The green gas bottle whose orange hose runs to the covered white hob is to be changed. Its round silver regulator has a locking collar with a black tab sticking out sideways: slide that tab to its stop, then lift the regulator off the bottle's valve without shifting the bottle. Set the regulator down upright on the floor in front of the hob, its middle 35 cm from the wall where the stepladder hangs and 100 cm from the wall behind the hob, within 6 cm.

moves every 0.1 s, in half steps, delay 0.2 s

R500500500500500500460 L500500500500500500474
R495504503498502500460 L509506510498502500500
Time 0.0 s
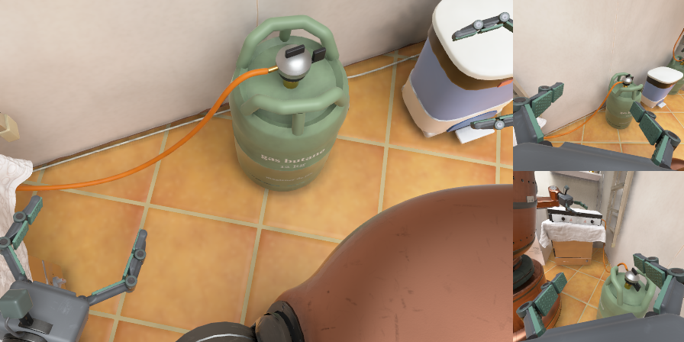C571 R585674350404526485476463590138e684669279 L441664290517534593593524474138e481666163

R488514510496508497460 L522516528496504499500
R478526521493514495460 L540530553494506499500
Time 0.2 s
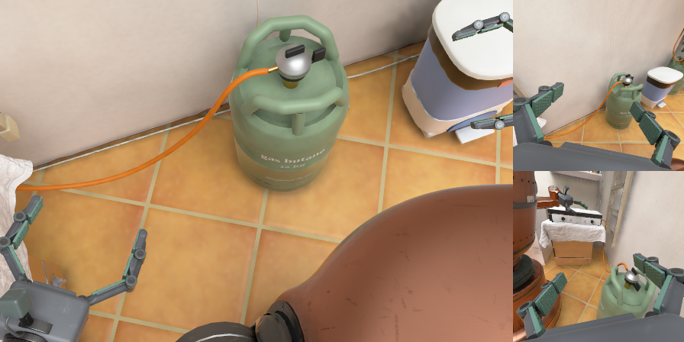C571 R585674350404526485476463590134e684669279 L441664290517534593593524474133e481666163

R469540531489520492460 L558544576492510497500
R461550540487526492460 L570552593490510496500
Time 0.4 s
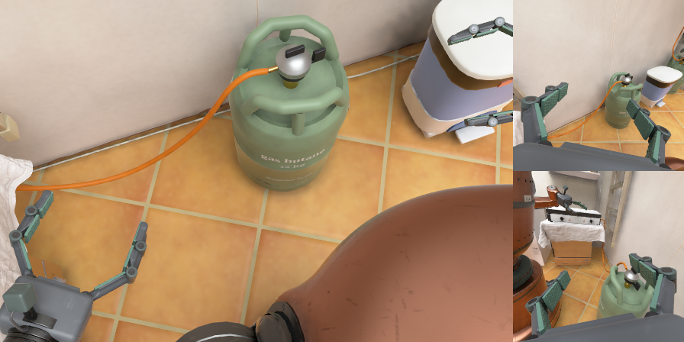C571 R583676352404527488479465591118e683669279 L443666294519535592593523472117e478667164

R454558545485530491460 L577558600488512496500
R451560549486532490460 L578558604486512498500
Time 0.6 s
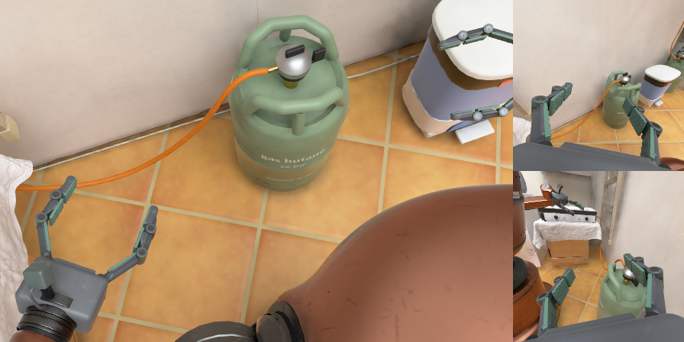C571 R580679355404528493483469594099e682670279 L449670301522537590592522469112e474670168

R451560549486534490460 L580560604486514498500
R451560551484534489460 L580560604486514498500e427556601
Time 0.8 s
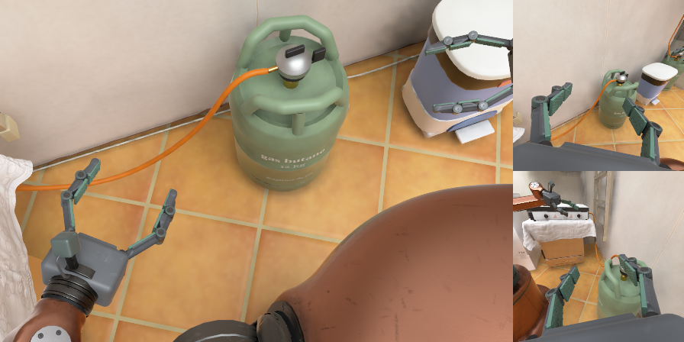C571 R576684358405531500491473596081e681672279 L455675309525539588592520465112e468673173

R450560548484534489460 L580560604487514496500e439562614
R451560551484534489460 L580560604487512496500e452562622
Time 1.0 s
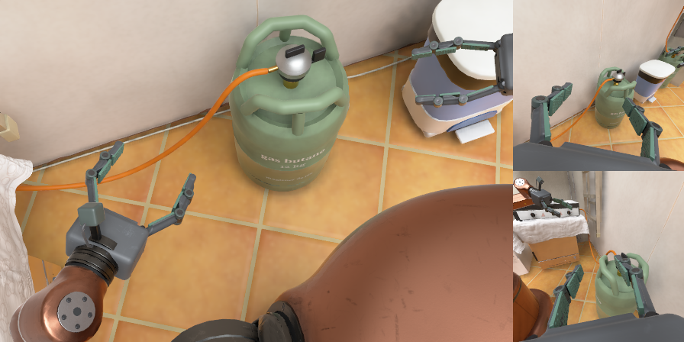C571 R572689362406534507499478597063e679673280 L461680318529542586590518461112e461677180

R451562549484534489460 L580560606487512496500e459560629
R451562549486534490460 L580562604486512498500e470556633
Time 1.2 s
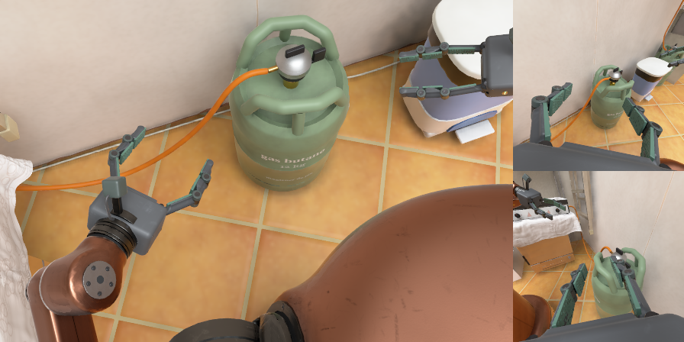C571 R568694366408537513507482598045e677675282 L468685326533545583589515457112e457683190

R451562549486534490464 L580560604486514498500e480552637
R449562550486534490500 L580560604486514498500e492548636
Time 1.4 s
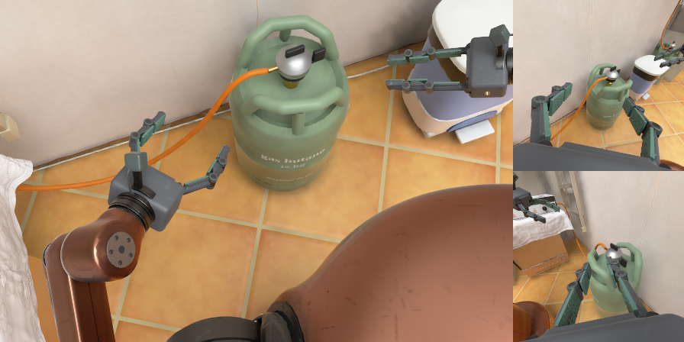C571 R565700370411540520516487598027e674677283 L474690335536547581588513454112e454688200

R449562550484534489500 L580560606487514496500
R451562549484534487500 L580560606487514496500
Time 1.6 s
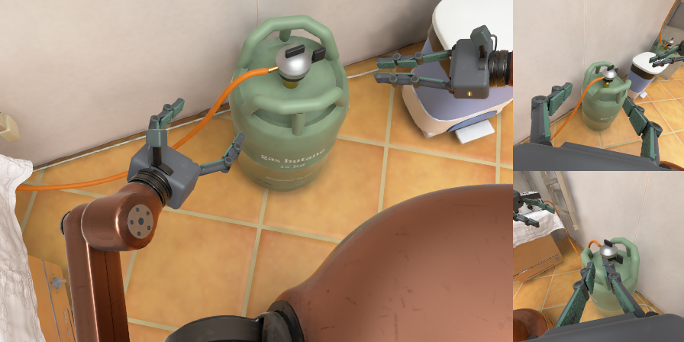C571 R560704374414544526524490597009e670680284 L481695344539550577586510450112e453692211

R451560549484534487500 L580560604487514496500
R454558545486532490500e397556499 L579558602487512496500
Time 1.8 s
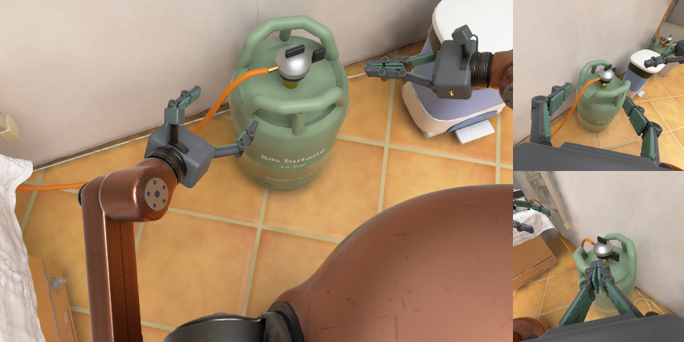C571 R556710378418548531532494594000e663684285 L487700352543552574584507446112e454695222

R459554542486530490500e388556490 L575556597488512498500
R466544533489524492500e393550485 L565548584490510498500
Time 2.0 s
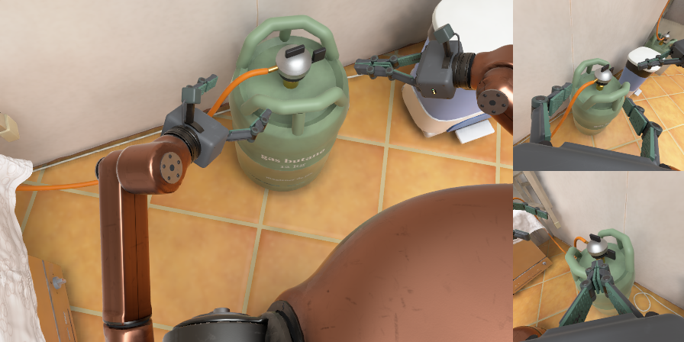C571 R552714382423552536540497591000e656688286 L493704361546554570582504443112e454697232

R476532524491520492500e411538485 L550536565492508499500
R485520516e439526488 L532524540
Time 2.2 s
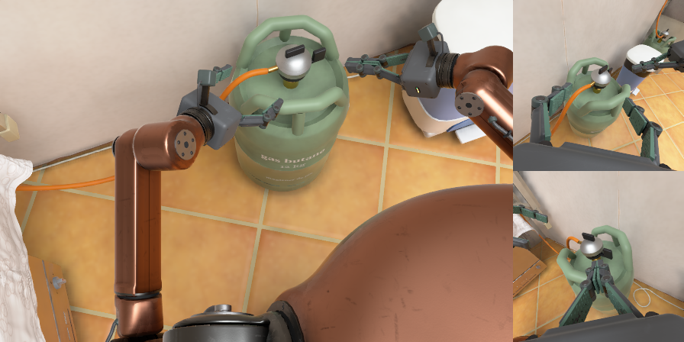C571 R549718385426555539547499588000e647692285 L499709369549556567580502440112e456698242

R493512507 L517512521
L507504507
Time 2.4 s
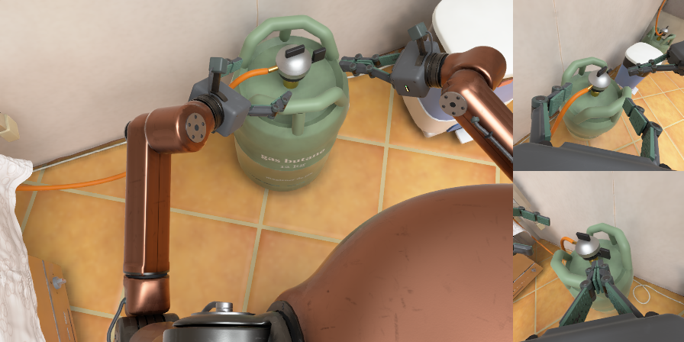C571 R548721387429557541550500586000e641695284 L502711373550557565579500439112e457698247

hold
hold
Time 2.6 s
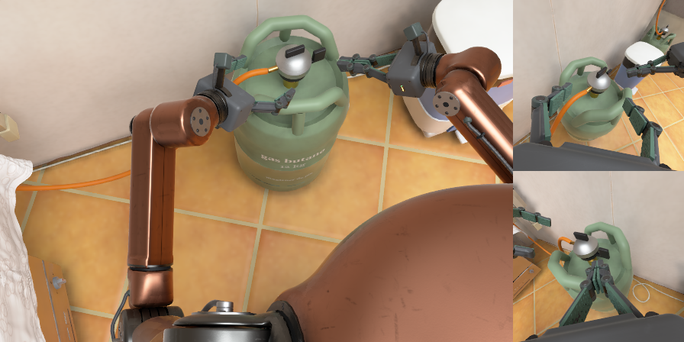C571 R547721387430557542551500586000e639696284 L503712374550557565579500439112e458699248

hold
R500500500 L502502500
R495504503e488502500 L508510511
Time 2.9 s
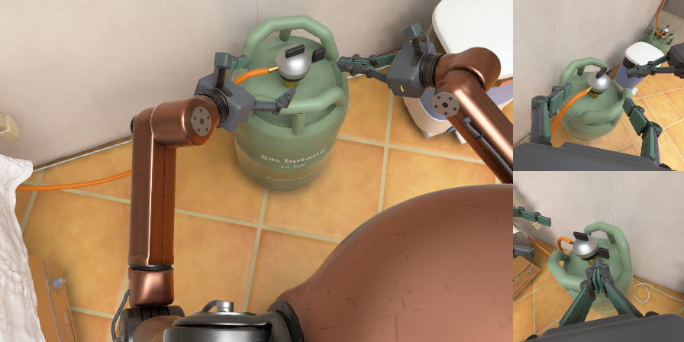C571 R547721387430557542551500586000e639696283 L503712374550557565579500439112e458699248

R490510509e474506500 L520522526
R485518516e456512497 L535538544
R481522519e442514497 L547552558
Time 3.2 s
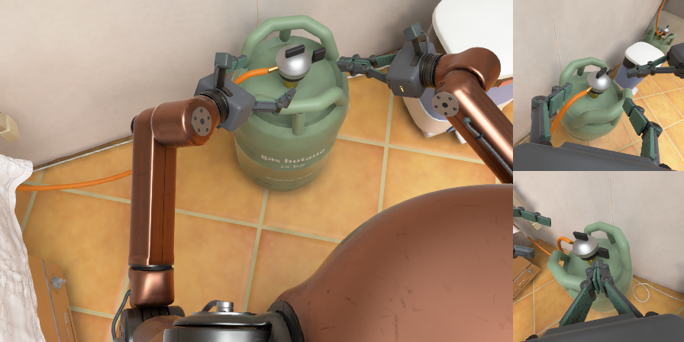C571 R547721387430557542551500586000e638696283 L504713375550557565579500439112e459699249

R478526521e436514498 L554558568500500500500
R476526520e445508501 L556560568
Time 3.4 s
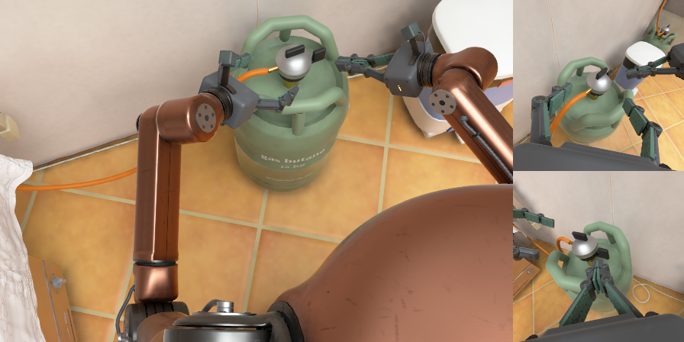C571 R546723389430557542551500586000e634697283 L507716378550557565579500439112e462699253

R479526519 L549554561
R481522517 L542546551
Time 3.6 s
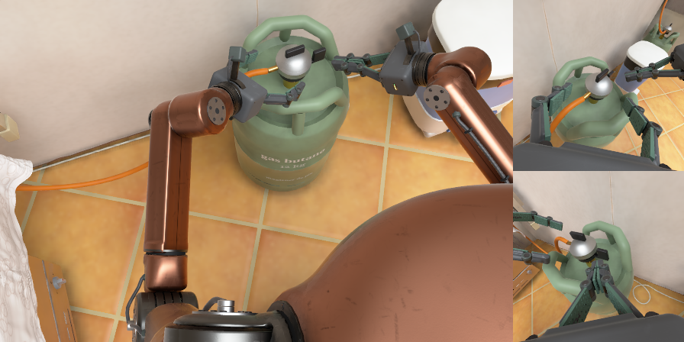C571 R544725390430557542551500586000e629698283 L511721384551557564579500438112e465700258

R486518514 L534534542
R488512510 L525526531
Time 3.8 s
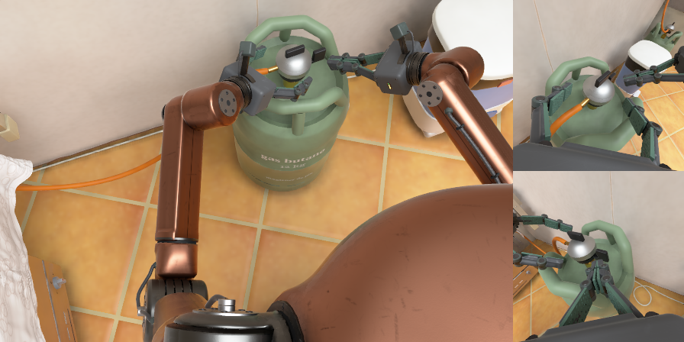C571 R542727392430557542551500586000e626698284 L515725389551557564579500438112e468700262

L515518519
hold
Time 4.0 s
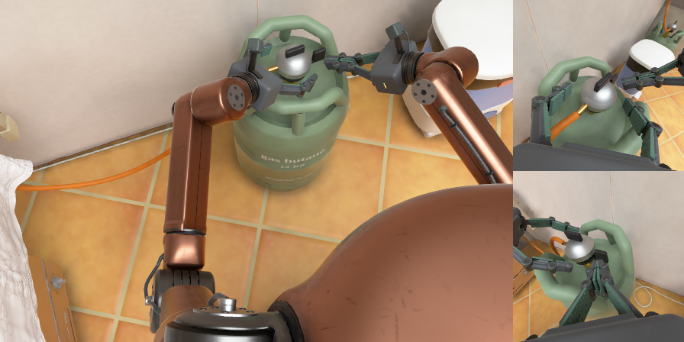C571 R541729393430557542551500586000e625698285 L518728393551557564579500438112e470699265

hold
R500500500
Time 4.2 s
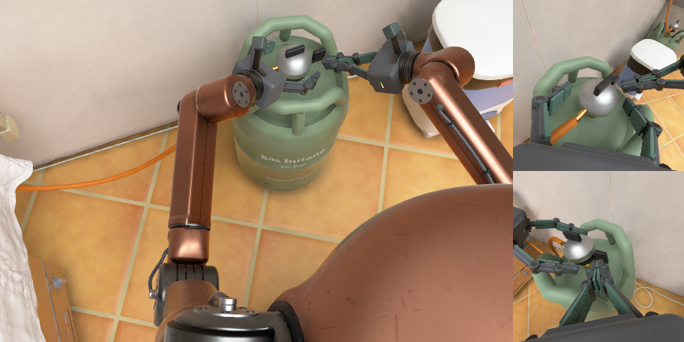C571 R540730394430557542551500586000e625698285 L519730394551557564579500438112e471699266

hold
hold
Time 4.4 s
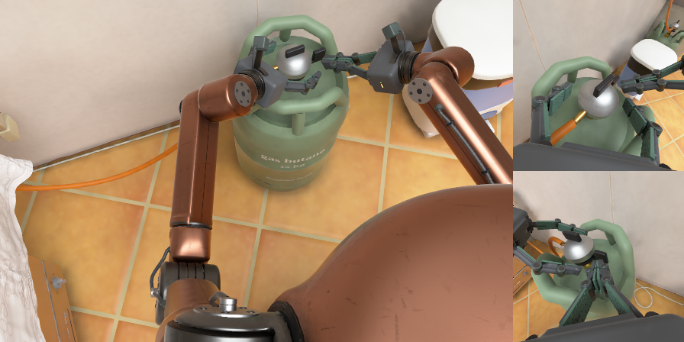C571 R540730394430557542551500586000e625698285 L519730394550557565579500439112e471699266

L500498500500500500460
L500498500500500500460
L500498500500500500460
L500500500500500500460
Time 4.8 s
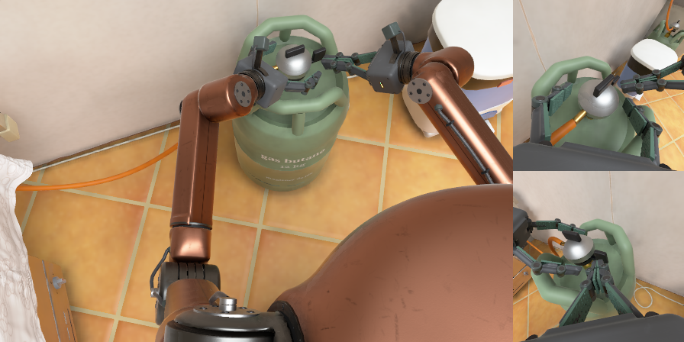C571 R540730394430557542551500586000e625698285 L519730394550557565579500439110e471699266

L500500500500500500460
L500500500500500500460
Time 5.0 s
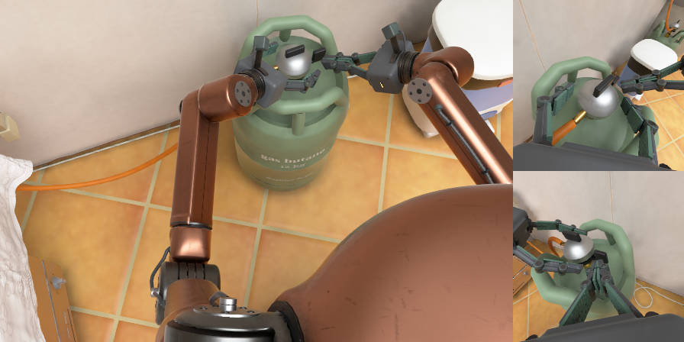C571 R540730394430557542551500586000e625698285 L519730394550557565579500439096e471699266

L500498500500500500460
L500498500500500500490
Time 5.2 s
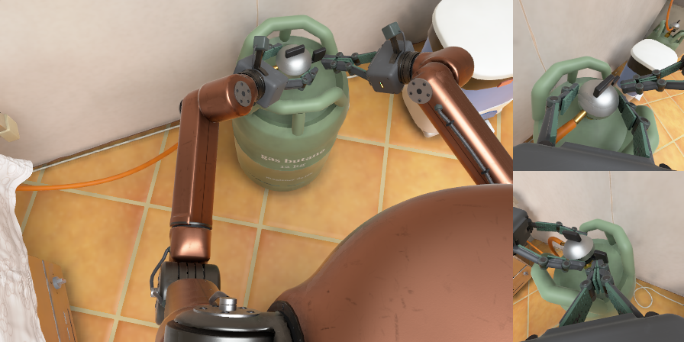C571 R540730394430557542551500586000e625698285 L519730394550557565579500439079e471699266

L500498500500500500490
L500498500500500500490
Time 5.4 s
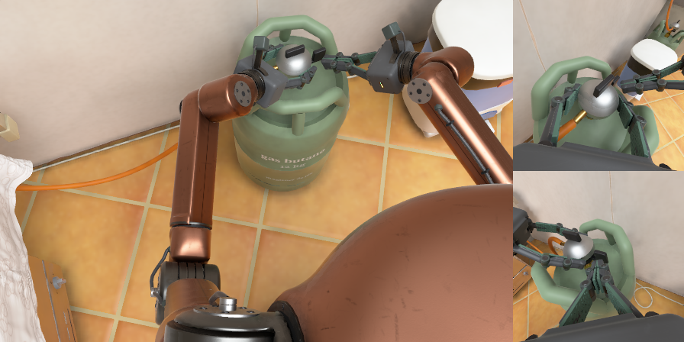C571 R540730394430557542551500586000e625698285 L519730394550557565579500439078e471699266

R497500506 L500498498
R493498515 L501498494
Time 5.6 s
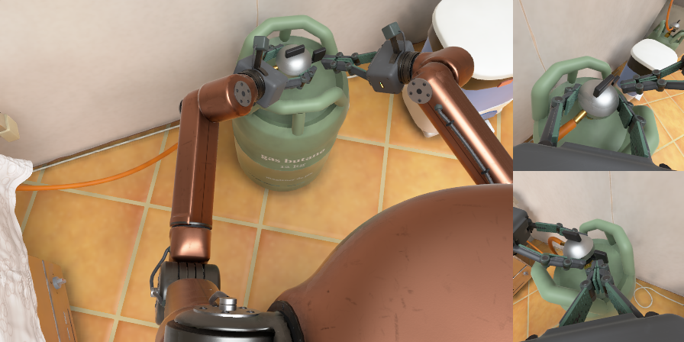C571 R540730394430557542551500586000e625698285 L519730394550557565579500439078e471699266

R490498527 L501498492
R487498532 L504498490
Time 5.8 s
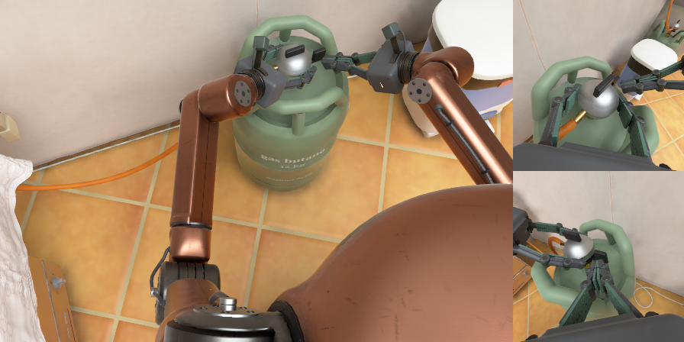C571 R540730394430557542551500586000e624697286 L519730394550557565579500439078e471699266

R484496534 L503498492e507504493
R481498541 L503498494
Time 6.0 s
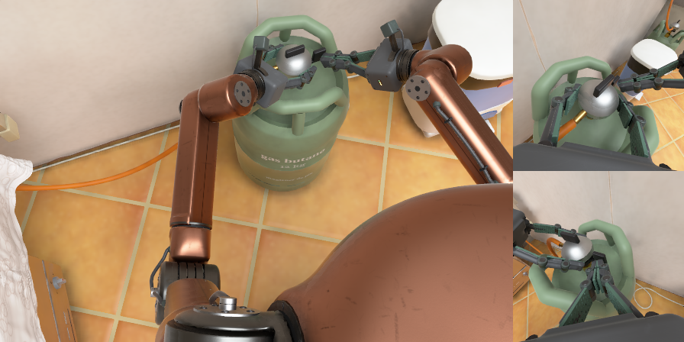C571 R540730396430558542551500586000e624697288 L519730394550557565579500439078e471699266

R476498547 L503498496
R474500536 L500498498
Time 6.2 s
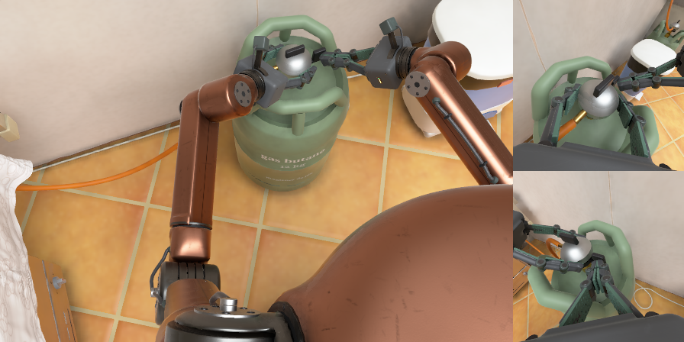C571 R539730397430558541551500586000e623696290 L519730394550557565579500439078e472700266

R482498523500502500500
R482498521 L498498500
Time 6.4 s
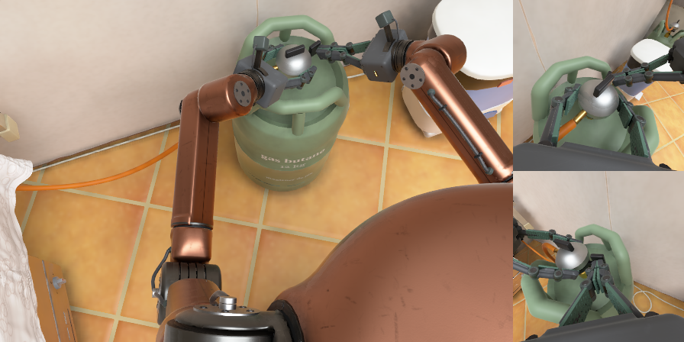C571 R536730402430557542551500586000e620694293 L519730394551557564579500438078e472700266

R487498518
R490498511
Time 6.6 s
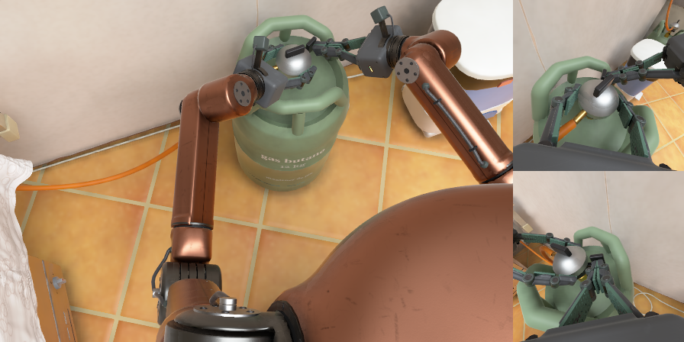C571 R535730404430557542551500586000e618693295 L519730394551557564579500438078e472700266

R495498505
hold
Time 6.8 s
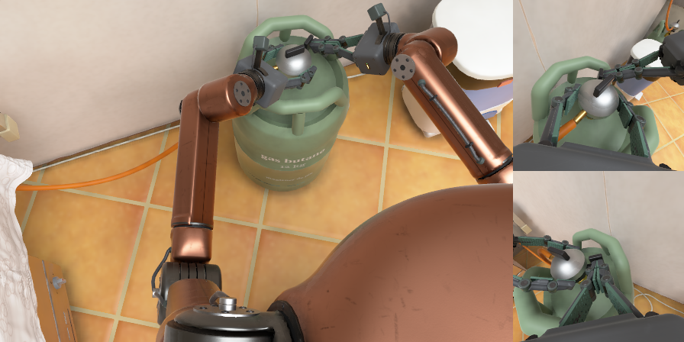C571 R534730405430558542551500586000e618693296 L519730394551557564579500438078e472700266

L500498500
hold
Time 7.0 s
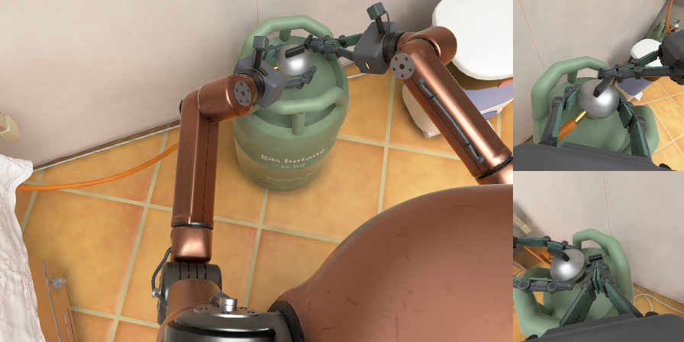C571 R534730405430558542551500586000e618693296 L519730394551557564579500438078e472700266

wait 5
R514484498 L498480500
R536468490 L498464500
R569446477e563508476 L498442500
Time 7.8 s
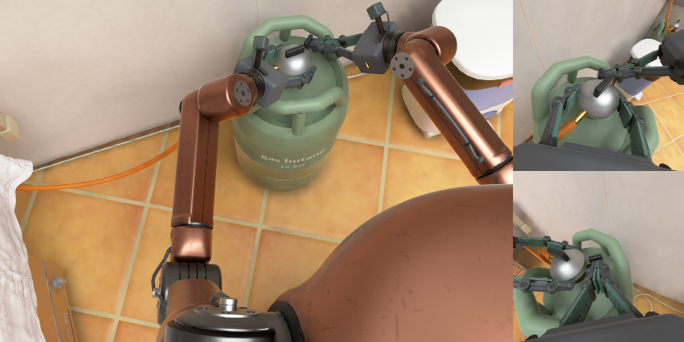C571 R534730405430558542551500586000e618693296 L519730394551557564579500438078e472700266

R596436459 L498418498
R610430445 L490394486502496500500e486494502
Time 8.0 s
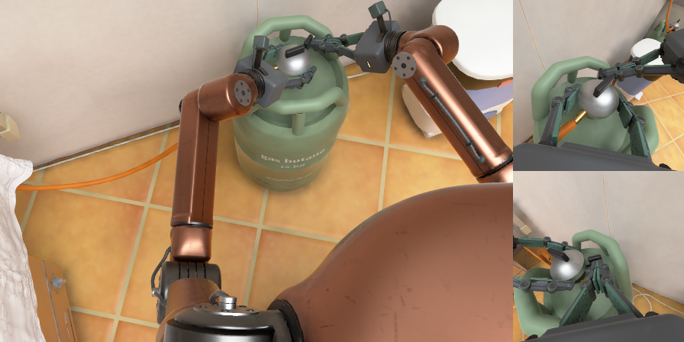C571 R537727405430558542552500586000e621694294 L519730394550558564579500438078e471700267

R614442434 L482402471500492500500e486500488
R616450422 L461416443500482500500e488510447
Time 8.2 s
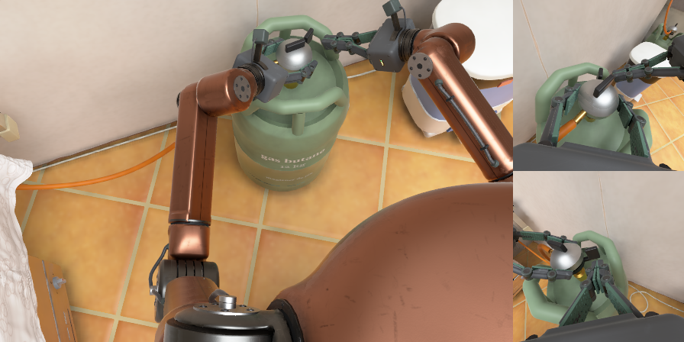C571 R545721401430557543552499585000e629695291 L519721394550557565579500439078e469699267

R614458411 L444442412500472500500
R610466411 L429478391500464500500
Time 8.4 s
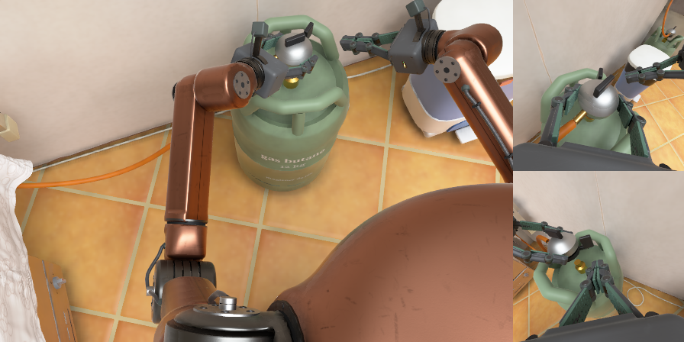C571 R554717396430557543552500585000e636695285 L517714392549557566581500441078e469699265

R601472413 L424496384500460500500
R583478428 L420506382500460500500e527514344
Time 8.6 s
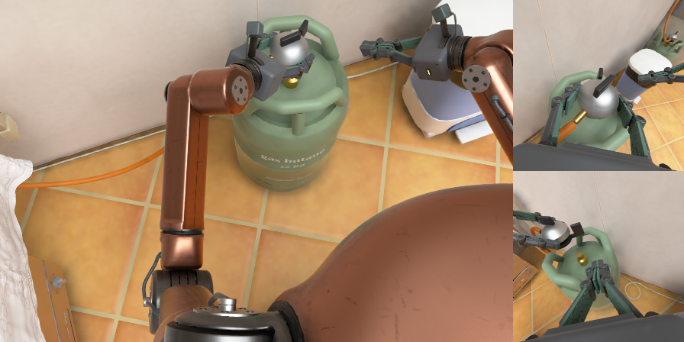C571 R563714389430557543552500585000e644696278 L513709385543557570585500448078e468701255

R562484445 L420510380500460500500
R536490467 L420520380500460500500
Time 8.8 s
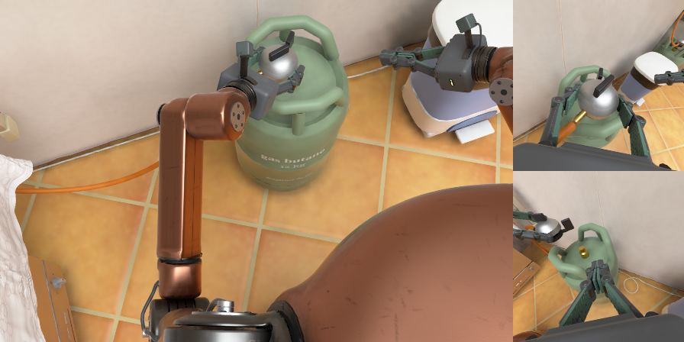C571 R572711383430557543552500585000e650696272 L506709375535557574590500457078e470702243

L420528382500462500500
R507498495 L423542386500464502500
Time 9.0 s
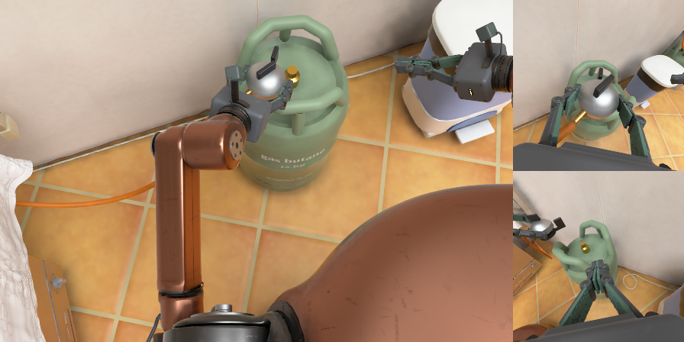C571 R576710378430557543552500585000e653695268 L500710366527557578595500468078e473703230

L425556388498466502500
L432570396498470500500
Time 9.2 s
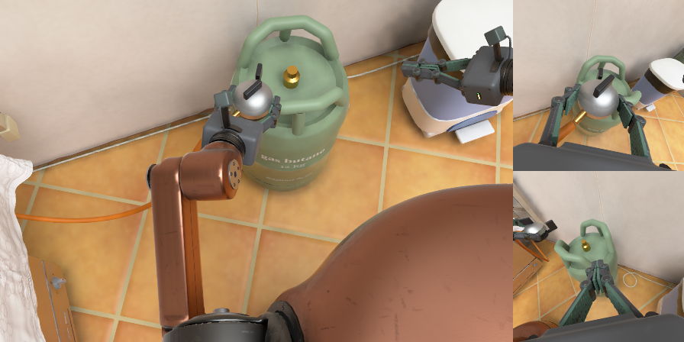C571 R578710377430557543552500585000e654695268 L494712356518557580598500478078e477701217

L435582402500474500500
L440594409500478500500
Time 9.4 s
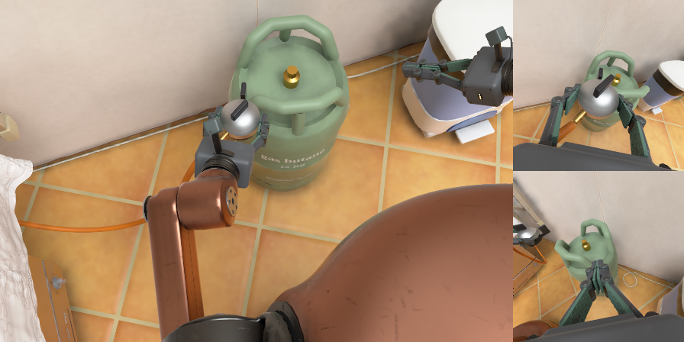C571 R578710377430557542552500586000e654695268 L488717347511557581599500487078e481698205

L443602414500480502500
L447606416498482502500
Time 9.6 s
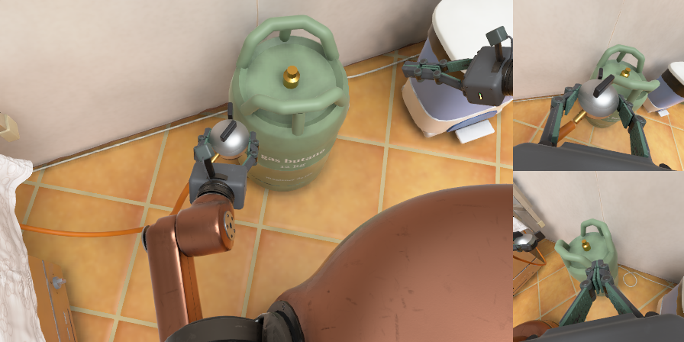C571 R578710377430557542552500586000e654695268 L483724340505557582600499494078e482694196

L446608418498484502500
L446608420498484500500
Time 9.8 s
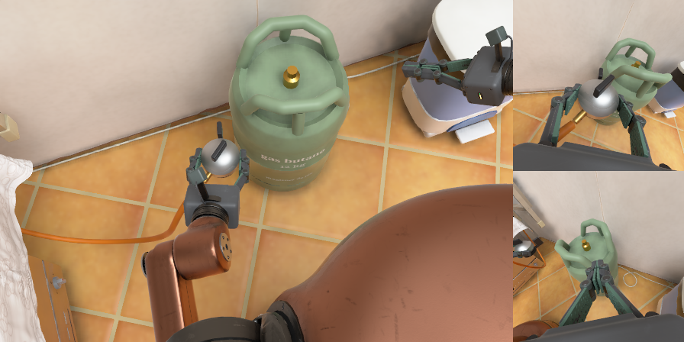C571 R578710377430557542552500586000e654695268 L478732333500557582600500500078e483690190

L446608420500484500500
L448608421500482500500
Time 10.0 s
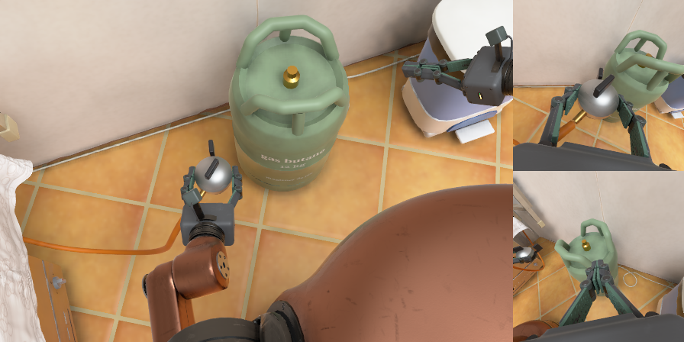C571 R578710377430557542552500586000e654695268 L474741327497557582600500504078e481687185

L446608420500482502500
L448608419498482500500
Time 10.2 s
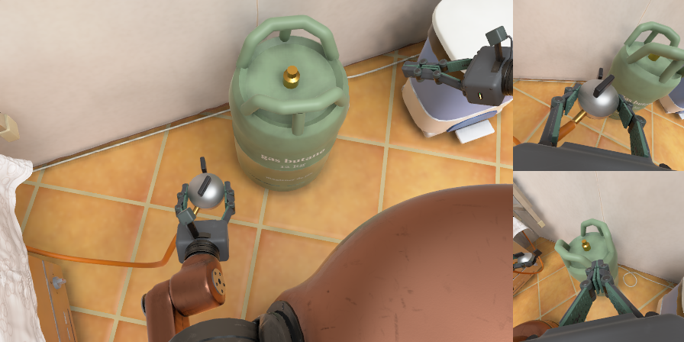C571 R578710377430557542552500586000e654695268 L470750320493557582600499508078e478685182

L446606420498484502500
L448606419498484500500
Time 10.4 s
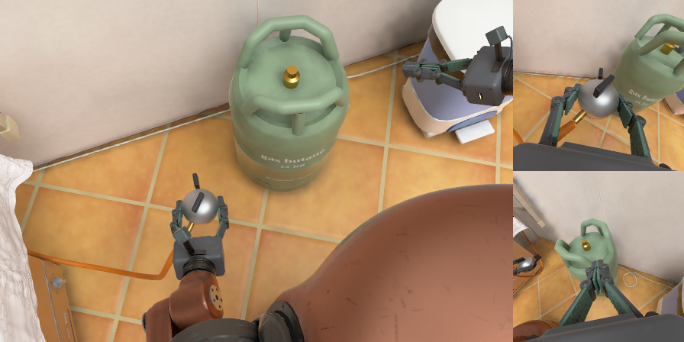C571 R578710377430557542552500586000e654695268 L466759314489557582599500514078e476683181

L446606420498484500500
L446606420498482500500
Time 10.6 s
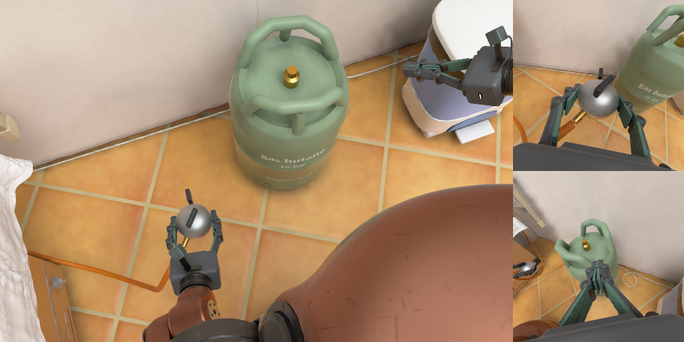C571 R578710377430557542552500586000e654695268 L462768307485557581598500518078e471682181

L446606422498482502500
L449602425498484502500
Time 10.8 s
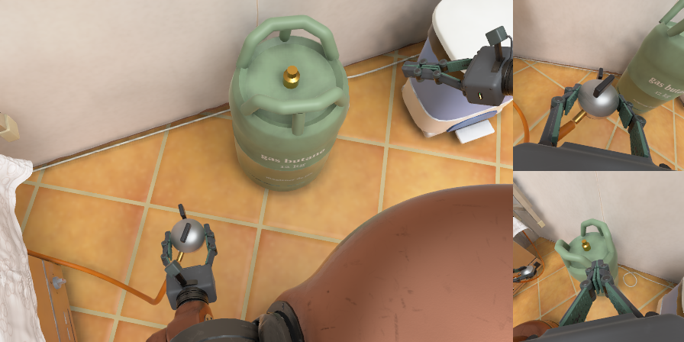C571 R578710377430557542552500586000e654695268 L457777301482557580598499522078e467682182

L453596427498486502500
L463578441498488500500
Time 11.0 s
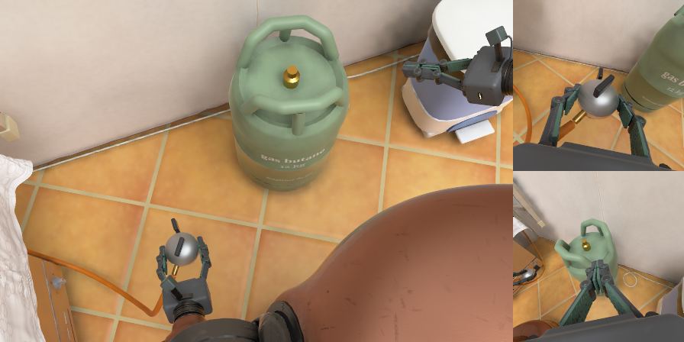C571 R578710377430557542552500586000e654695268 L453785295478557579596500527078e465683185

L471556457498490500500
L484530475
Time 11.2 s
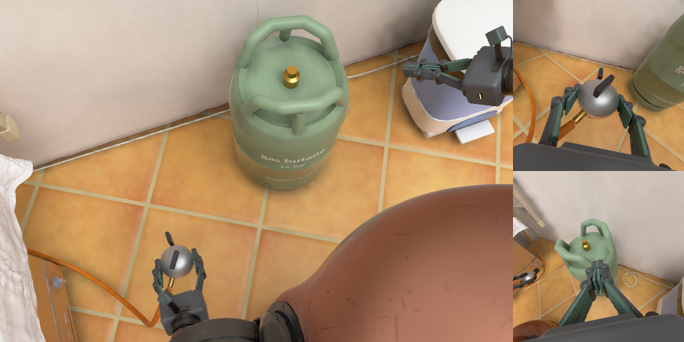C571 R578710377430557542552500586000e654695268 L449793289475557578595500530078e463684188

hold
L499504496
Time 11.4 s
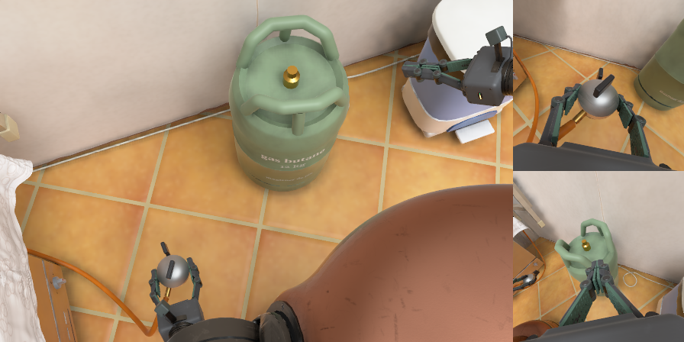C571 R578710377430557542552500586000e654695268 L447798286473557578594500533078e463685190

hold
hold
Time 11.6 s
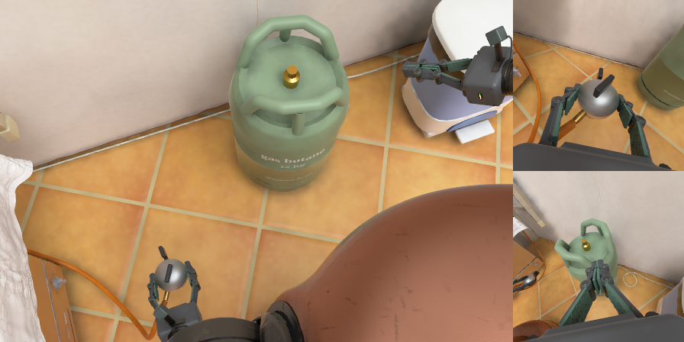C571 R578710377430557542552500586000e654695268 L446799285472557577594500534078e463685190

hold
hold
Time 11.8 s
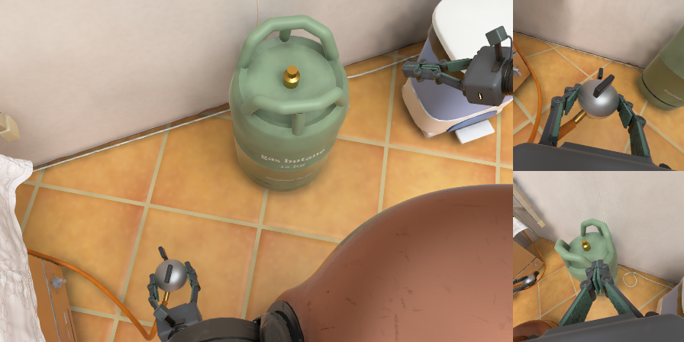C571 R578710377430557542552500586000e654695268 L446799285472557577594500534078e463686190

R500500498
R500508498e498508500 L500504498e496504501
R500522498e492522499 L501516496e487512506
R500538500498500500500e488542500 L501532496498500500500e478524513
R500552500e484558499 L501548496e472536520
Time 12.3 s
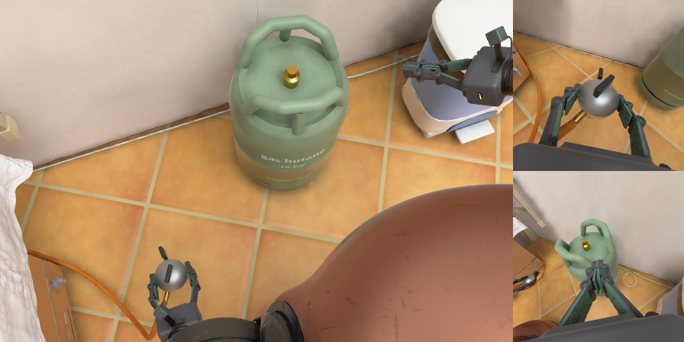C571 R578710377430557542552500586000e653696268 L446800285472557577594500534078e462686190

R500564500e482568497 L499562496e471546528
R500568500e485570495 L499566494e472550532
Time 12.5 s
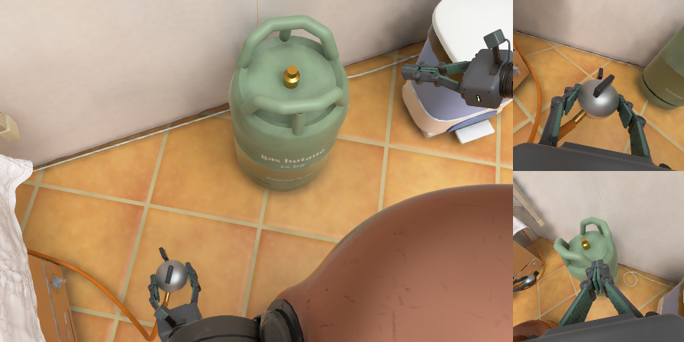C571 R578714377430558542552500586000e652700268 L447802284473558577594500534078e460689192

R500570500e487568496 L501566496e477552531
R500562500e490566498 L500560498e480550525
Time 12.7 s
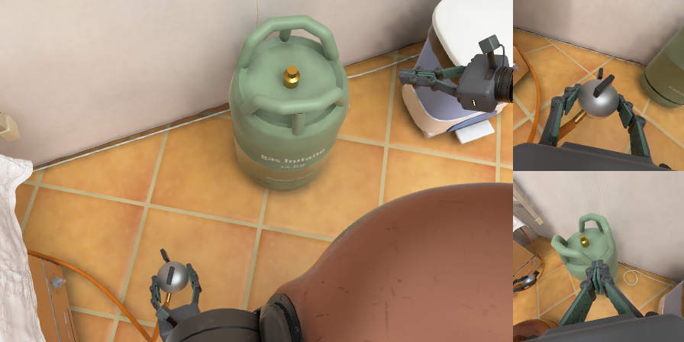C571 R578719377430558542552501586000e651706267 L447808284473558577594500534078e458693195

R500558500e492566501 L500556498e482548521
R500556500e492566501 L500554500e483548519
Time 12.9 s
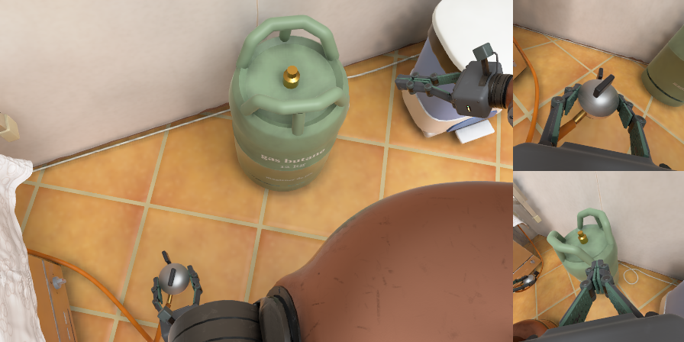C571 R578725377430558542552501586000e650711267 L447813284472558577594500534078e456697197

R500556500e492566501 L498554498e483548519
R500558500e492566501 L500556500500500500500e484550526
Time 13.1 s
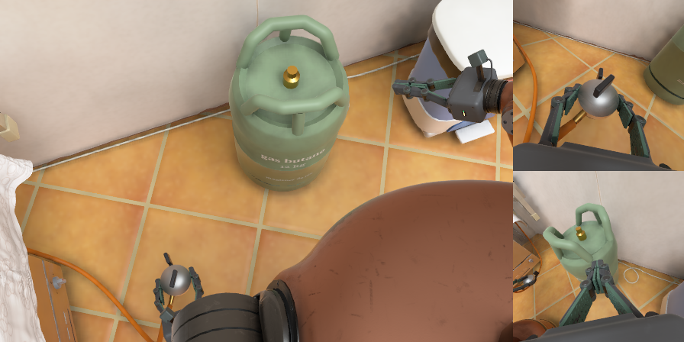C571 R578730377430558542552501586000e649717267 L447818284472558576594500534078e455701199

R500558500e492564501 L500556500e484550526
R500556500e494562501 L500554500e484548524
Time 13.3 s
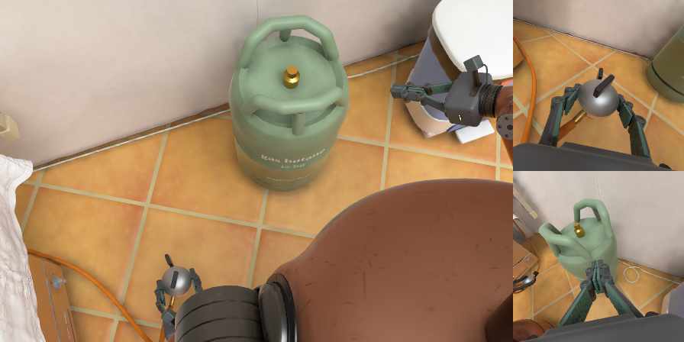C571 R578734377430558542552501586000e649722267 L447823283472558576594500534078e454705201

R500552500e494562501 L498552500e486548524
R500550500e494560501 L500552502e484548524
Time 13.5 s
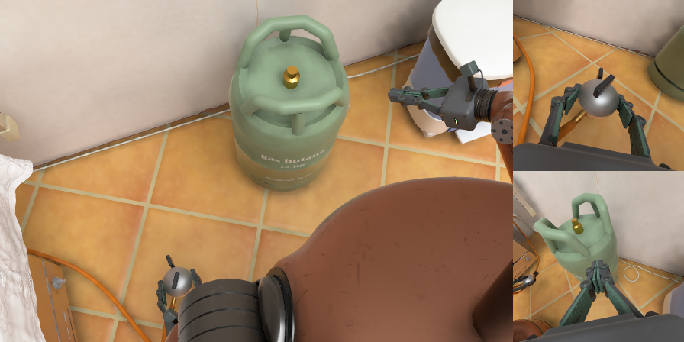C571 R578739377430558542552501586000e648727267 L447827283472559576594500534078e453709203

R500550500e492562501 L499552504502502500500e483550528
R500550500e492562501 L499552504e481548529
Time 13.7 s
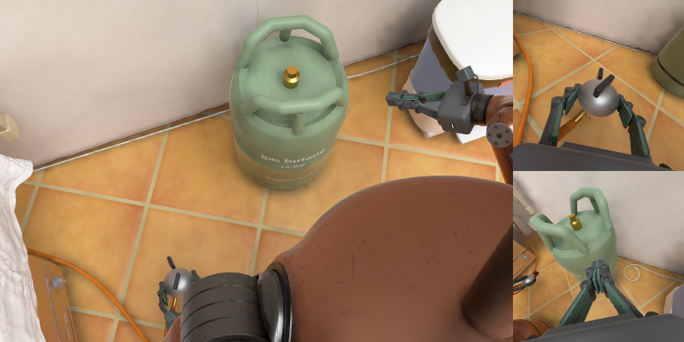C571 R578744377430558542552501586000e647732267 L447832283472559576594500534078e452713204

R500542500e491562503 L499544504e480544525
R500530500e491554505 L499532506e478536521
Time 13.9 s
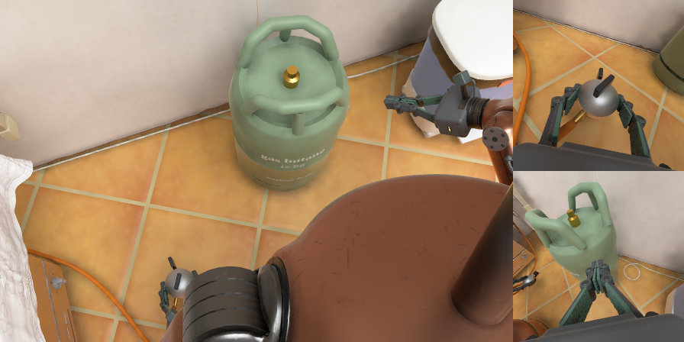C571 R578748377430558542552501586000e647737267 L447836284472559576594500534078e451717206

R500512500502500500500e491536503 L499516506504502501500e481522517
Re492518501 Le486512514
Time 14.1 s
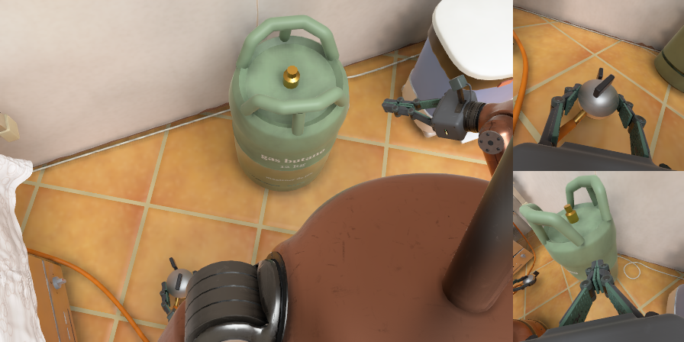C571 R578751377430558542552501586000e646742267 L446840284472559576594500534078e449720208

R500498500
hold
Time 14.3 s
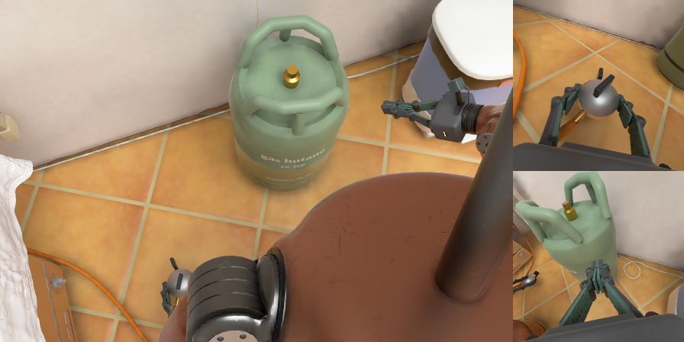C571 R578752377430558542552500586000e645744268 L447841285472558576594500534078e448722209

hold
hold
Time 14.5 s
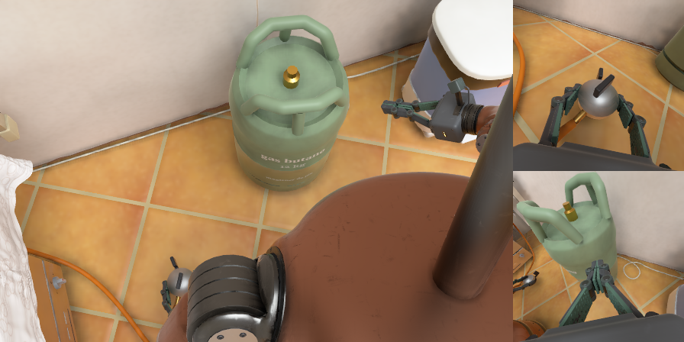C571 R578752377430558542552500586000e645744268 L447841285472557577594500534078e448722209

hold
R500502500500500500540 L495504519500506500500
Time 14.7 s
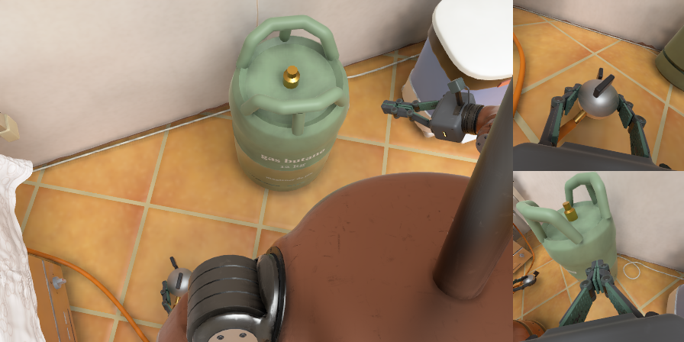C571 R578752377430558542552500586000e645744268 L446841285472558577594500534078e448722209

R500500500500500500540 L489508543500512500500
R500500500500500500540 L481512576502522498500
R500500500500500500540 L476514597502528498500
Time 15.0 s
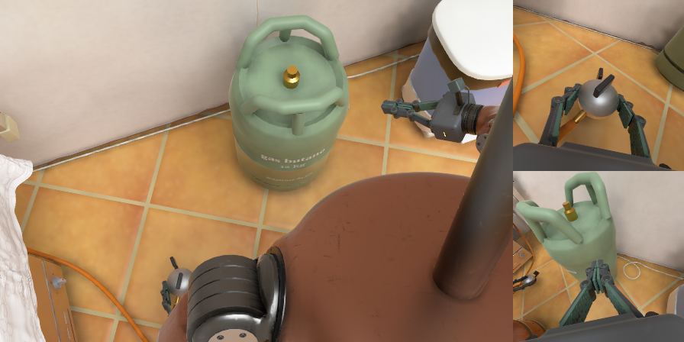C571 R578752377430558542552500586001e645744268 L446842286473558577594501533078e447722211

R500500500500500500540 L471518613502534498500
R500500500500500500540 L468518620500534500500
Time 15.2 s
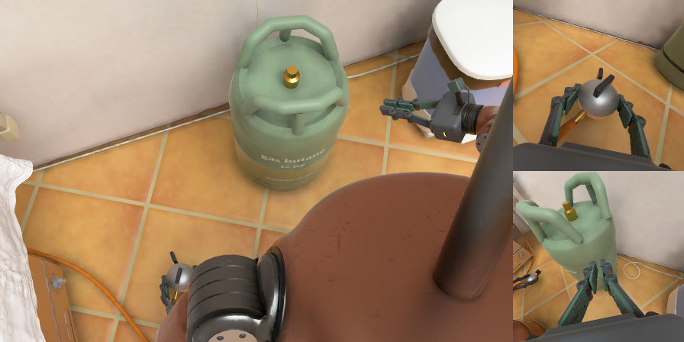C571 R578752377430558542552500586016e645744268 L445843292477558579596500528078e443723217

R500500500500500500540 L468520622500536500500
R500500498500500500540 L468518622500536500500
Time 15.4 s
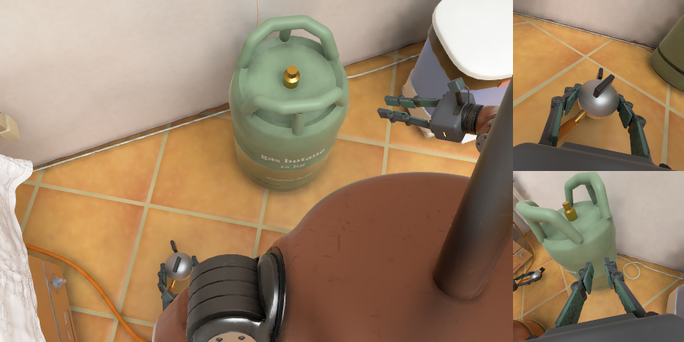C571 R578752377430558542552500586034e645744268 L443845301485557581598500519078e438725226

R500500498500500502540 L468518622500536500500
R500500498500500502540 L469520616500532500500
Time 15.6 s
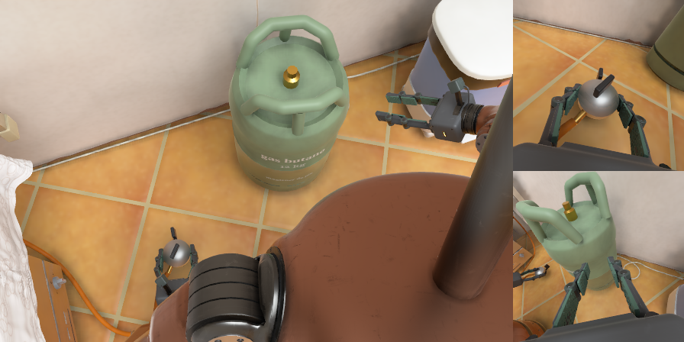C571 R578752377430558542552500586052e645744268 L440846311492557582600500509078e433725236

R500500500500500500540 L474526595500526500500
R500500500500500500540 L480534570500518502500
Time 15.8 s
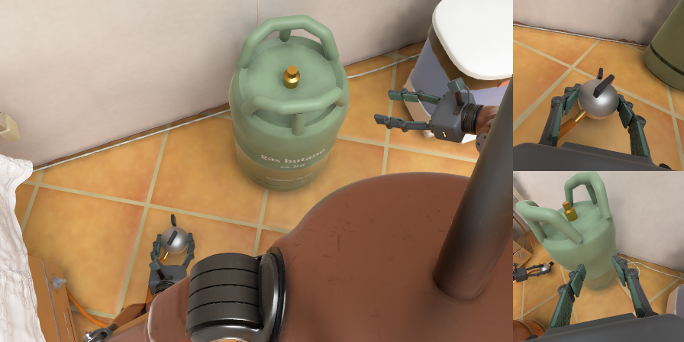C571 R578752377430557542552500586070e645744267 L438848321501557582600499499078e431726248

R500500500500500500540 L490534539
R500500500500500500540 L494530521
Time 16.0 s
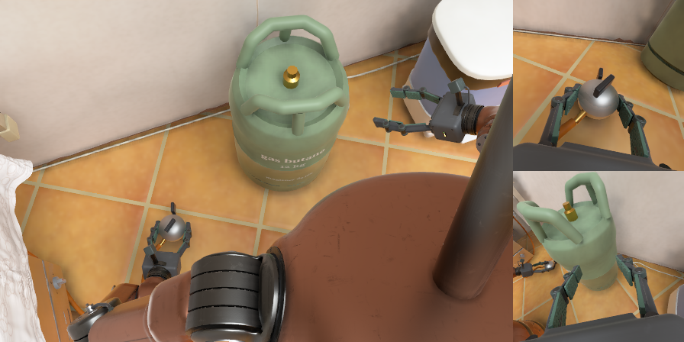C571 R578752377430557542552500586088e645744268 L435850329507557582600499492078e432728257

R500500500500500500537 L499518508500502500500
hold
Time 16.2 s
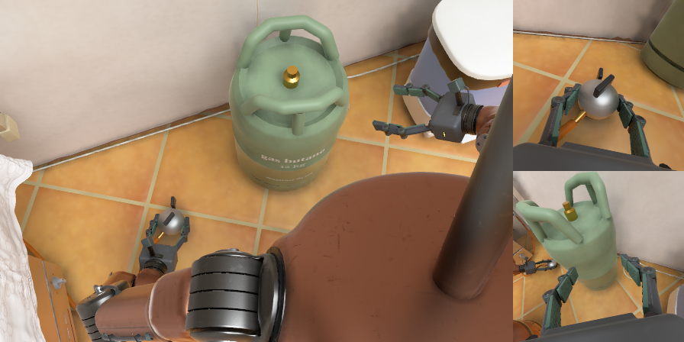C571 R578752377430557542552500586106e645744268 L434853332509557582599500489078e435731262

L500502500
hold
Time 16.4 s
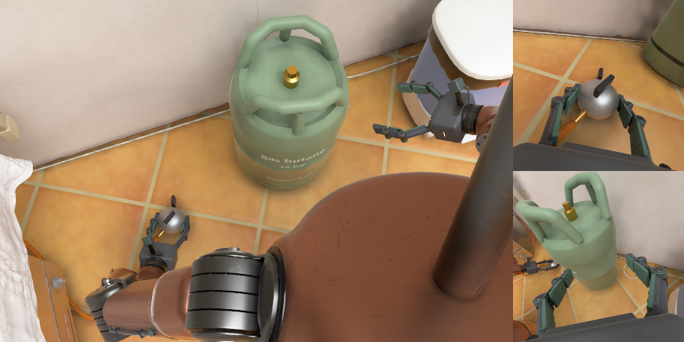C571 R578752377430558542552500586124e645744268 L434855332509557582599500489078e436732263

hold
hold
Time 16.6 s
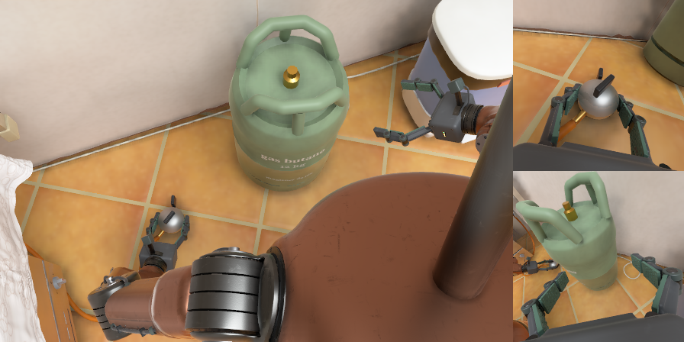C571 R578752377430558542552500586138e645744268 L434855333509557582599500489078e436732263

hold
hold
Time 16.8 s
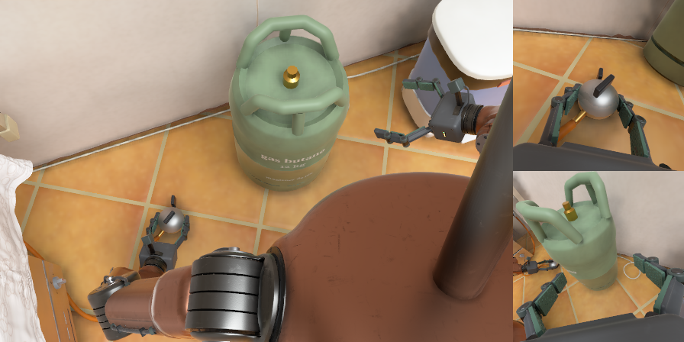C571 R578752377430558542552500586138e645744268 L434855333509557582599500489078e436732263

L500500498500500500540
L500500498500500500540
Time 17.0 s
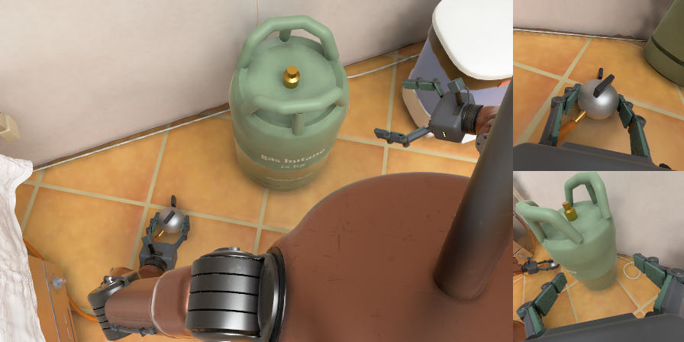C571 R578752377430558542552500586138e645744268 L434855333509557582599500489078e436732263

L500500500500500500540
L500500500500500500540
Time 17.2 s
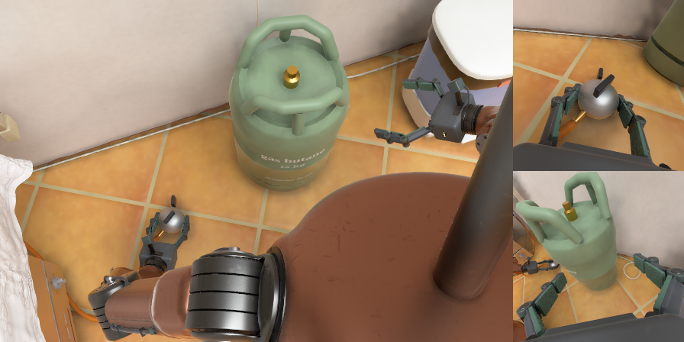C571 R578752377430558542552500586138e645744268 L434855332509557581599500489080e436732263

L500500500500500500540
L502500500500500500540
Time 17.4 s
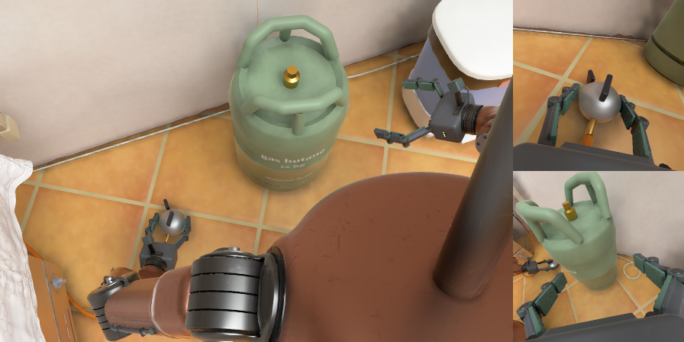C571 R578752377430558542552500586138e645744268 L434855332509557581599500489093e436732263

L500500500500500500532
hold
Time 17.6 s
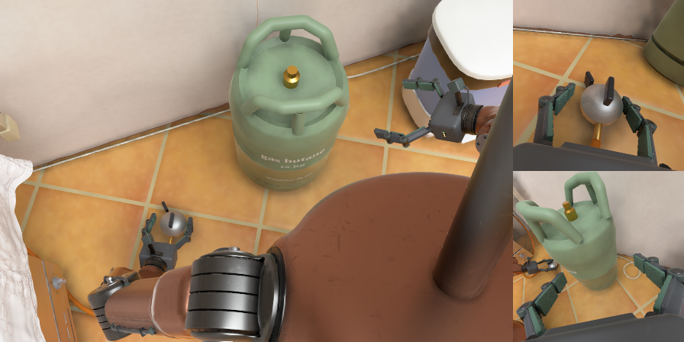C571 R578752377430558542552500586138e645744268 L434855332509557581599500489110e436732263

hold
hold
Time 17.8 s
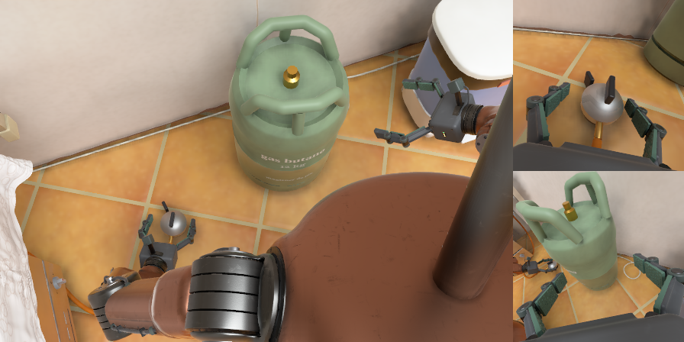C571 R578752377430558542552500586138e645744268 L434855332509557581599500489128e436732263

hold
hold
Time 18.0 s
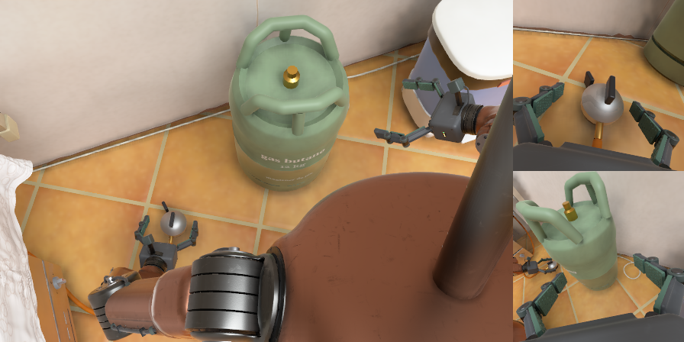C571 R578752377430558542552500586138e645744268 L434855332509557581599500489138e436732263

L500488498500496500500
L503466494500490500500
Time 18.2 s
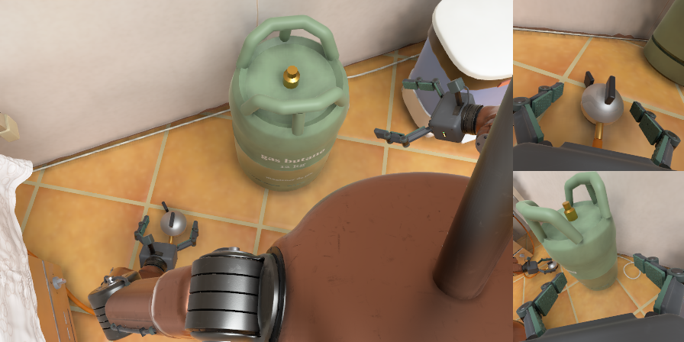C571 R578752377430558542552500586138e645744268 L434855332509557581599500489138e436732263

L506434489500480500500
L509402483500472500500
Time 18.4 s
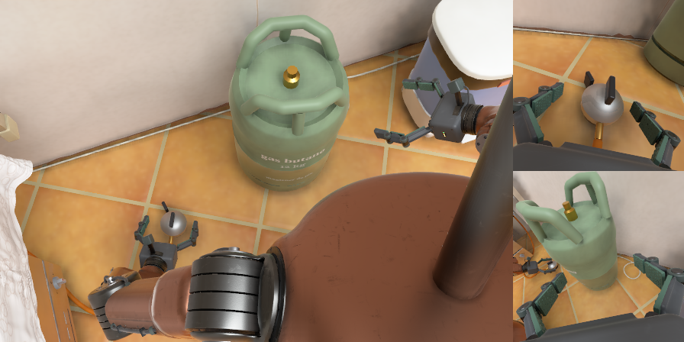C571 R578752377430558542552500586138e645744268 L434855332508557581600500490138e435730261

L511382480500466500500e467442343
L509372479502466498500e499452332
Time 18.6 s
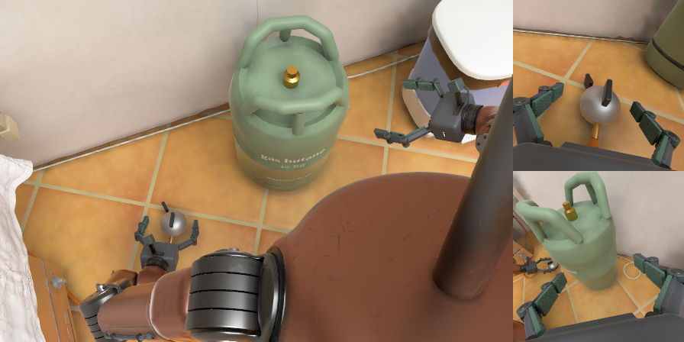C571 R578752377430557542552500586138e645744268 L435850331503558582600500496138e430726252

L507382483504468499500e525468348
L502406486504474501500
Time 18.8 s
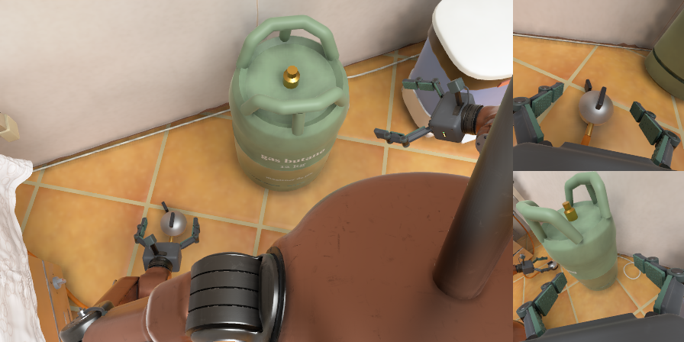C571 R578752377430557542552500586138e645744268 L436840330495559581600500506138e428721238

L501438492504482501500
L501468496
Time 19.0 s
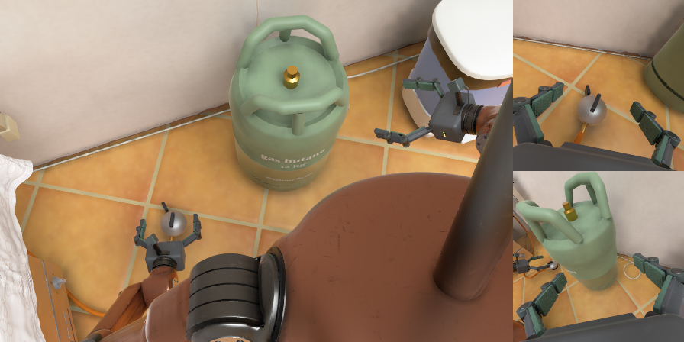C571 R578752377430557542552500586138e645744267 L437830328489558580599499515138e431719227

R500498500
hold
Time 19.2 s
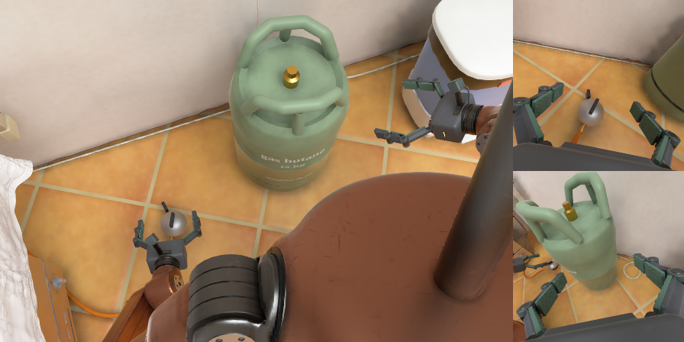C571 R578752377430557542552500586138e645744268 L437826328484558580598500519138e434719222

L500498500
hold
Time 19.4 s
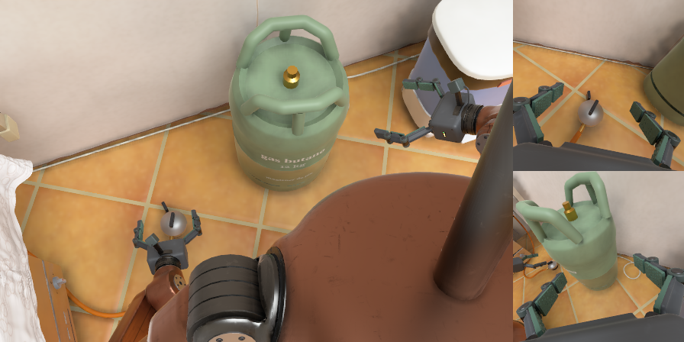C571 R578752377430557542552500586138e645744268 L437825328484558580598500520138e434719222

hold
hold
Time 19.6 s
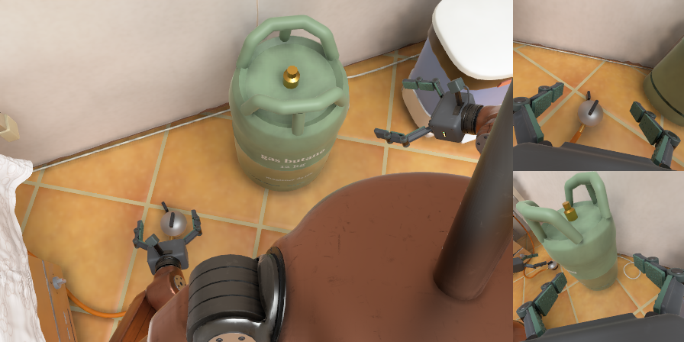C571 R578752377430558542552500586138e645744268 L437825328483557580598500520138e434719222

hold
hold
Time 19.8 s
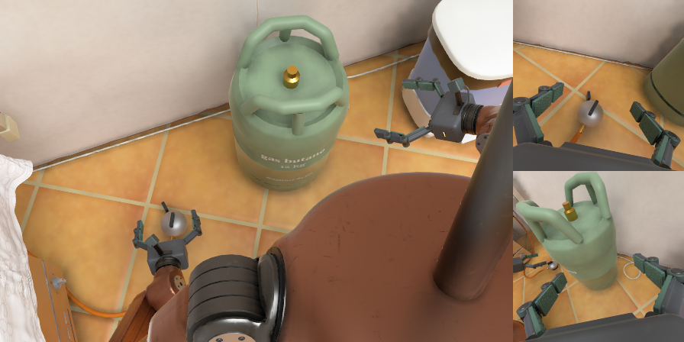C571 R578752377430558542552500586138e645744268 L437825327483557580598500520138e434719222

hold
hold
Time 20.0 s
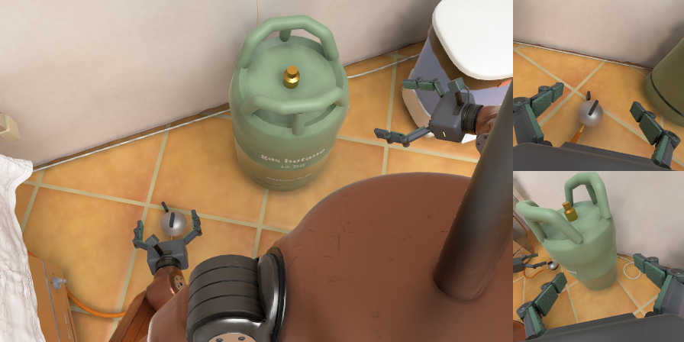C571 R578752377430558542552500586138e645744268 L437825327483557580598500520138e434719222

hold
hold
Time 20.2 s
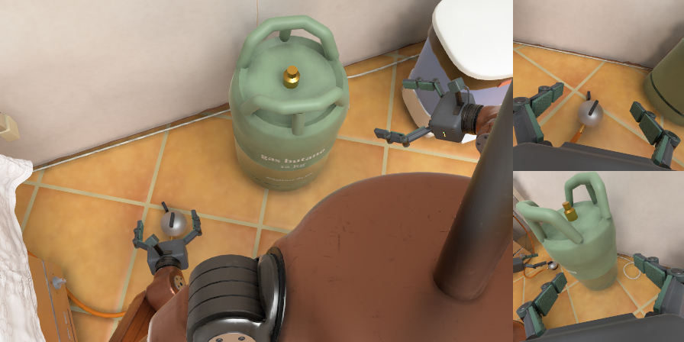C571 R578752377430558542552500586138e645744268 L437825327484557580598500520138e434719222

hold
hold
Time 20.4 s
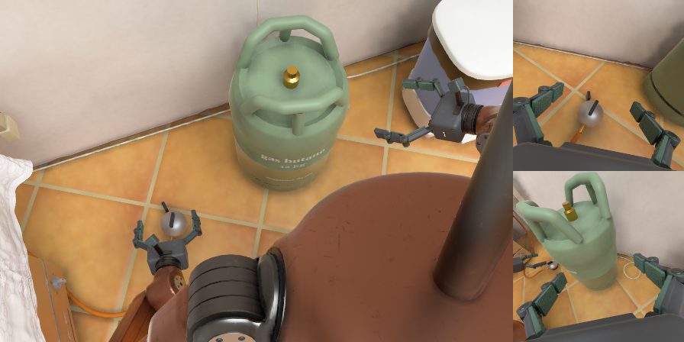C571 R578752377430558542552500586138e645744268 L437825328484557580598500520138e434719222

done
